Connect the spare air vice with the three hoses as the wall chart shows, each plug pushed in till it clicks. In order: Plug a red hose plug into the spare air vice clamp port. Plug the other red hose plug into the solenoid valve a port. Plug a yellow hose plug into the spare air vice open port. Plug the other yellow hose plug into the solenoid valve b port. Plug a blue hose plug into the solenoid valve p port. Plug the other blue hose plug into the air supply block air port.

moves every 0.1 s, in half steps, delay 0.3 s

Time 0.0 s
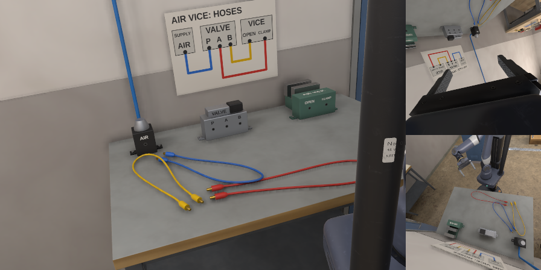C523 R601538440418535545450494414110e589484364

hold
B499501505
B496505517
B492510534
B488513549
B485516560
B483518565
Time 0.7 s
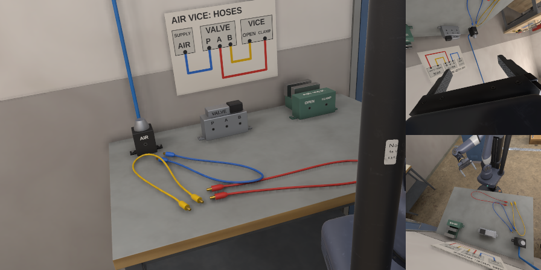C523 R598538440417535543452493413110e588484363

B483518567
B484517563
B486514554
B490511541
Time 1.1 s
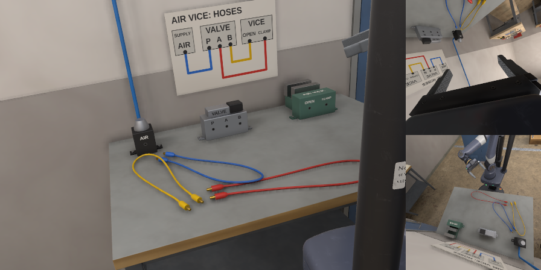C523 R573538432410535526470494405110e580484356

B494507526
hold
hold
hold
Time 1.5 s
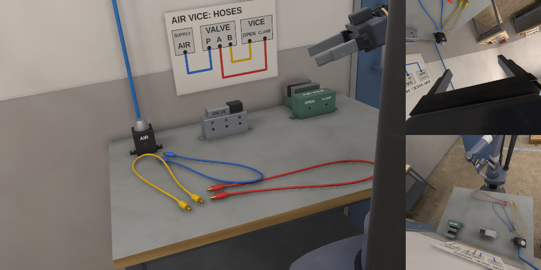C523 R556538424407535514483494402110e573484348

hold
hold
R492512504514494495495
R482524507528486491489
R478526509534484491500
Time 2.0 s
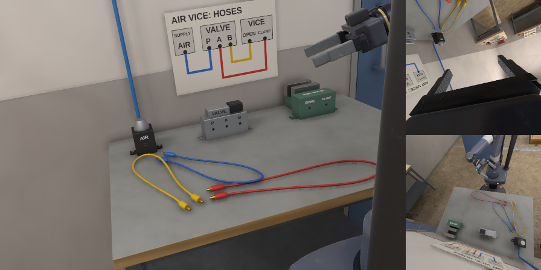C523 R555538423407535512485494401110e572484348

R478526509534484491495
R478526509532482491500
R478528509532482491494
R480528509534482491500
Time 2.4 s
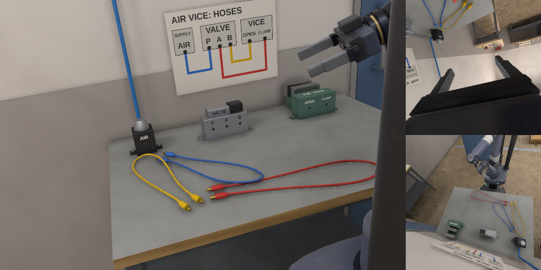C523 R551542424408537510493511401099e573484349

R480526507534482491495
R478526507532482491500
R478528509532482491495
R478528509532482491500
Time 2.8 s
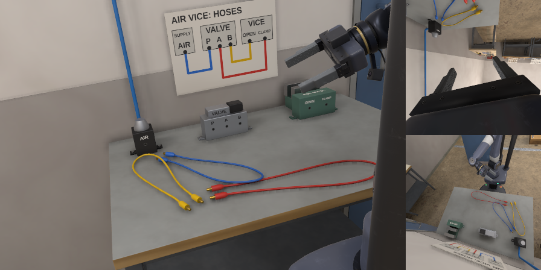C523 R546548426409542508508535407088e575484351

R480526509532482493494
R480526509532480493500
R478526509532480493495
R478526509532480493500
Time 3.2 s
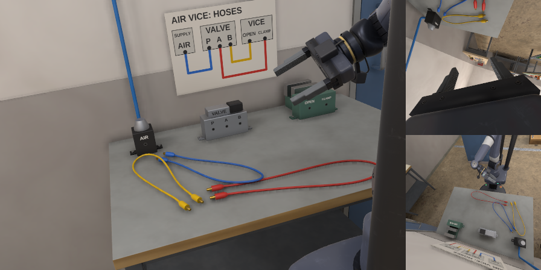C523 R542554428412546506524555420078e576484354

R480526507530480493495
R480526507530478493500
R478526509532478493494
R478528509532478493500
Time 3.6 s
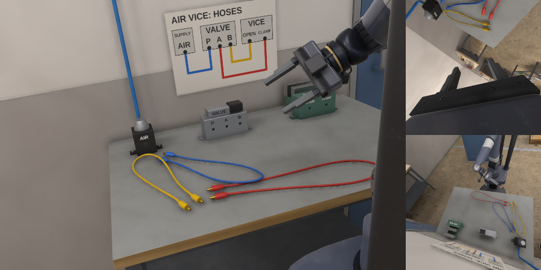C523 R537560429413550504538571440067e577484358

R480526509530478493495
R480526509530478493500
R480526507530478495495
R480526507530478495500
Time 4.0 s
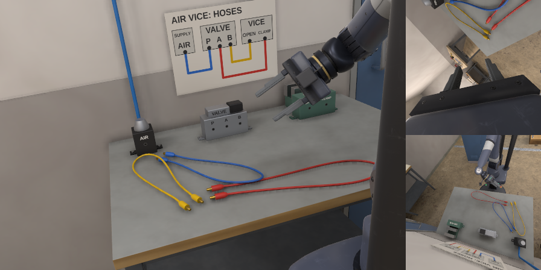C523 R532565431415553502549579462056e577484363

R478528509530476493494
R478526509530476493500
R480526507528476495495
R480526507528476495500
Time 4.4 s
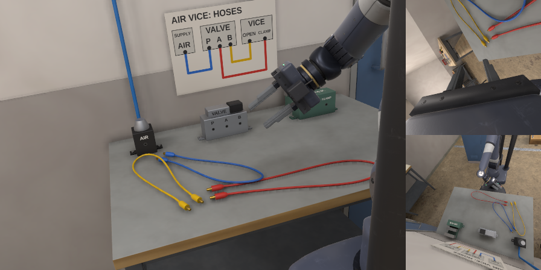C523 R527572433418558500558582494046e576485368

R478526507530476495500
R480526509530476495500
R480526509528474495500
R480526507528474497500
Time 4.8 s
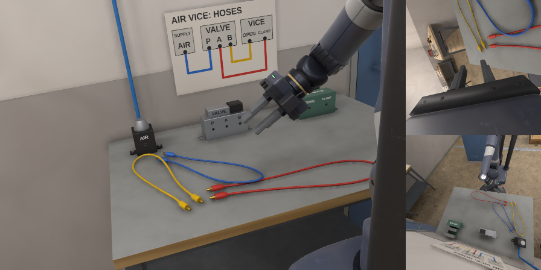C523 R522578435421562497560577522035e574486373

R480528507528474497500
R482528507526474495500
R482528507526474495500
R482526507528474497500
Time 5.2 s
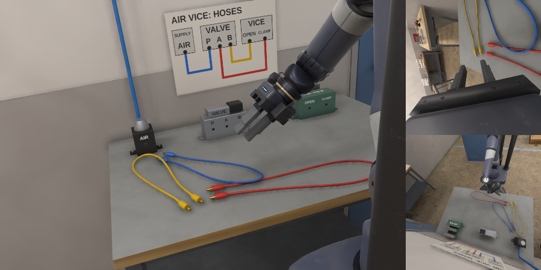C523 R518584437424565496555567550035e572487379

R482526507528472497500
R482528507526472495500
R482528507526472495500
R482528507526474497500
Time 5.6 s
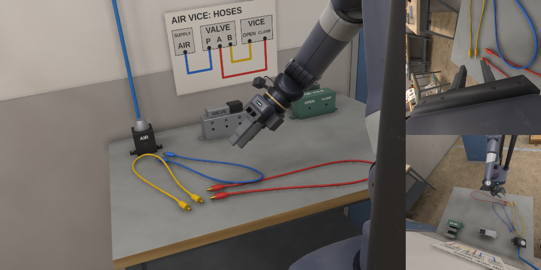C523 R513590438427568494544553572035e569489385

R484528507526474497500
R484530505524472497500
R484528505524470497500
R484530507526470497500
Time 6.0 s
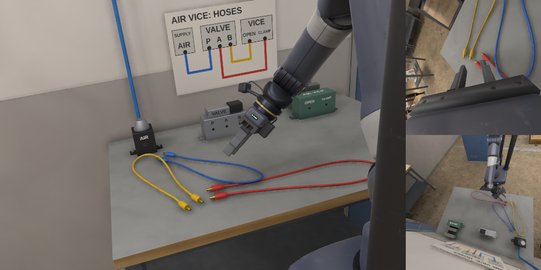C523 R510596440430571493530538588035e566491390

R486530505524472497500
R486530505524472497500
R486528505524472497500
R488526504516478497500
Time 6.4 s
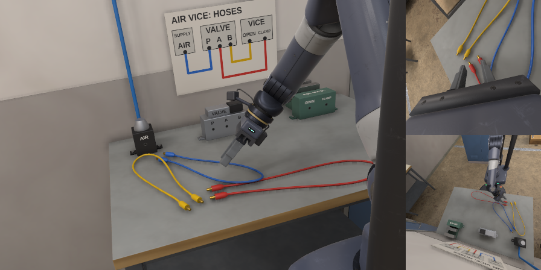C523 R505603441434575492507518598035e562494395

R490524504510488500500
R494514502
R500504498502498500500
hold
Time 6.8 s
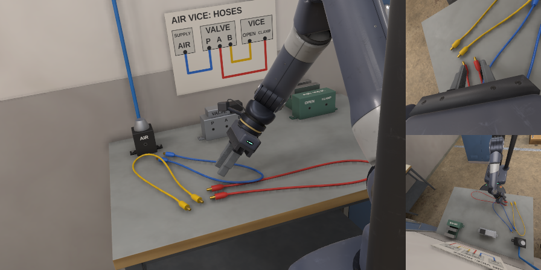C523 R502610442438578491488502599035e558497400

hold
hold
R502498500
hold
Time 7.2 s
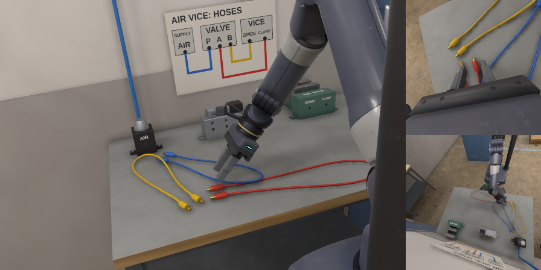C523 R501612443438578491485500599035e557498401

R502496500
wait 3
R500512500500498500500
R496526500500494500500
R494532500500492500500
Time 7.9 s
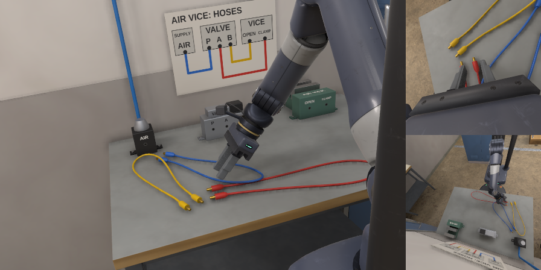C523 R501611443438578491485500599035e557498401

R496530498500494500500
R498526498
R496522498
R496518498
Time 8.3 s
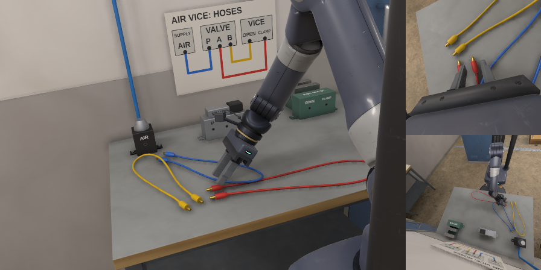C523 R500616443438578488481500598035e555501405

R498514498
hold
hold
R502498500500500500465
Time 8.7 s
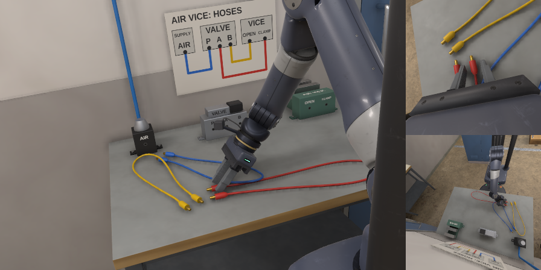C523 R499622443438578488480500598035e553504408

hold
hold
hold
hold
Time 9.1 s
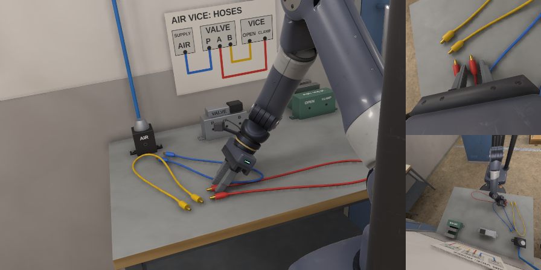C523 R499622443439578488480500598031e553505409

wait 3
R508480490
R517460479
R527438469
R537426467
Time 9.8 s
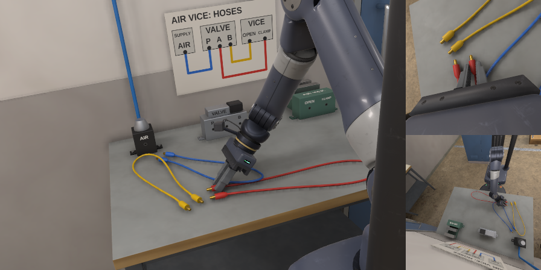C523 R499622443439578488480500598015e553505409

R561430478500512500500
R584446495498522500500
R599466512498528500500
R605484528500532500500
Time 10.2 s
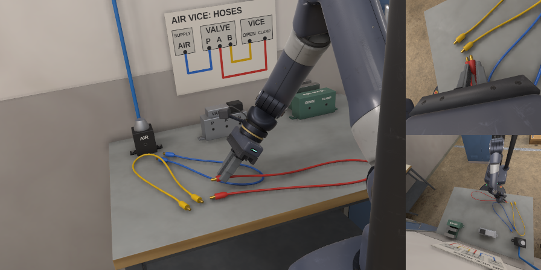C523 R505610437438578488481499598015e559496398

R608494538500532500500
R608496544500532500500
R604496552500532498500
R598496560500534498500
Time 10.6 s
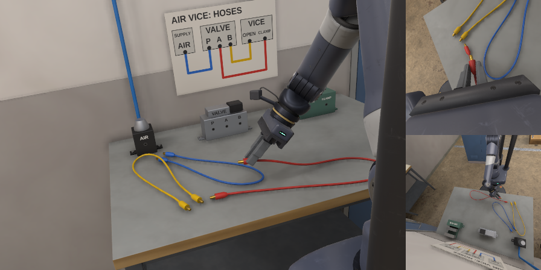C523 R522602438437578498498500600015e570490388

R595496572500534498500
R587496579500534500500
R579496585500534500500
R576496589500534498500
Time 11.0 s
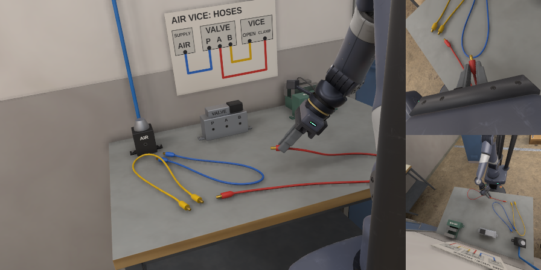C523 R547601450439577516525500597015e579490388

R574496593500534498500
R572496593502534500500
R570496593502534500500
R570496593500534500500
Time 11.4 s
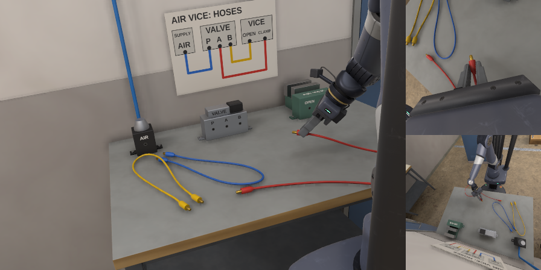C523 R564600469445578530548501588015e585493394

R570496593500534500500
R568496593502532500500
R566496591502532498500
R566496587500532498500
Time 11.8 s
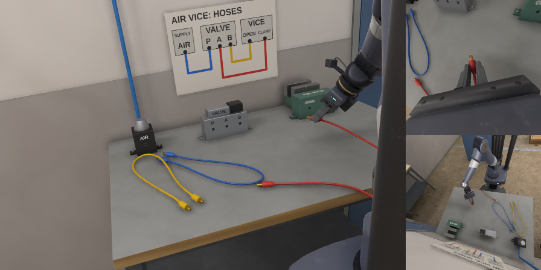C523 R580599489454578543569501573015e590498403

R559496582500530500500
R551498580502528500500
R539498575502526500500
R529498569500522500500
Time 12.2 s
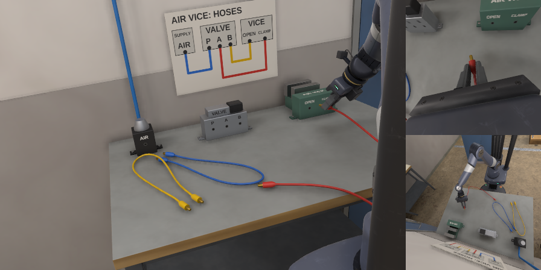C523 R595599509466578552584500554015e594506412

R518500561500520500500
R512502556502518498500
R504500548502514498500
R496500540500510500500
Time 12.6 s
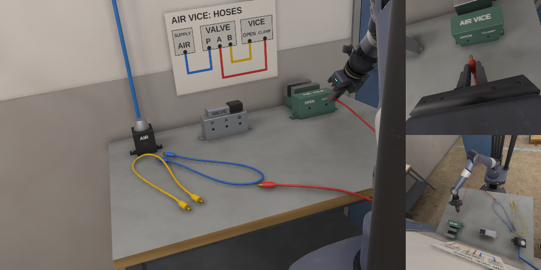C523 R604599526476578558593501537015e596514420

R493502530
R495500522
R496498510
R498498502
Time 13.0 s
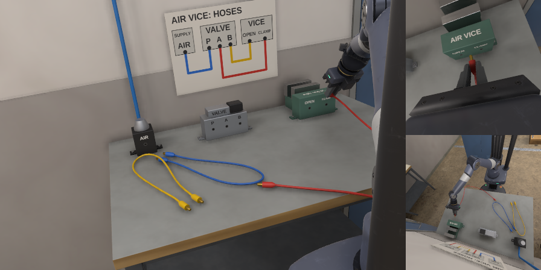C523 R605599536483578560596500527015e595521426

hold
hold
hold
hold
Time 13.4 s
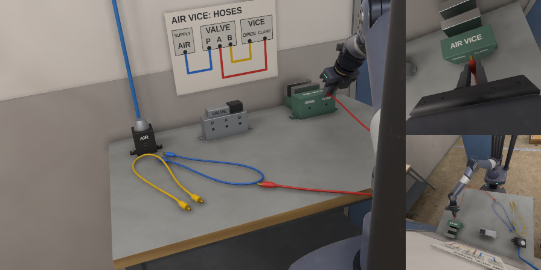C523 R604600541483578560597500526015e595524428

hold
R498498496
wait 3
R506512500
R514528501
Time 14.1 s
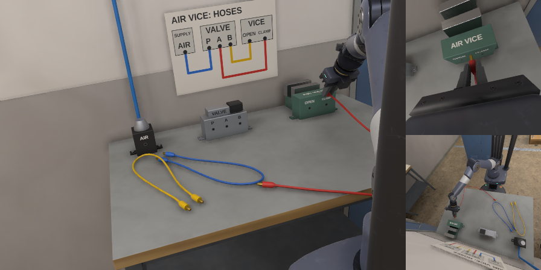C523 R604600541483578560597500526015e594524428

R518538501
R520538501498502498500
R518536503
R516534503
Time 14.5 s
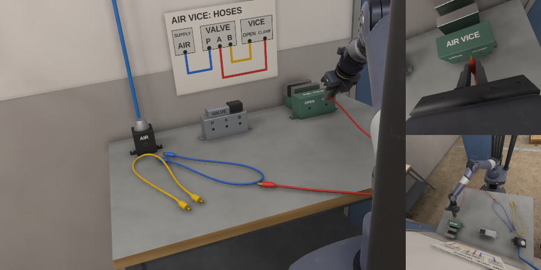C523 R606604541483578560596500526015e595526429

R512526508
R506518512
R501510514
R497502514
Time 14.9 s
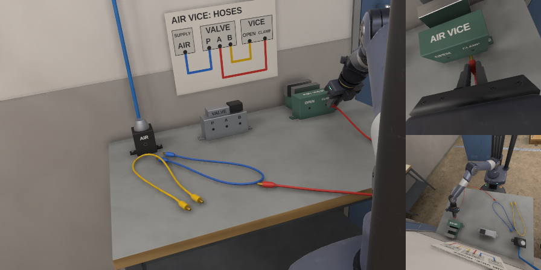C523 R610612542484579560597500526015e598531432

R495496514
R495498514
hold
R498498508
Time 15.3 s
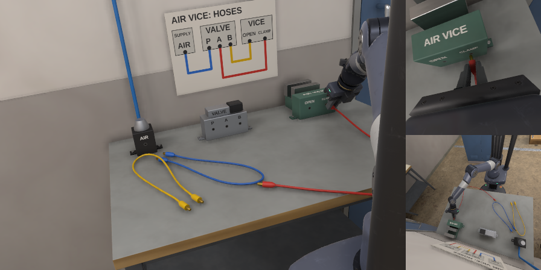C523 R610614546484579560597500526015e598536435

R498498508
hold
hold
R500498502
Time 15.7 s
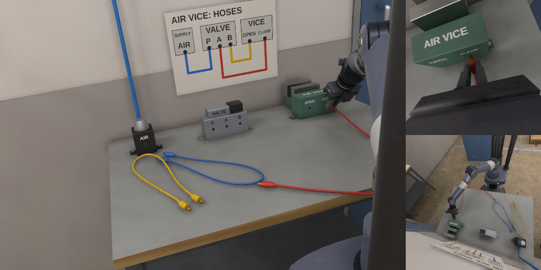C523 R609614546484579559597500526015e598538435

R502498496
R504498492
R506496490
hold
hold
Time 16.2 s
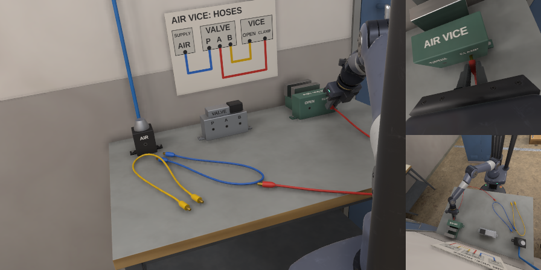C523 R610614546484579560597500526015e598537435

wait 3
R500498500
R498500502
R496500508
R496498512
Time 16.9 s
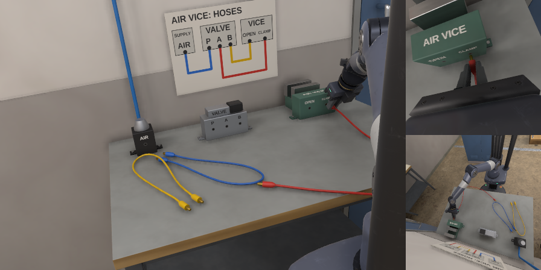C523 R610614545484579560597500525015e598536435

R496496508
R498498502
hold
hold
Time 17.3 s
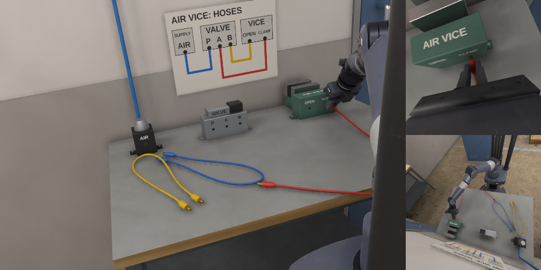C523 R610614547484579559597500526015e598538436

R496498508
R495498516
R493498520
R493498520
hold
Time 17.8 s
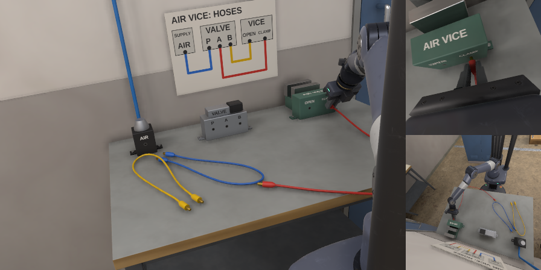C523 R610614547484579559597500525015e598539436

hold
R496498510
hold
hold
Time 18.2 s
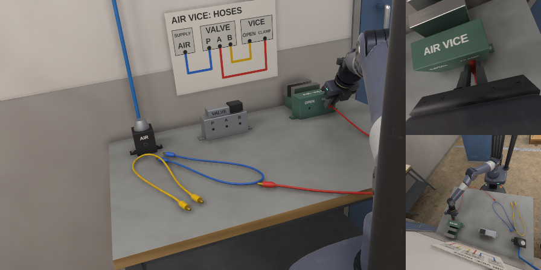C523 R609614550484580558597500526015e598542437

R498498502
R500498494
hold
R500498494
R500498494
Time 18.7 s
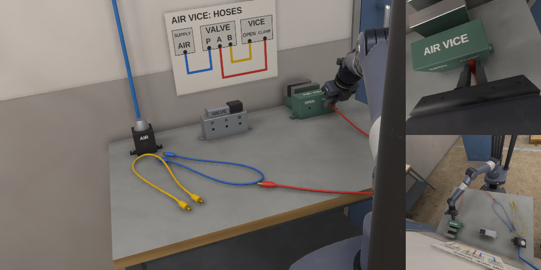C523 R609614550485579559597500525015e598542437

hold
R500498494498500500516
hold
hold
hold
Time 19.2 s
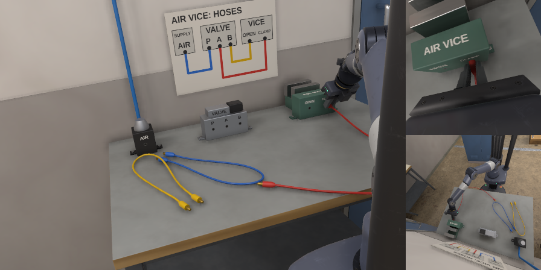C523 R609614550485579560597500525015e598541437

hold
hold
hold
R501482486
R503464468502498500500
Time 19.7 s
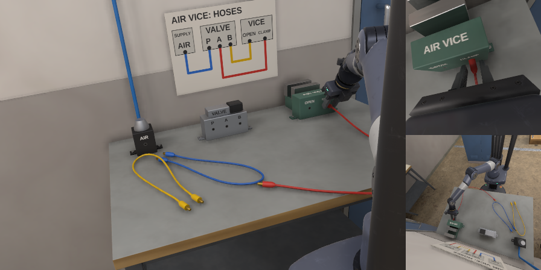C523 R609614549485579559597500525031e598540437

R494452446502494500500
R479456429500490500500
R459468418500484500500
R442482412500478500500
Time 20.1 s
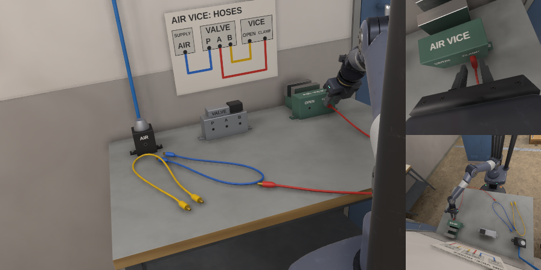C523 R609610545484579560596500526031e598535434

R434488409500474502500
R432488407500474502504
R432490407500476500500
R432492407498476500500
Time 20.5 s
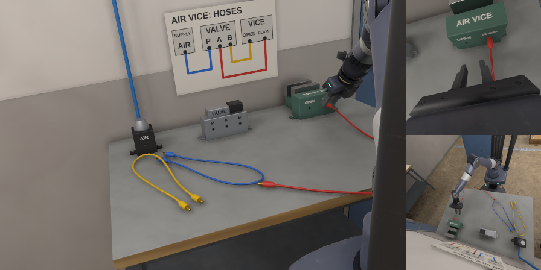C523 R601604529478578558593499536031e595518424

R432494407498474500500
R432496409500474500500
R430500407500474502500
R432502409500474502500
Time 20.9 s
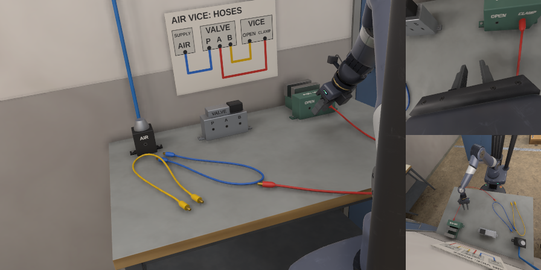C523 R585602507466578552584500555031e590505412

R432504409500474500500
R432506407500476500500
R434510409498476500500
R434512409498474502500
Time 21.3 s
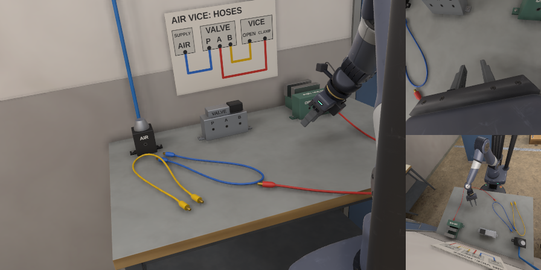C523 R573602489458578546574500568035e585497402

R434514413500476502500
R439514416500478500500
R445516422500478500500
R449514430500480502500
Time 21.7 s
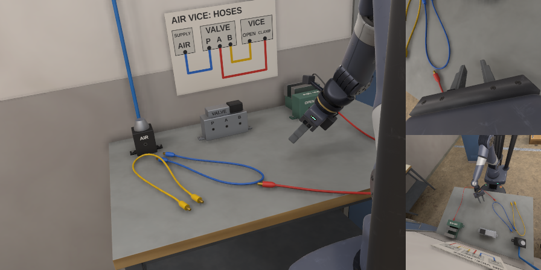C523 R556605467449578537558500581035e581493394

R456514440500482502500
R460512444500484500500
R468510453498488500500
R472508461498490502500
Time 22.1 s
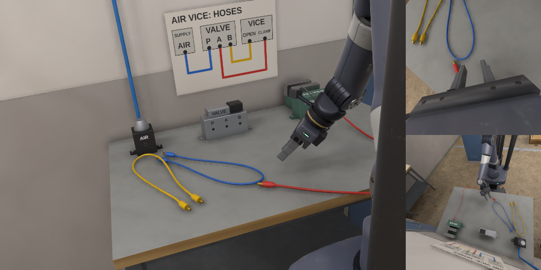C523 R544608450444578529545500589035e577490390

R479508469
R485506475500498500500
R491502486
hold
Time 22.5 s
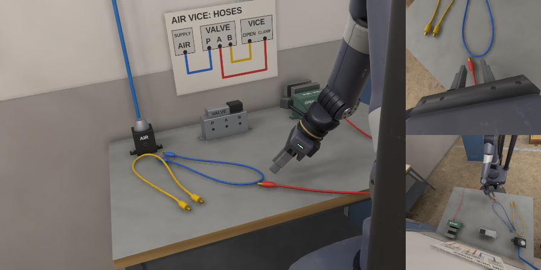C523 R538610442442578524538500593035e574490388

hold
hold
hold
hold
hold
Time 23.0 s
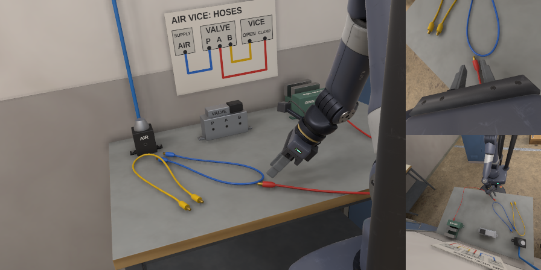C523 R536611438442578523537500593035e573490387

R502500500
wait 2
R500500500
hold
R500502500500498500500
R498514502500496500500
R494528504500494500500
R492534506500494500500
R494532504500494500500
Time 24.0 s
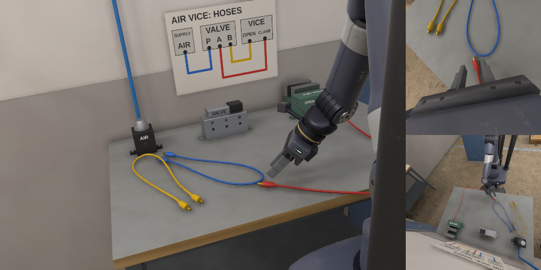C523 R536612439441578523536500593035e573490388

R496528502
R496522502
R496518502
R496514500
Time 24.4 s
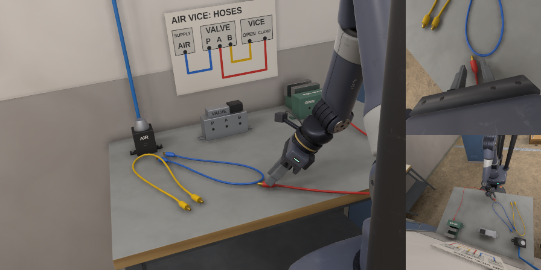C523 R534619440440578520532500595035e572494397

R498508500
hold
R500502500500500500466
hold
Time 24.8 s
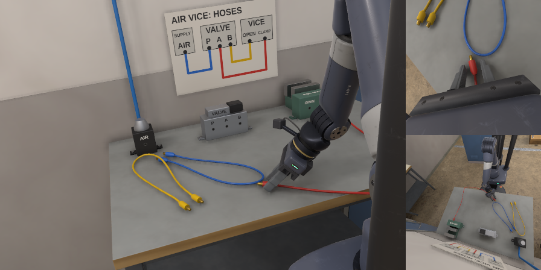C523 R533622440440578520532500595035e571497402

hold
hold
hold
R500502498
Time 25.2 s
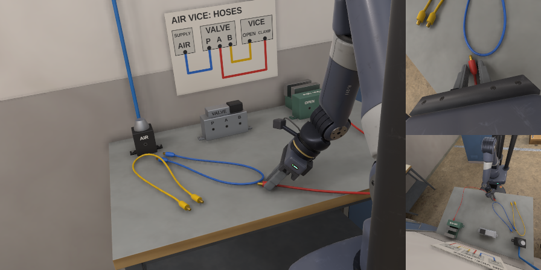C523 R533622440440578520532500595020e571497402

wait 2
R498484506500502500500
R497462516500506500500
R493444532500516500500
R492434548500526500500
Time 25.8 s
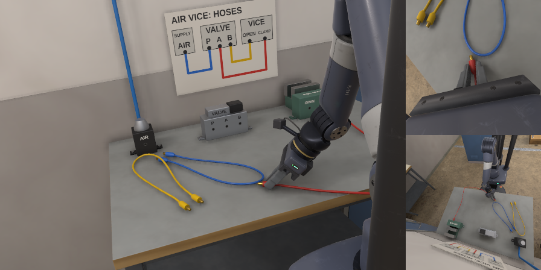C523 R533622440440578520532500595015e571497402

R489436567500532500500
R485444583500534500500
R482460593500536500500
R482472597500538502500
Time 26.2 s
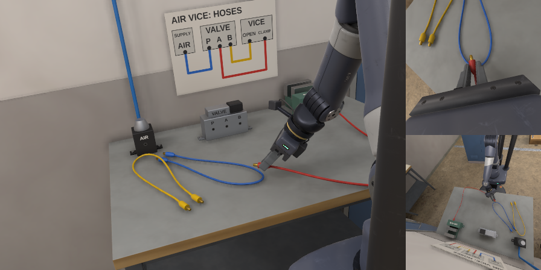C523 R531610449444578528545500589015e571492392

R484484599500538502500
R484490601500536500500
R484492599500536500500
R484494591502534500500
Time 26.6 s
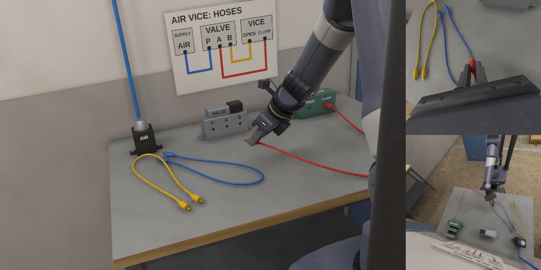C523 R528603467452578540565500576015e568491391

R485494585502532500500
R487496579500530500500
R489498571500526500500
R488500563500524500500
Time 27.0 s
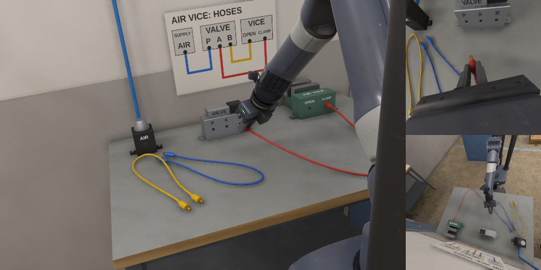C523 R523601490466578553584500554015e563496400

R490500556500522500500
R492500548500520500500
R494500540500516500500
R493500534502514500500
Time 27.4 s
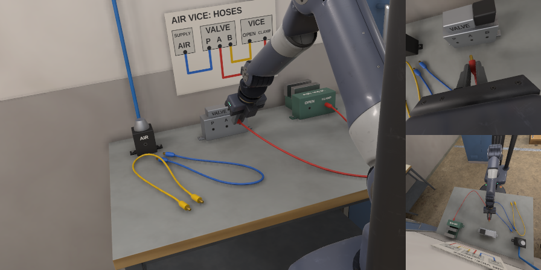C523 R520601506476578558593500538015e557503408

R495502526
R497500520500504500500
R498500510
R500498502
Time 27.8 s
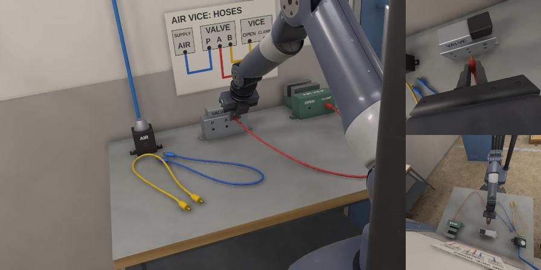C523 R518601515483578561596500527015e554508413

hold
hold
hold
hold
hold
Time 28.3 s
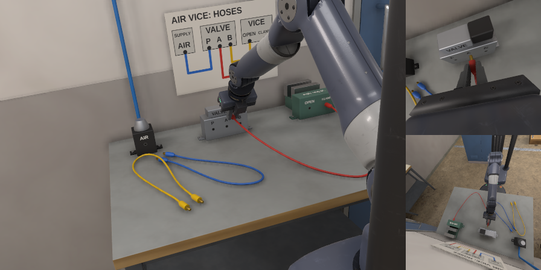C523 R518602517484578561597500526015e553510415

R502496496
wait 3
R500514498
R498532498502500502500
R496540498
R494540496
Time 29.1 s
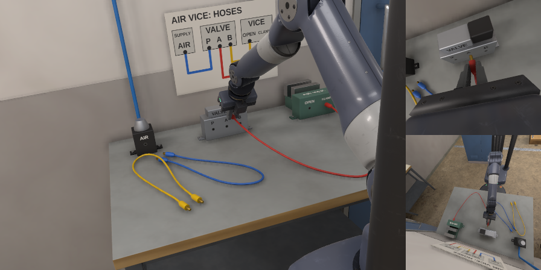C523 R518601517484578561597500526015e553510415

R494536500
R494528506502500500500
R494516512
R496506512
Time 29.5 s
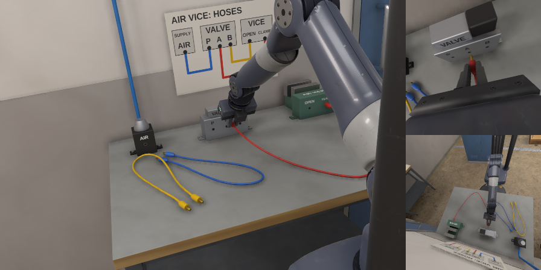C523 R517608517483577561597500526015e551513418

R498500508
hold
hold
hold
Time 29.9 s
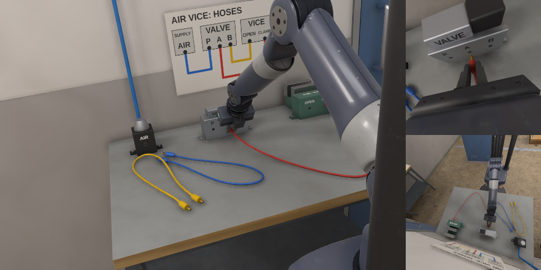C523 R515614519483577562597500526015e550517420

R500496502
R500496506
R498498512
R499498514
R498498508
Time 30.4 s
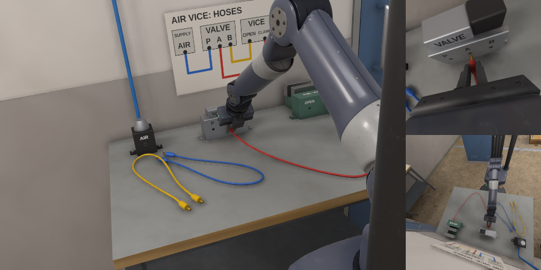C523 R515614520483577562597500526015e550517421

hold
hold
R498496510
R497498518
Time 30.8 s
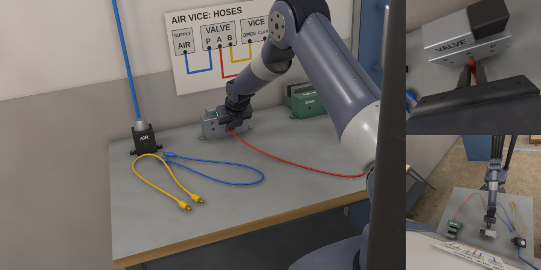C523 R514614522483577561597500526015e549519422

R495498522
R495498522
hold
hold
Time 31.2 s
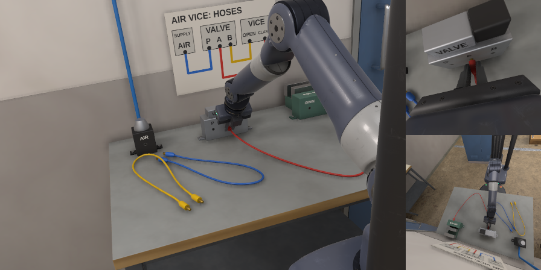C523 R514614523484577561597500526015e549520423

hold
R500496504
R502496496
hold
R504496496
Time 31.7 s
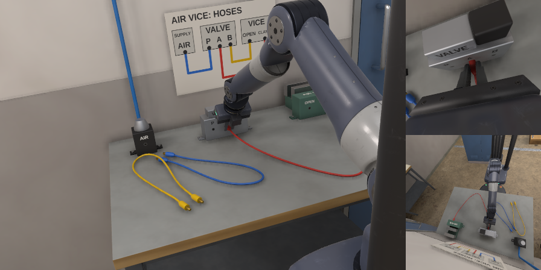C523 R513614524484578561597500526015e549521424

hold
hold
R502496496500502500516
hold
hold
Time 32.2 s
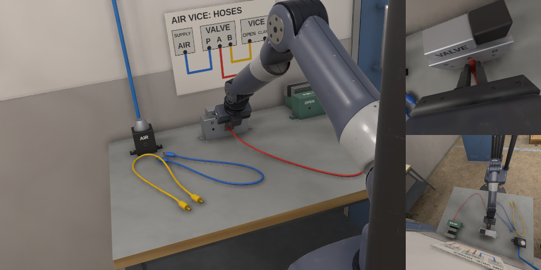C523 R513614524483577562597500526015e549521423

hold
hold
hold
hold
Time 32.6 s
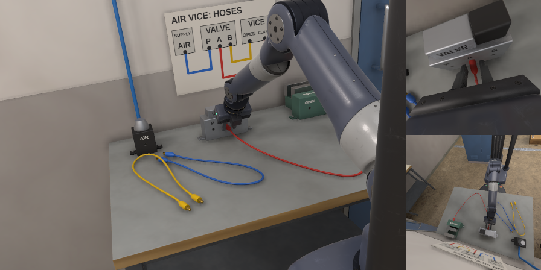C523 R514614524484577562597500525031e549520423

hold
R505482484
R507468470500498500500
R505462464500486500500
R500470462500474500500
R497476464500468502500
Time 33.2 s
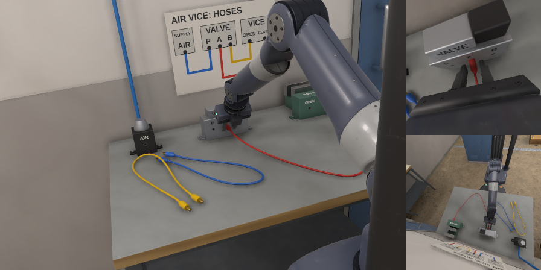C523 R514614524484577562597500525031e549519422

R493482466500462502500
R491486466500460500500
R487488465500460500500
R487492465500462500500
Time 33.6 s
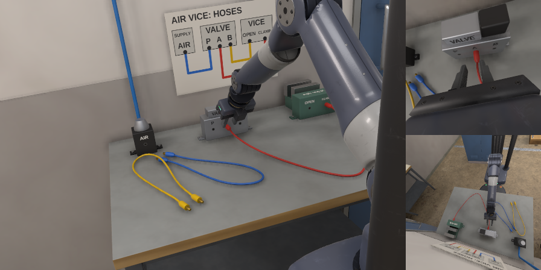C523 R514607516476577559593500538031e553511416

R487492465500460500500
R485492465500460500500
R485494467500462500500
R487496467500462500500
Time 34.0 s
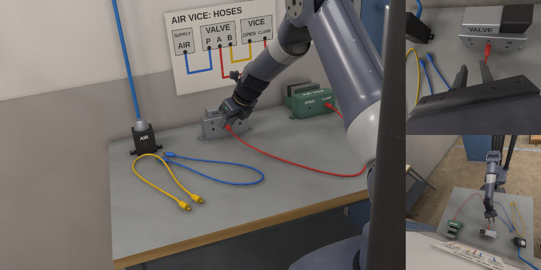C523 R512605509460577550578500562031e557509415

R487496465500460500504
R486494463500460502500
R487494465500462502500
R487496465500462500500
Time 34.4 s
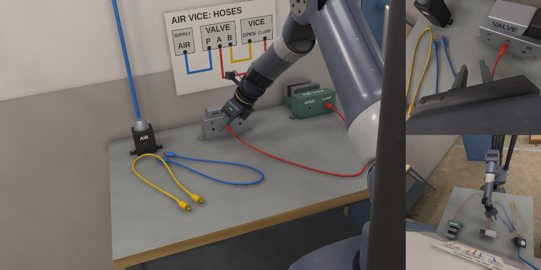C523 R508603500447577534554500584031e558508415

R485496465500462500500
R485494467500462500500
R487496465500460500500
R487496465500462500500
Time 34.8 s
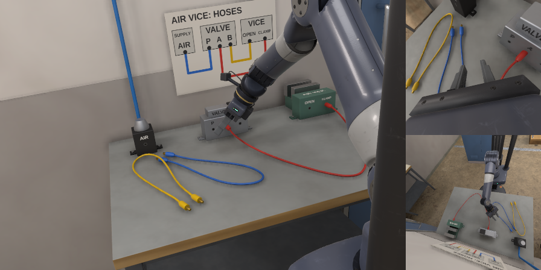C523 R505603494439577519531500595035e559509416

R487498465500462500500
R487498465500462500500
R485498465500462500500
R485498465500462500500
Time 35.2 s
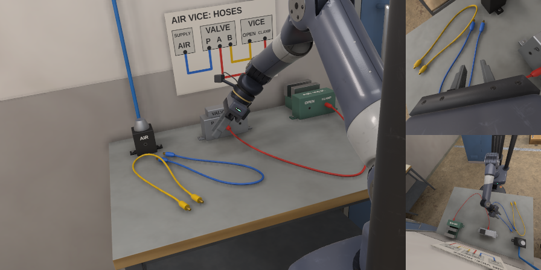C523 R501602485436577499498500600035e558511418

R487498465500462500500
R487500465500462500500
R487502465500462500500
R487500465500462500500
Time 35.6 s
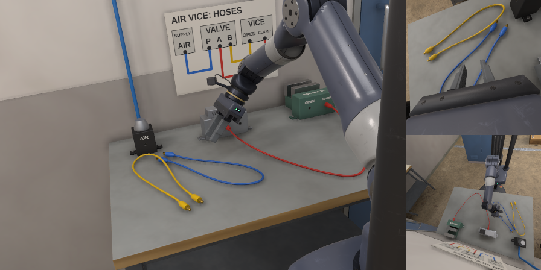C523 R498602478440577481469500595035e555514420

R485500465500462500500
R485502465500460500500
R487502465500462500500
R487504465500462500500
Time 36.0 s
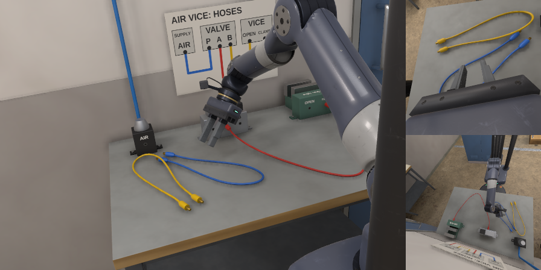C523 R494603471448577464444500583035e551517421

R487502465500462500500
R487504465500462500500
R487504465500462500500
R487504465500462500500
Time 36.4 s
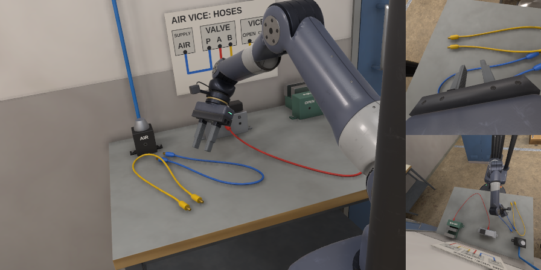C523 R491603464459578452424500565035e546521422

R487504465500462500500
R487504465500462500500
R487506467500462500500
R487506467500462502500
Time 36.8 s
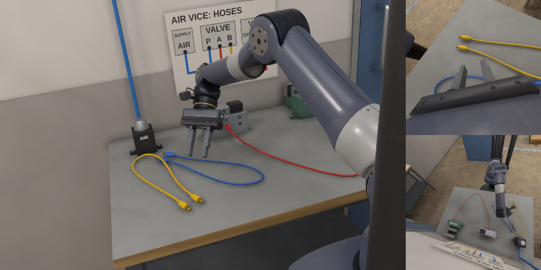C523 R487605456477578441407500537035e539525422

R487506467500462500500
R487506465500462500500
R487506465500462500500
R487506467500462500500
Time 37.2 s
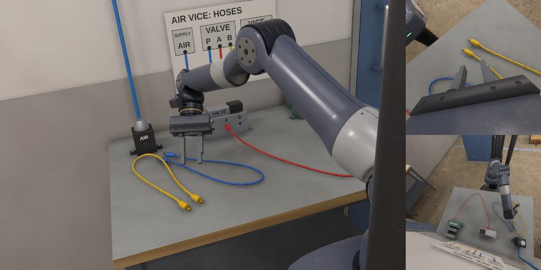C523 R484606449494578437400500509035e532529420

R487508465500462500500
R489508464500462500500
R489508466500462500500
R487506467500462500500
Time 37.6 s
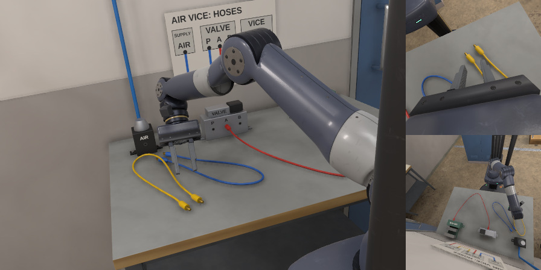C523 R481608441513578438402500480035e524532417

R487506467500464500500
R489506470500476502500
R493506476500488502500
R497502486
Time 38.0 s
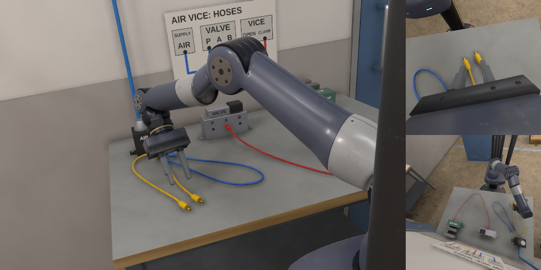C523 R478610435528577443410500456035e517534412

R500498494500498500500
hold
hold
hold
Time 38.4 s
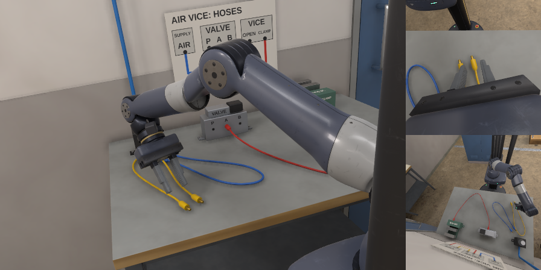C523 R475611429536578449418500442035e514534408

R506514496500498500500
R512528492500496500500
R514532489500494500500
R512528492
R510526492500498500500
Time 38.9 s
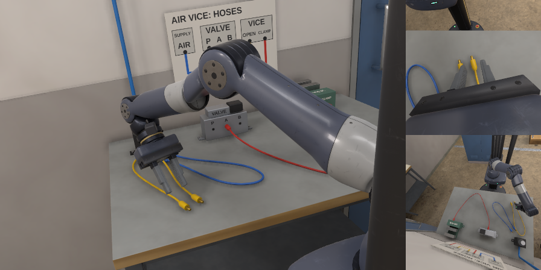C523 R475611429537578449419500442035e514535408

R508524494
R506518494
R504514496
hold
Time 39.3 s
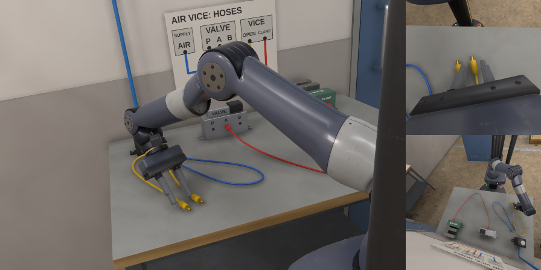C523 R478618427538577450421500439035e513535408

R502502498
hold
R502500498500500500465
hold
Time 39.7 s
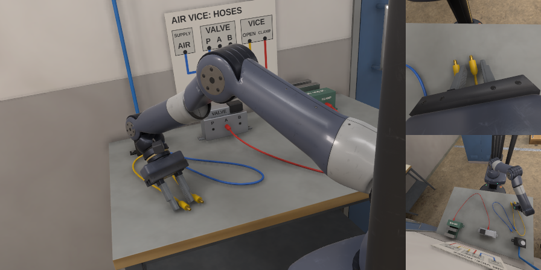C523 R478622427539577450421500439035e513536408

hold
R502500496500500502500
hold
hold
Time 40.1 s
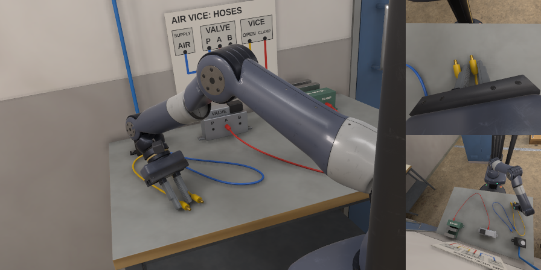C523 R478622427539577450421500439017e513537408

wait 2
R500478500502502502500
R498456502504506502500
R500446506504518502500
R500450506502530502500
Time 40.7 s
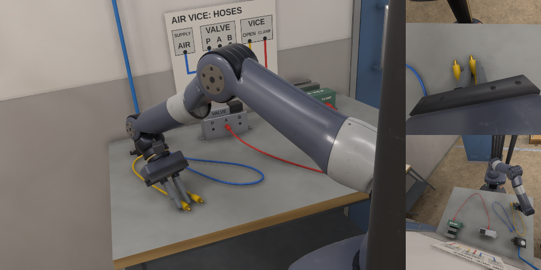C523 R478622427539578450421500439015e513536408

R500458504500538502500
R500464502500540500500
R500470504500538500500
R500472504500538500500
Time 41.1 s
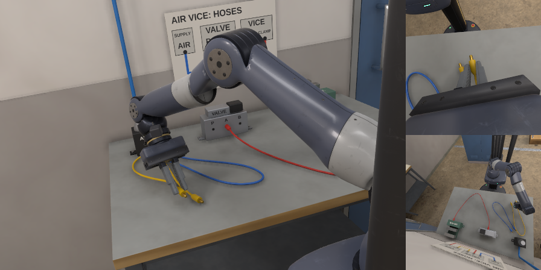C523 R478613428531579448414500450015e517530408

R502474506500540500500
R504474506500540500500
R504474508500540500500
R504474508500538502500
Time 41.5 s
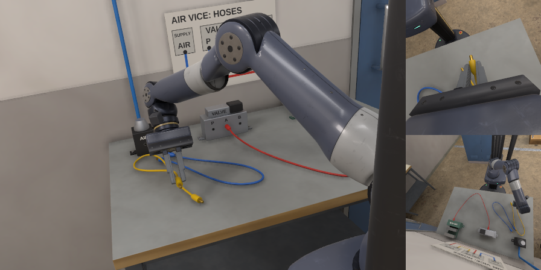C523 R477606429512579440402500481015e523524409

R506472512498538502500
R509472514498540500500
R509474518498538500500
R511474520496538502500
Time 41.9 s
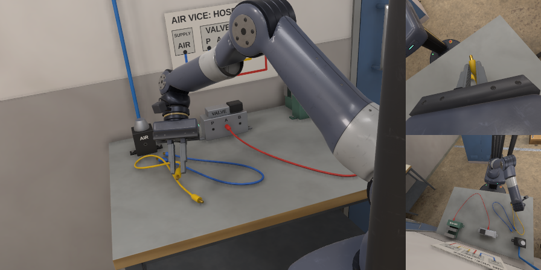C523 R478601430496579439400500507015e530517408

R513476522496538502500
R515478525494538502500
R515482525492538504500
R517484525492538506500
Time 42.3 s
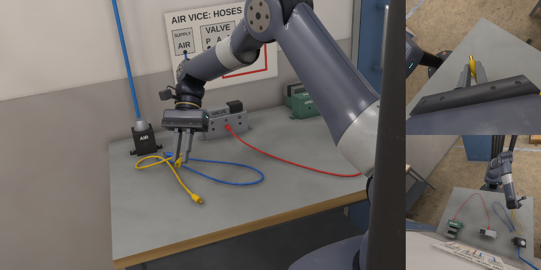C523 R479596434478578441407500536015e537512408

R517486525492538508500
R517490527490536508500
R517492527490536510500
R517492525490536512500
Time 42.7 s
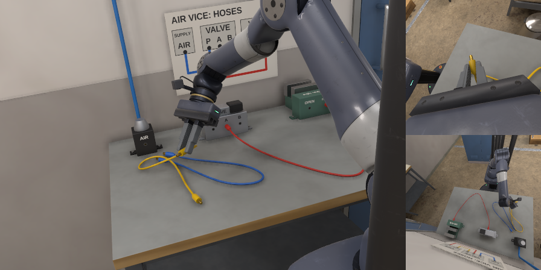C523 R482591441457573448423500564015e544508408

R519492525491536514500
R519494527493536514500
R519494527493536514500
R519494527495534514500
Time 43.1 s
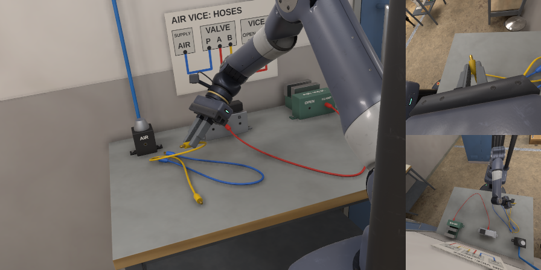C523 R485590446440566455441500580015e551505408

R521494529495536514500
R523494529497536514500
R527494529499536514500
R529494531498536512500
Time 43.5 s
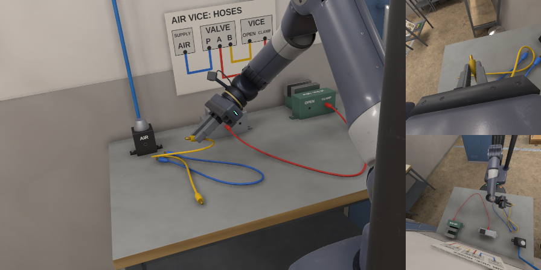C523 R489589452423557470464500593015e557503408

R533496535498538508500
R540498538500540506500
R548498542500538502500
R556498546500538500500
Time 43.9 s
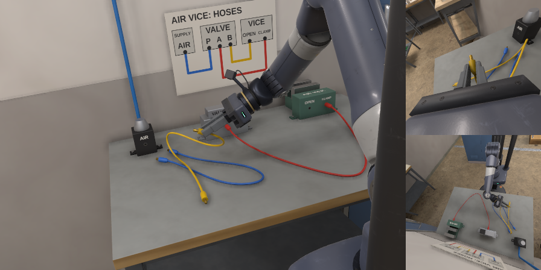C523 R495588460412547495495500600015e562501406

R564500547500540500500
R574502549500540500500
R582506551500540496500
R588508553498538494500
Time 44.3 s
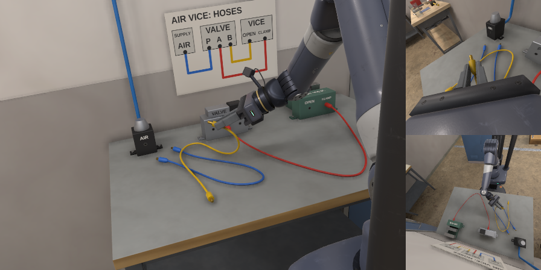C523 R504588469413545518520500598015e566498403

R592508550494536490500
R594508552491536484500
R594508552487534482500
R594508552485532481500
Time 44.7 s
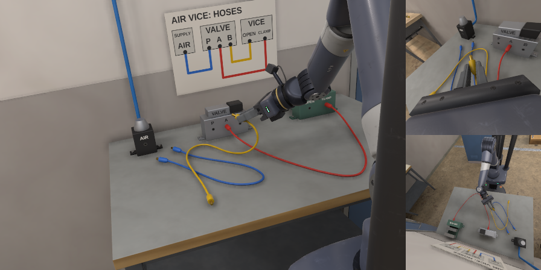C523 R524590481424548544551501586015e572497402

R594508552483530481500
R594508552481530483500
R596510554481532485500
R592512552481532485500
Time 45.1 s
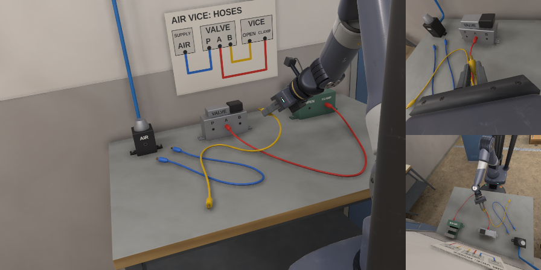C523 R544592493444562555570500571015e576496400

R594514554484534489500
R592516554488534492500
R588516551494530496500
R582518549498526498500
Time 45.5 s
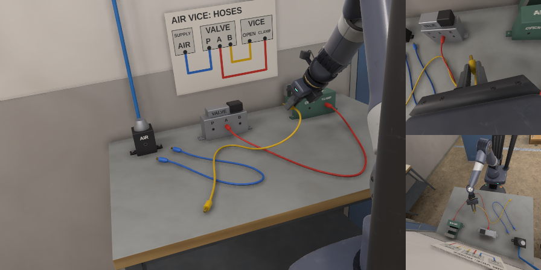C523 R565594505465575557585500553015e580498404

R568518549500522500500
R552516552500516500500
R532512553500510498500
R518510551500508498500
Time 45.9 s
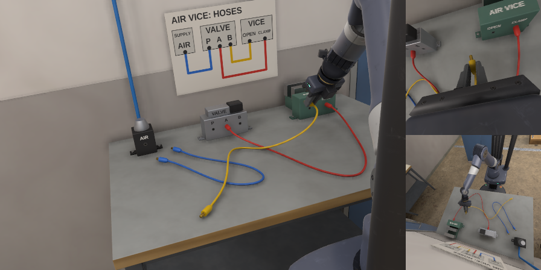C523 R583598517479578559594500533015e584504412

R506506546502504500500
R500504540
R495502530
R493502522
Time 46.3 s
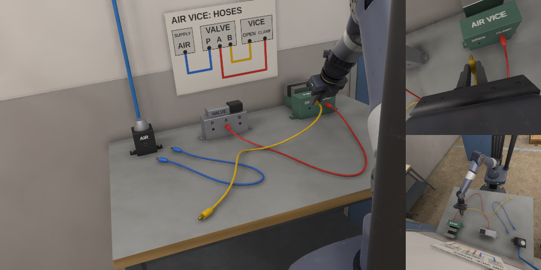C523 R590601529484578560597500526015e587512420

hold
R498498502
hold
hold
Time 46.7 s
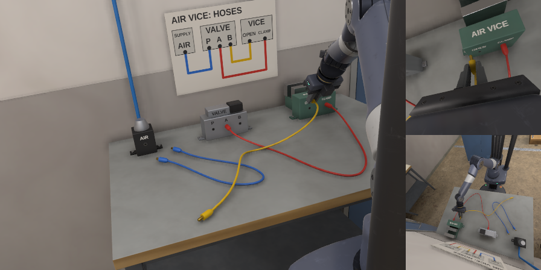C523 R589602535484578561597500526015e587517425

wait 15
R502500498
R508514502
R516530505
R520540505502500500500
R518540505
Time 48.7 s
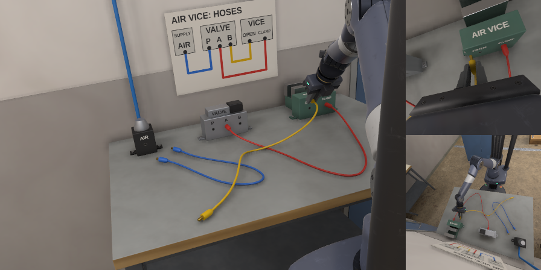C523 R589602536484578561597500526015e587518425

R514532509
R511524514
R505516516
R499504516
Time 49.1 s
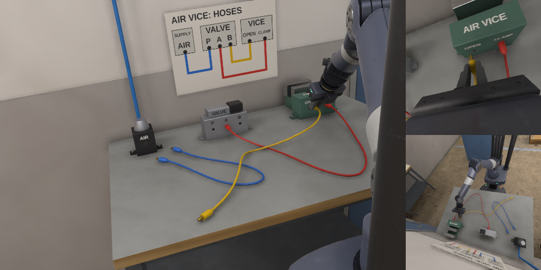C523 R592609537484577561597500526015e589523429

R495498516
R497498516
R498498510
hold
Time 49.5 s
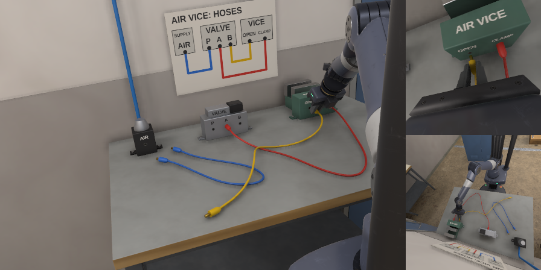C523 R593614541484577561597500526015e590528432

hold
hold
R498498510
R495498518
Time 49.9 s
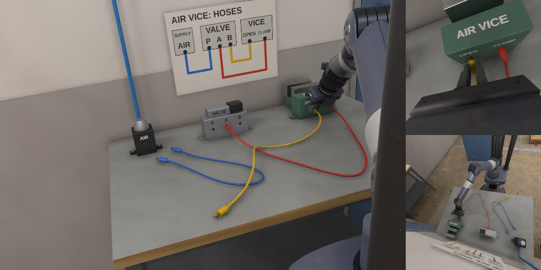C523 R593614543484578561597500526015e590530433

R495498522
R495498520
R495498520
hold
hold
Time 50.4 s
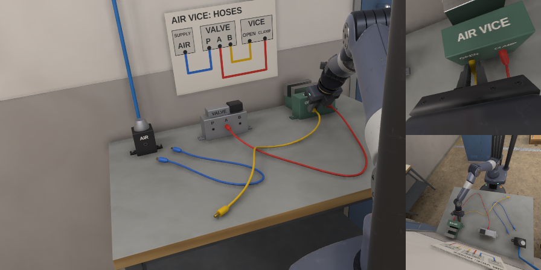C523 R592614544484578560597500526015e589532434

R500498504
R502498496
hold
R502498496
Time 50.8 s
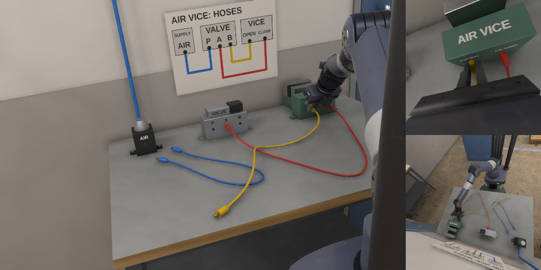C523 R592614545484578560597500526015e589532435

hold
hold
R502498496500500500516
hold
hold
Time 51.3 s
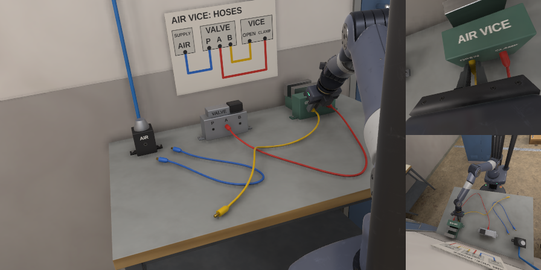C523 R592614545484577562597500526015e589531434

hold
hold
hold
hold
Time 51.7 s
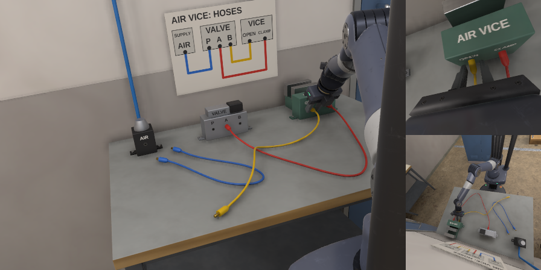C523 R593614545484577562597500526031e589531434

hold
R498498498
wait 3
R501482486
R503466468
R494456448502494500500
R481458435500486500500
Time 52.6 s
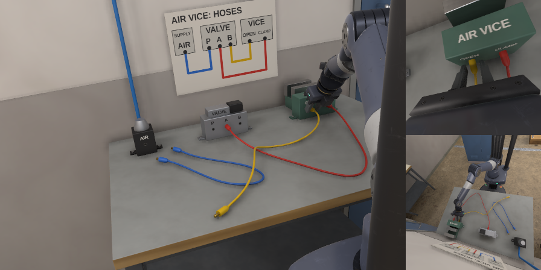C523 R592614545484577561597500526031e589531434

R465470427500476500500
R451484426500466502500
R445490426498462500500
R445490426498460500500
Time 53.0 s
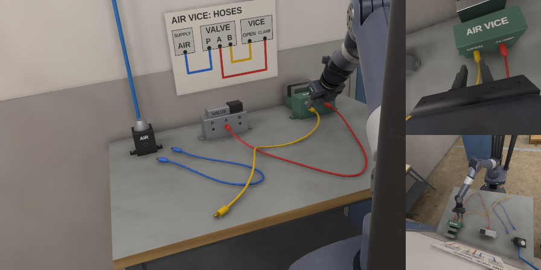C523 R591607535481577561595499530031e589520426

R445492426500460500500
R445494426500462500504
R443492426500462500500
R443492426498460502500
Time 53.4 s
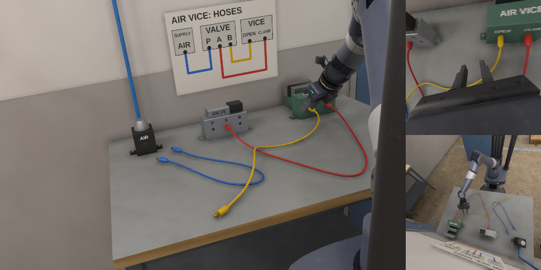C523 R579604519466577553584500554031e587511419

R445494428498462502500
R445496426500462500500
R445496426500462500500
R445496428500462500500
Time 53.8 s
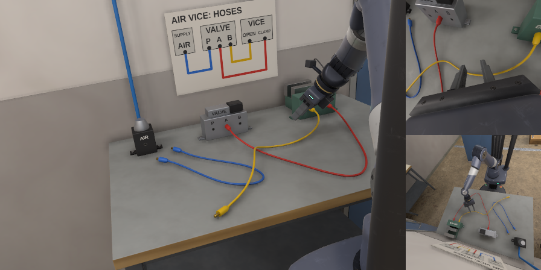C523 R567602503452577541565500576035e585505413

R445500426498460500500
R445500426498460500500
R445502428500462500500
R445502426500462500500
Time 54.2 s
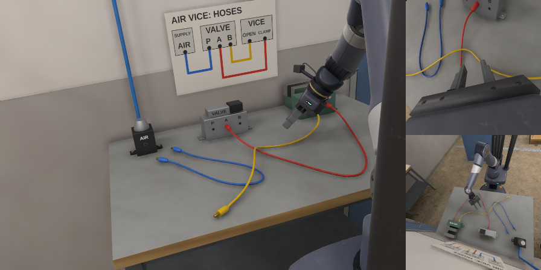C523 R555602487442577526541499591035e582501408

R445504424500462500500
R445506426500462500500
R445506426498462500500
R447508428498462500500
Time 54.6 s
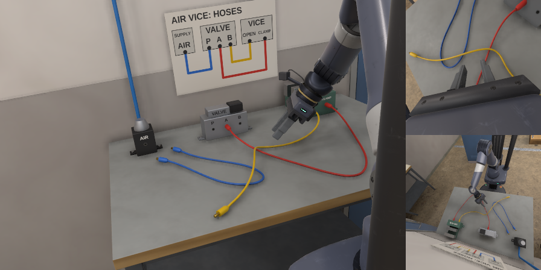C523 R545602474438577511516500599035e578499405

R445510428500462500500
R445510426500462500500
R447510426500462500500
R447512428500462500500
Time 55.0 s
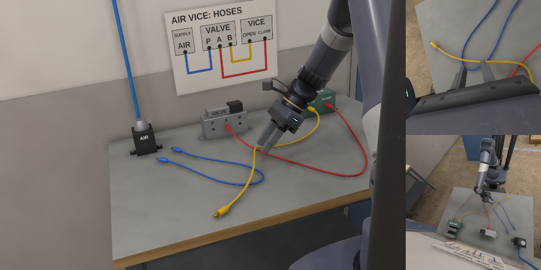C523 R531604456438578490484500599035e572497403

R449514432500464500500
R451514432498466500500
R458510440498470502500
R462510447500472502500
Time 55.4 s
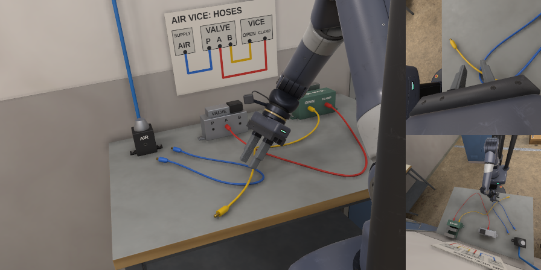C523 R519607440444578473457500590035e565497402

R468508455500476500500
R472506461500482500500
R477504469500490500500
R483504477
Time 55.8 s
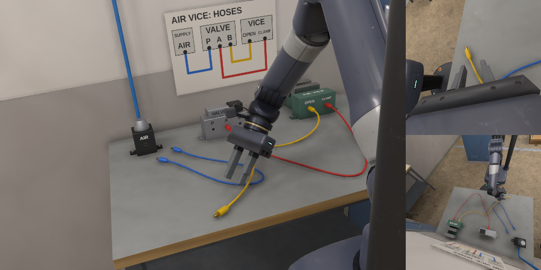C523 R510609428450578461439500579035e558498401

hold
R500498496
R502498498
hold
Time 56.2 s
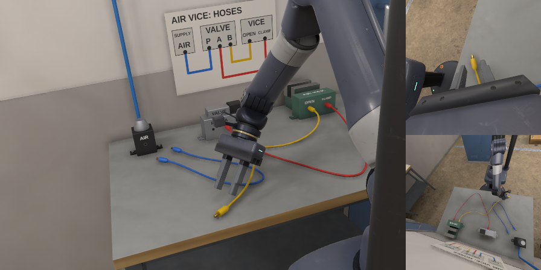C523 R504611420456578456430500571035e554498400

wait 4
R504500500
hold
hold
hold
R498514496
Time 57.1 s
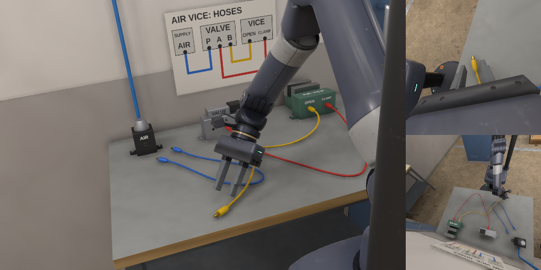C523 R504611419455578456430500571035e554498399

R496528492500502500500
R496532490500504500500
R496530490
R498528492
R498524494
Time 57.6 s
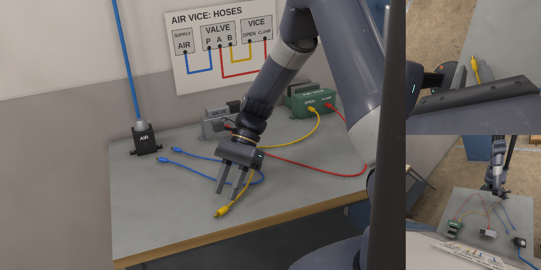C523 R503614419455578456430501572035e552500401

R498518496
R500514496
R500508498
hold
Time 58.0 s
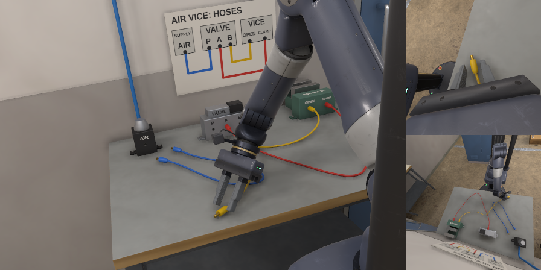C523 R502621417455578456431501573035e550502404

R500502498500502500466
hold
hold
hold
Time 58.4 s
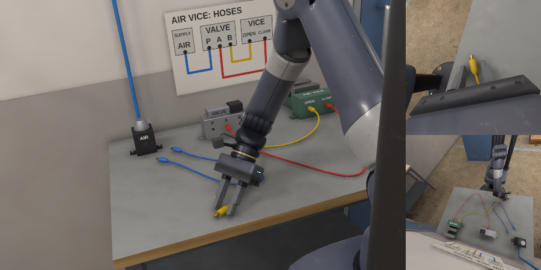C523 R502622417455578456431500573034e549504405

hold
hold
hold
hold
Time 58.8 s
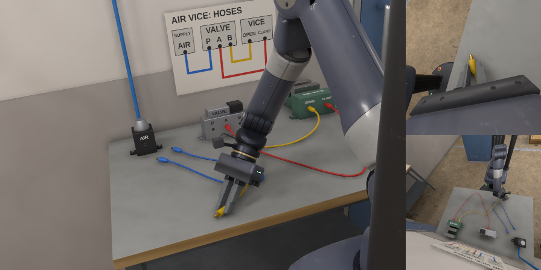C523 R502622417454578457432500573015e549503405

R502480506
R504460512500504500500
R509444520500516500500
R513440522500530500500
R517440525500538500500
R521442527500538502500
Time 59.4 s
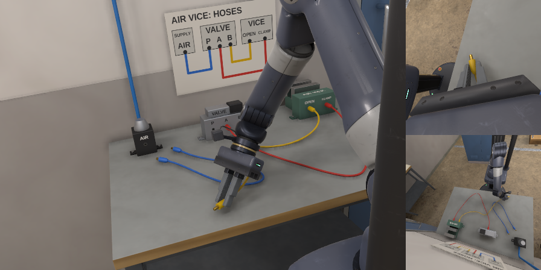C523 R502617419453578458434500575015e551501403

R529446533500538502500
R535454535500538500500
R539464536500538500500
R546472538500538500500
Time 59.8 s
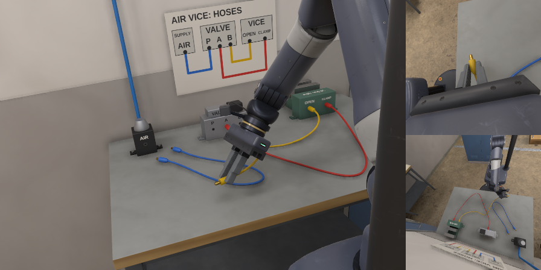C523 R506606424444578471454500589015e559494393

R550482542500538500500
R552488542500538498500
R550494544500538498500
R548496548500538500500
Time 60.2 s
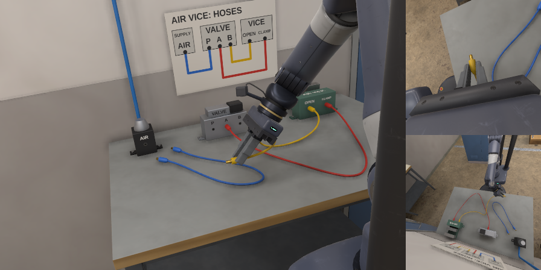C523 R515597433437577490485500599015e567489385

R542498550500538500500
R536500555502538500500
R528500559502538500500
R524502561500538500500
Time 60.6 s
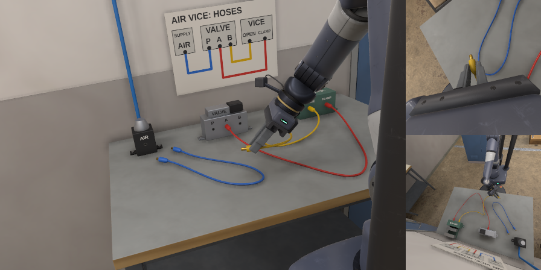C523 R526596443437578508514501599015e571488382

R519502563500538500500
R515502565500538498500
R509504566500538498500
R505504566500538500500
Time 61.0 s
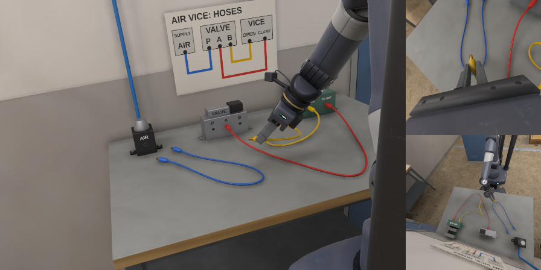C523 R531596455441578524538500592015e573488384

R503504566502538500500
R503506566502538500500
R503504564500540500500
R503504564500540500500
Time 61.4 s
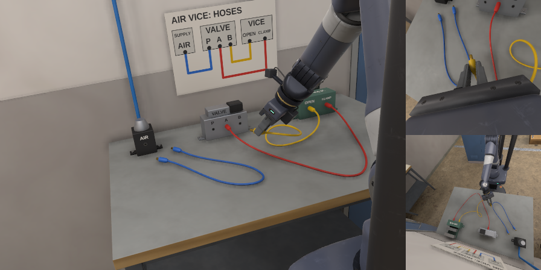C523 R533597469451578539563500578015e571490389

R503506564500538500500
R503506564500538500500
R502504562500536500500
R500504558500536500500
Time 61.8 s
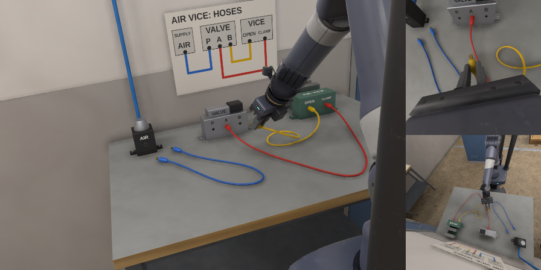C523 R534599486467578553585500553015e567493395

R500504558500526500500
R499504564502516500500
R498504562
R496504556
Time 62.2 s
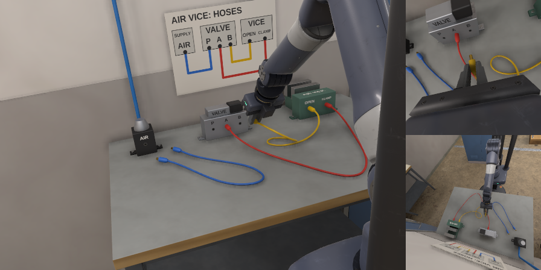C523 R533600499481578560595500530015e563498402

R494504548
R494502540
R495500532
R495500524
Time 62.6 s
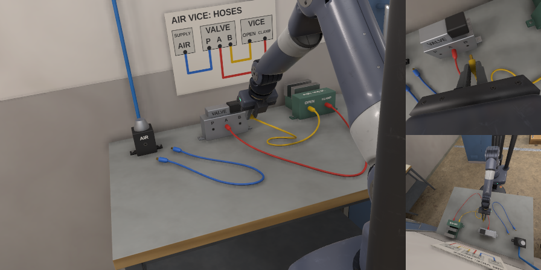C523 R532601513484578561597500526015e560504411

R497500514
hold
hold
R502498498
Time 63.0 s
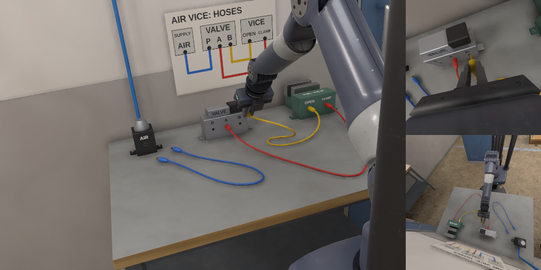C523 R531602520484578561597500526015e559509416

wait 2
R498516498
R494534498
R490542498
R490538498
R492534502
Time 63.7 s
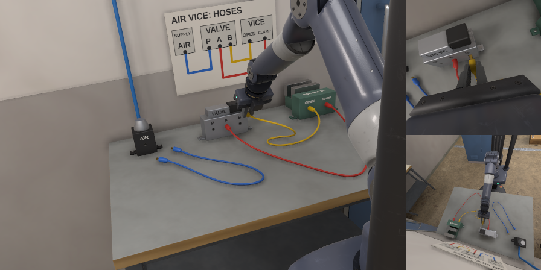C523 R530602520484578561597500526015e559510417

R492526508
R494514512
R497504514
R497500518
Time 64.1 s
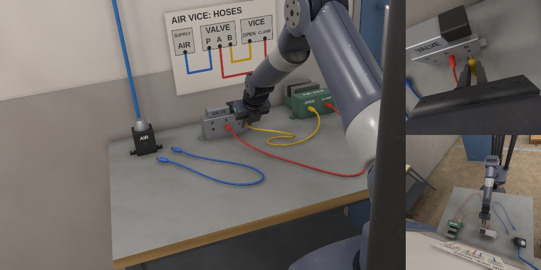C523 R528612520484578561597500526015e557514421

R497498516
R498496510
hold
hold
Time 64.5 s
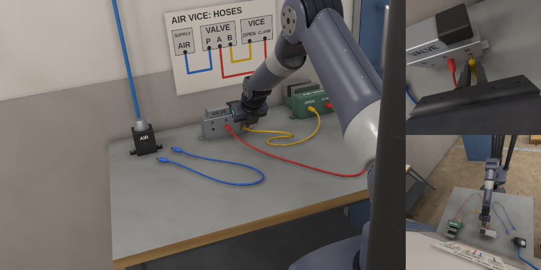C523 R527614523484578561597500526015e556518423

R498498510
R497498518
R495498522
R495498522
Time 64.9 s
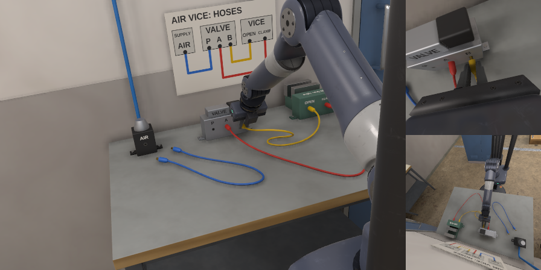C523 R526614525484578561597500526015e555519424

hold
R499498514
hold
hold
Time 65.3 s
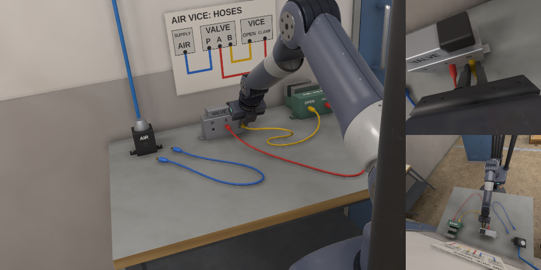C523 R526614527484579560597500526015e555521425

R500498504
R502498498
R502498496
hold
hold
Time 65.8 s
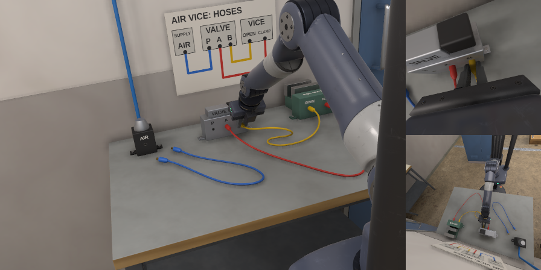C523 R526614527484578560597500526015e555521425

hold
hold
R502496494
hold
hold
R502496494498500500516
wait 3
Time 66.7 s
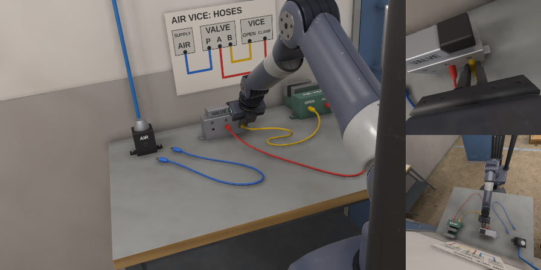C523 R526614527484577561597500526015e555520425

hold
hold
hold
hold
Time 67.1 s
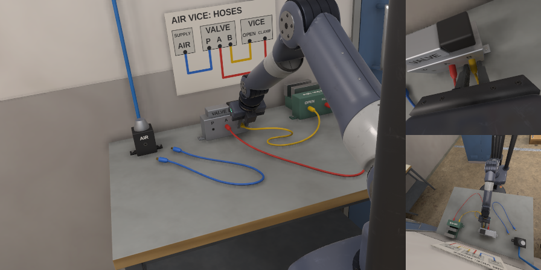C523 R526614527484578560597500526020e555520425

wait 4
R502498500
hold
hold
hold
R503482486
R499464470502496500500
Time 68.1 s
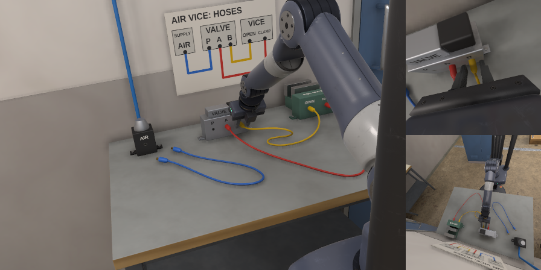C523 R526614527484578560597500526031e555520425

R476450457502484500500
R448450452500474500504
R418462457498468500500
R398478464498464500500
R391490468500462502500
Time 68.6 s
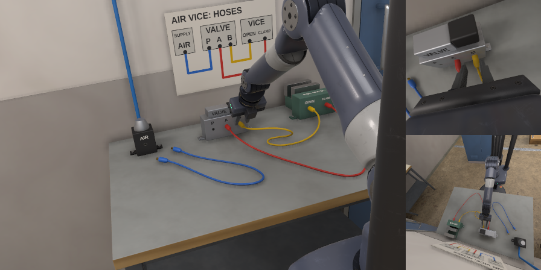C523 R524608522481578560595499531031e556514420

R393502468500464502500
R403512472500468502500
R413518473500470500500
R425520477500474500500
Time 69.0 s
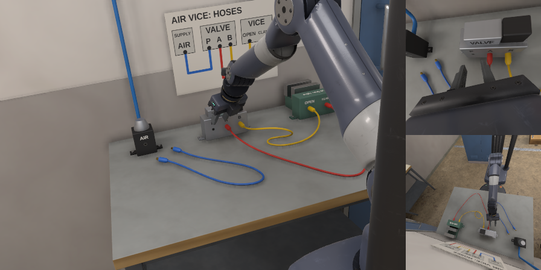C523 R506602514468578554586500551035e551512416

R435520481500476502500
R447518482500480502500
R455516486500484502500
R463514487500488500500
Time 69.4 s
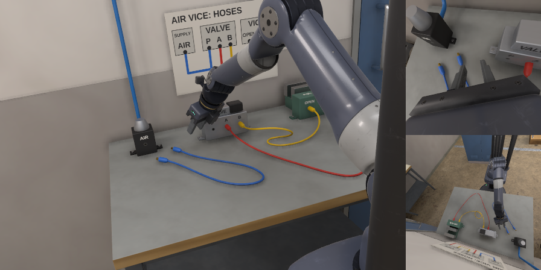C523 R484606508456578544570500571035e543517417

R476510491500494500500
R488504494
hold
hold
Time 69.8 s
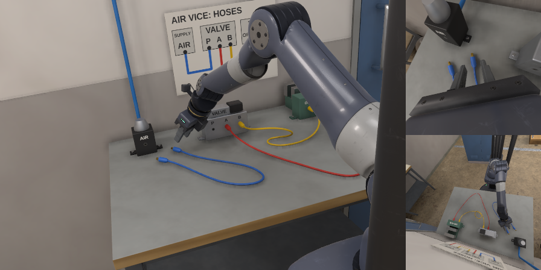C523 R474610505450578538561500579035e539522419

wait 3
R498512504500504500500
R494526510500508500500
R492532512502510500500
R492530510502510500500
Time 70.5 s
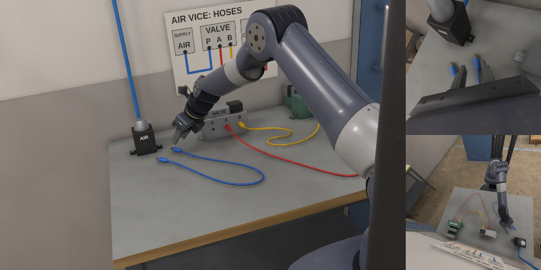C523 R471611504450578537560500580035e538523419

R494526508
R496522506500502500500
R500518504
R500514502
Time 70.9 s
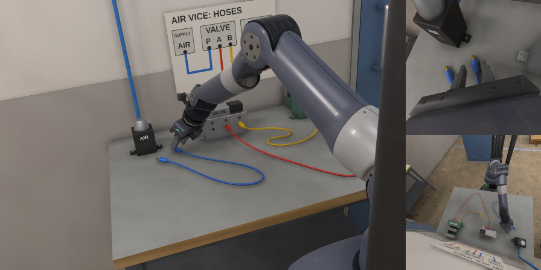C523 R469618507453578541565500576035e535527421

hold
R500500500
R500502500500500500466
hold
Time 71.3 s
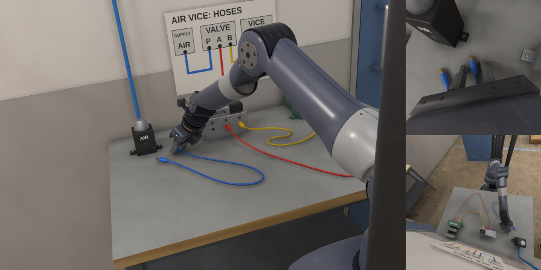C523 R468622508453578541566500575035e534531423

hold
hold
hold
hold
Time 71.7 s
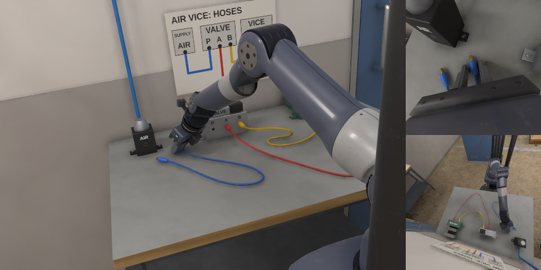C523 R468622508453578541566500575023e534531423

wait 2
R512484490500504500500
R525466479500510500500
R541444468500518500500
R555434464500526500500
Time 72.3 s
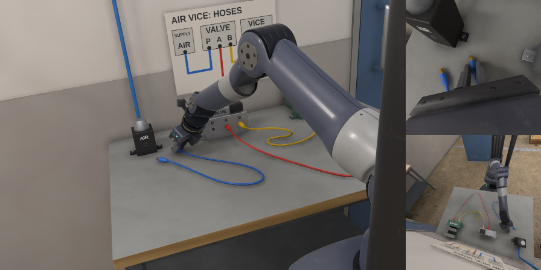C523 R468622508453578542566500575015e534531423

R569432465500530500500
R581440473500532500500
R591454484500532500500
R592470496500530500500
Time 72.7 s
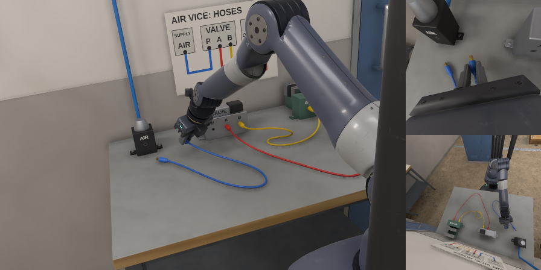C523 R478611502460578548577500564015e538519416

R586482509498526498500
R575490521498524498500
R557496534500522500500
R538496543502520500500
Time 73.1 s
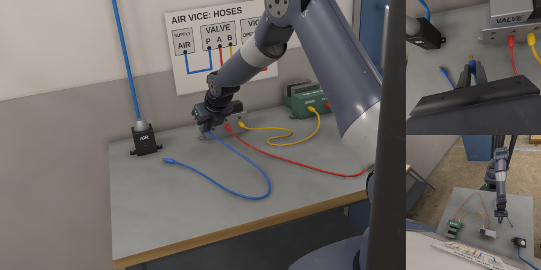C523 R496602499471577556589500545015e546506407

R518500541500516500500
R506502538500512500500
R499500532502508500500
R497500524500506500500
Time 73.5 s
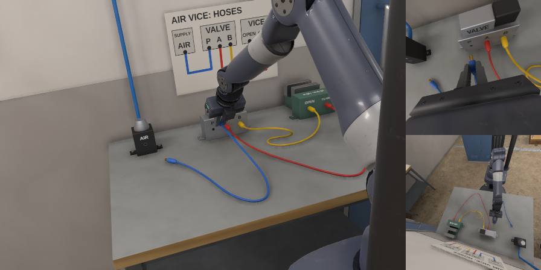C523 R507601507480578560595500531015e549506409

R498498512
R500498502
R500498498502500500500
hold
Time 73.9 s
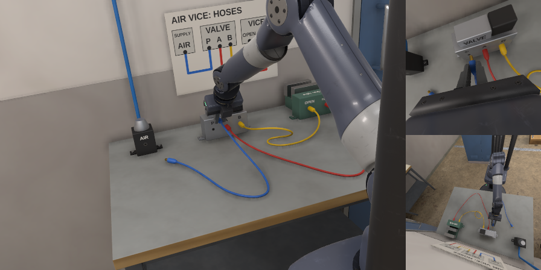C523 R506602514484578560597500525015e547511413

R502498498
hold
hold
hold
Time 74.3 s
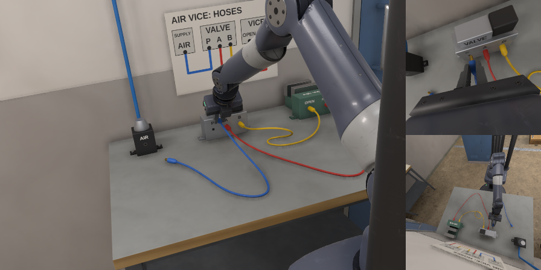C523 R506602514484578561597500525015e547511414

R498514498
R494532500498500500500
R492542500
R492540500
R492532504500500500500
R492522508
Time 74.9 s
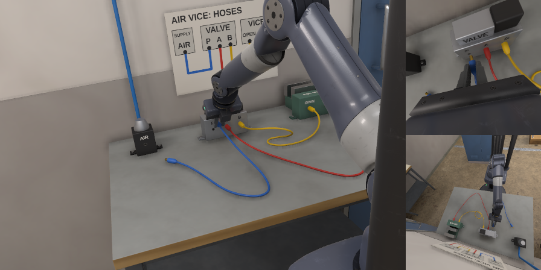C523 R505606514484578561597500525015e546513415

R494514512
R497504514
R497500516
R497496516
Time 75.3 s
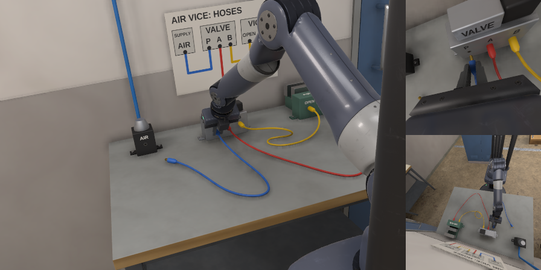C523 R503614515485578560597500525015e544518419

R498496510
hold
R502498502
hold
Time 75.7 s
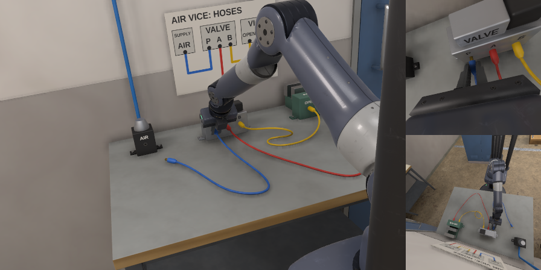C523 R502614519484579560597500525015e543521421

R502498504
R500498510
R497498518
R497498522
R497498522
hold
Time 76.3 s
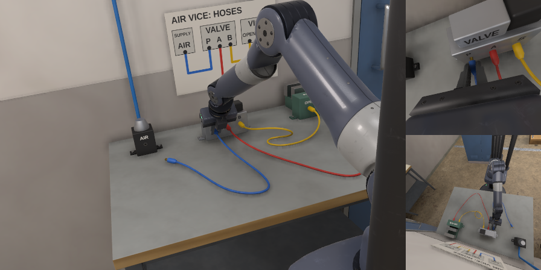C523 R502614519484579560597500525015e543522421

R499498516
hold
hold
R500498504
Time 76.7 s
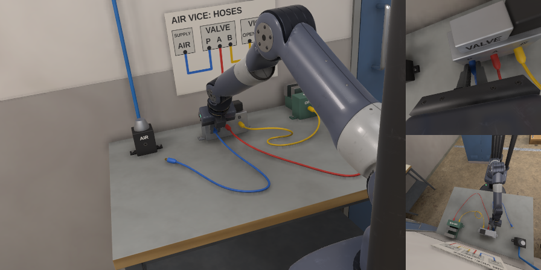C523 R501614521485579559597500525015e542524422

R502498498
R504496496
R504496496
R504496496500500500500
hold
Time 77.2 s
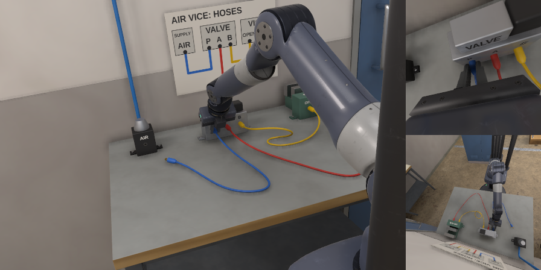C523 R501614521484579560597500525015e542523422

hold
R504496496500500500516
hold
hold
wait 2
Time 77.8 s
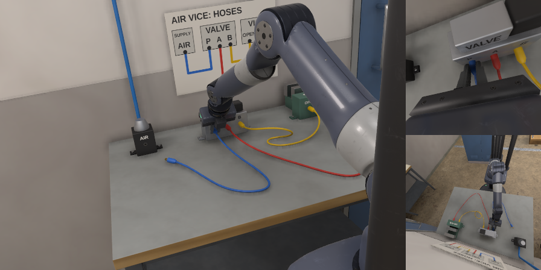C523 R501614521484578560597500525018e543523422

hold
R504484488
R503468474500496500500
R492454456500484500500
R478452445500474500504
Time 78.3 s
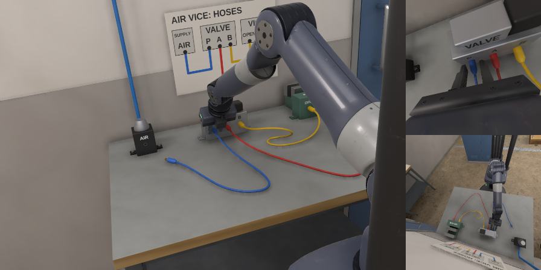C523 R502614521484579560597500525031e543522422

R458460442500468500500
R442474440500464502500
R434488441500464502500
R432498441500466500500
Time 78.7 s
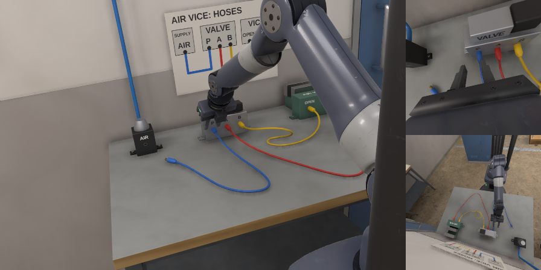C523 R498605511476578557592500538035e545514415

R436510445500468500500
R440516450500468502500
R448520458500472502500
R456522462500476500500
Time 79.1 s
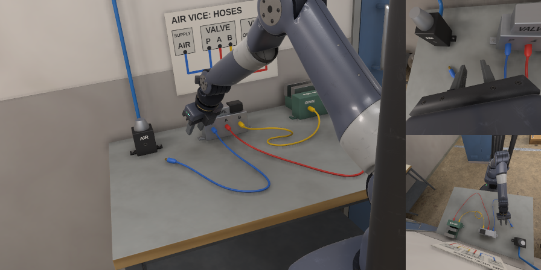C523 R486603500464578551581500558035e543510410

R465522467500480500500
R471518473500482502500
R477514479500488502500
R483510485500492500500
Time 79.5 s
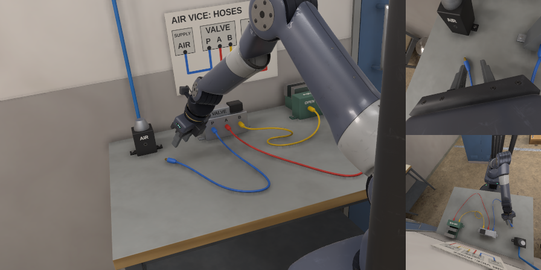C523 R473608490453578541566500575035e539511409

R492504490
R500500496
hold
hold
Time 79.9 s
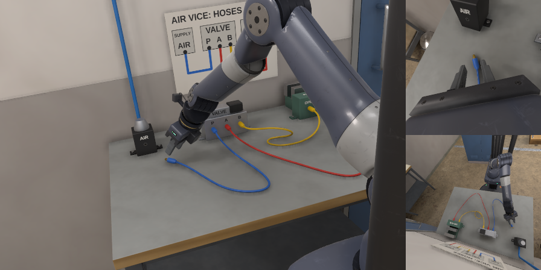C523 R468611486450578537559500580035e537513410

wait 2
R496510506
R493524514
R493530514
R494528510
R496526506
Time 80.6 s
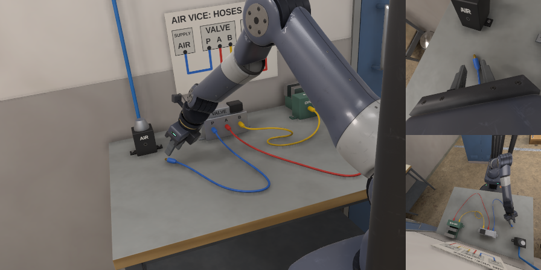C523 R467612486450578537559500580035e536514410

R498524502
R498518500
R498514500
hold
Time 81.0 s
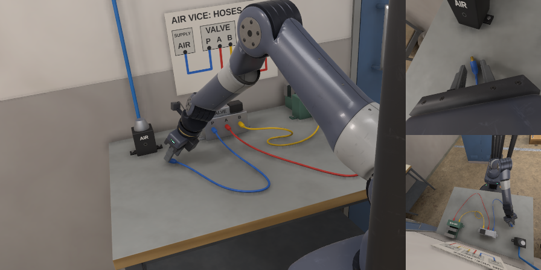C523 R466619489450578537559500580035e534520414

hold
hold
R502500500500500502466
hold
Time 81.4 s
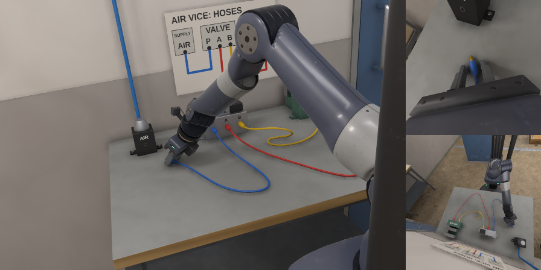C523 R465622489450578537559500580035e532522415

hold
hold
hold
hold
hold
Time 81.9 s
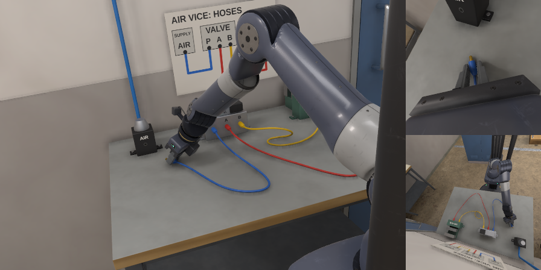C523 R465622490449578538560500580016e533522415

hold
R494482500500506500500
R486462501500516500500
R482444503500526500500
R480440501500534498500
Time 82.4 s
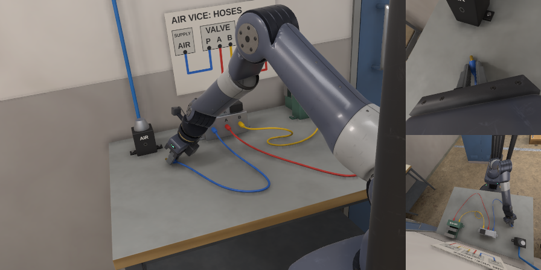C523 R465622489450578538560500580015e533522415

R474436499500536498500
R472438495500538500500
R470446489500538502500
R465460487502534500500
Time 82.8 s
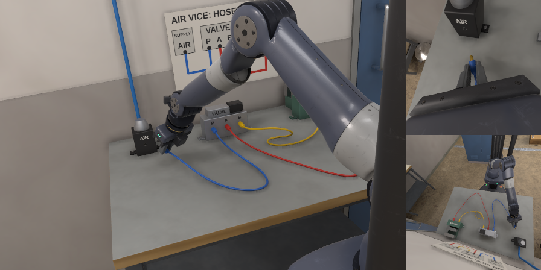C523 R460611490459578547575500567015e530518410

R470478507500530500500
R477492529500528500500
R483498537500524502500
R489500532500520502500
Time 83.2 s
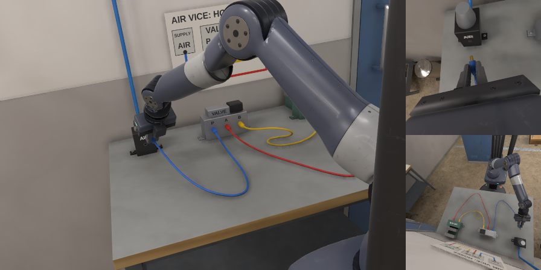C523 R453602488470578555588500548015e525517404

R495500528500516500500
R497500522502510500500
hold
R502498502500502500500
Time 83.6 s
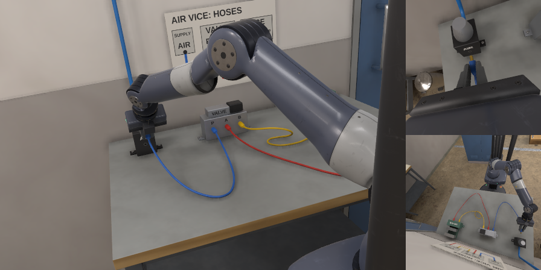C523 R449601496482578560596500529015e519526407

hold
hold
hold
R498516500
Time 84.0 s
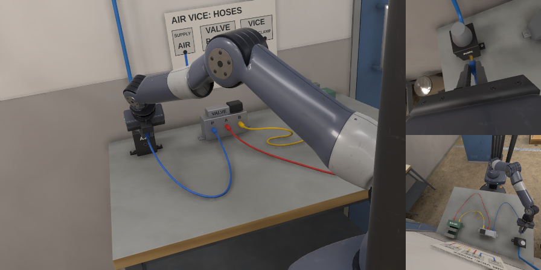C523 R448601498484578561597500526015e517530408

R494534500
R492544500
R492540502
R492534506
R492526510
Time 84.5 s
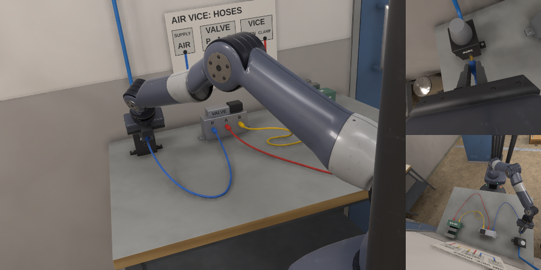C523 R447605498484578561597500526015e516532409

R497514514
R497504516
R497498518
R499498516
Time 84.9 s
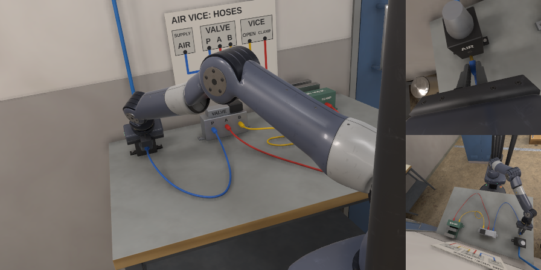C523 R445613500484578561597500526015e514539411

R500498510
hold
hold
R498498512
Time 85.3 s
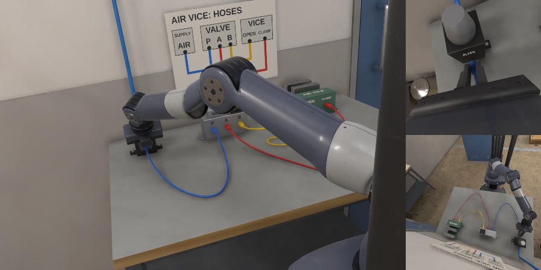C523 R444614503484578561597500526015e513544413

R497498520
R495498520
R495498522
hold
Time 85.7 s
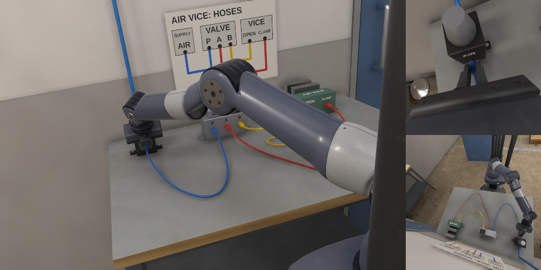C523 R444614505484578560597500526015e513546414

R499498514
hold
hold
R500498506
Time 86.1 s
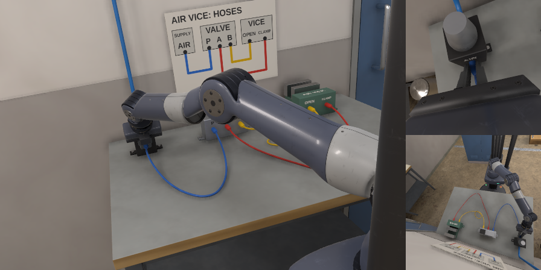C523 R443614506485579560597499525015e512550415

R502498498
R502498496
hold
hold
hold
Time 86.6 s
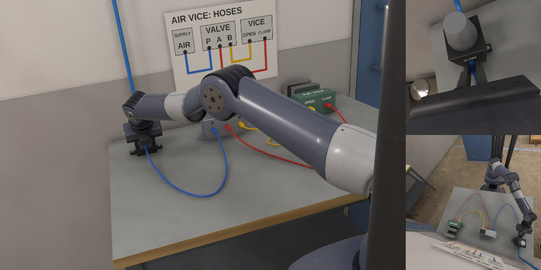C523 R443614506484578561597500526015e512548415

hold
R504496496
R504496494
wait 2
R504496494500500500516
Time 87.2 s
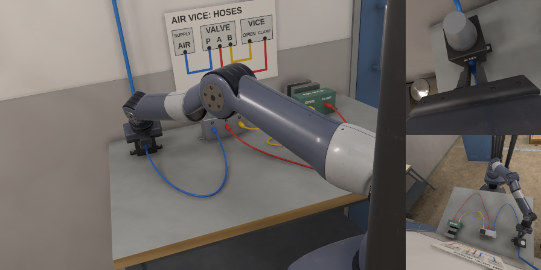C523 R443614506484578561597500526015e513547414

hold
hold
R502498498
hold
hold
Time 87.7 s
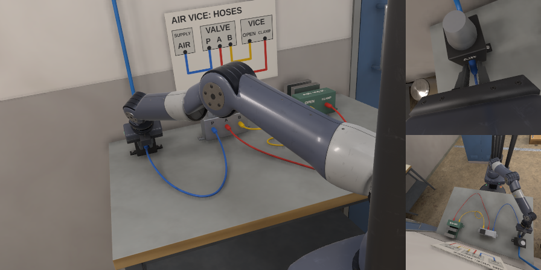C523 R443614506484578561597500526025e513546414

hold
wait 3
R502498502
hold
hold
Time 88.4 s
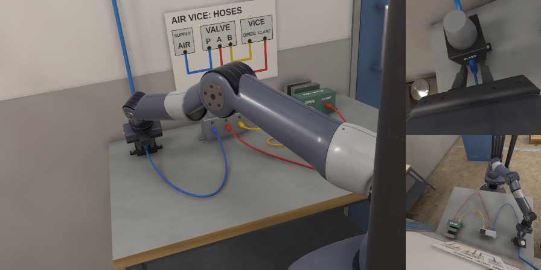C523 R443614506484578561597500526031e513546414

hold
R505480486
R511462470
R514446453
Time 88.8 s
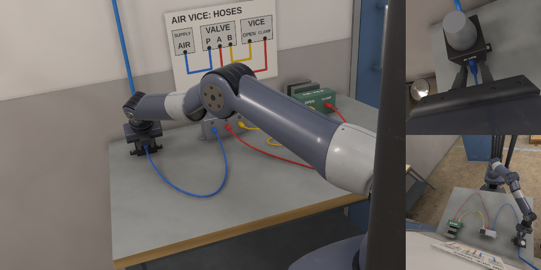C523 R443614506484578561597500526031e513547414

R518438441500502500514
R519430431
R521432425498500500521
R521438429
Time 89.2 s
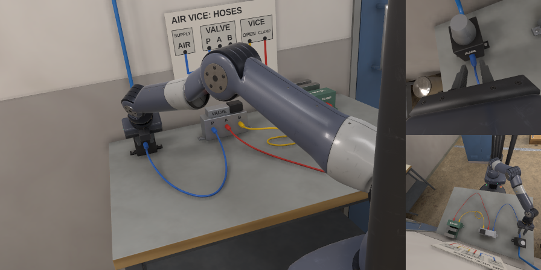C523 R445608500484578561597500526031e514536410

R520446437500500500509
R516458449
R512466461
R507480478
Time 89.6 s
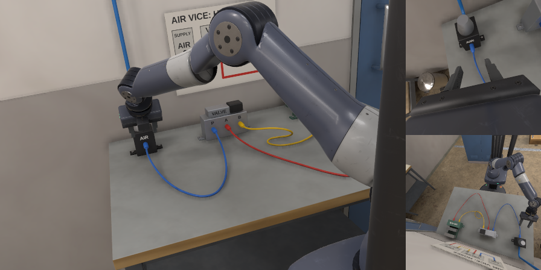C523 R449592484484578561597500526058e520518400

hold
hold
hold
hold
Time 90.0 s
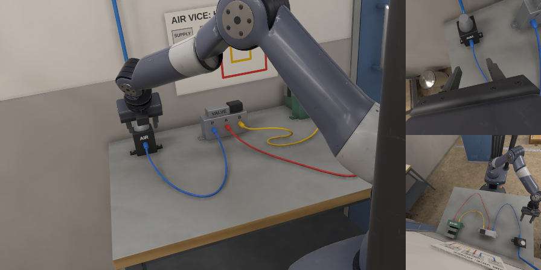C523 R451586477484577561597500526060e524511394

hold
hold
hold
hold
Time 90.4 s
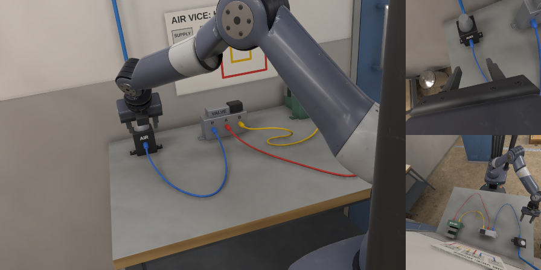C523 R451587477484578561597500526060e524511394

hold
hold
hold
hold
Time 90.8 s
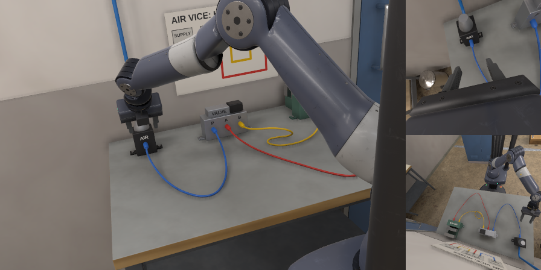C523 R451587477484578561597500526060e524511394

done
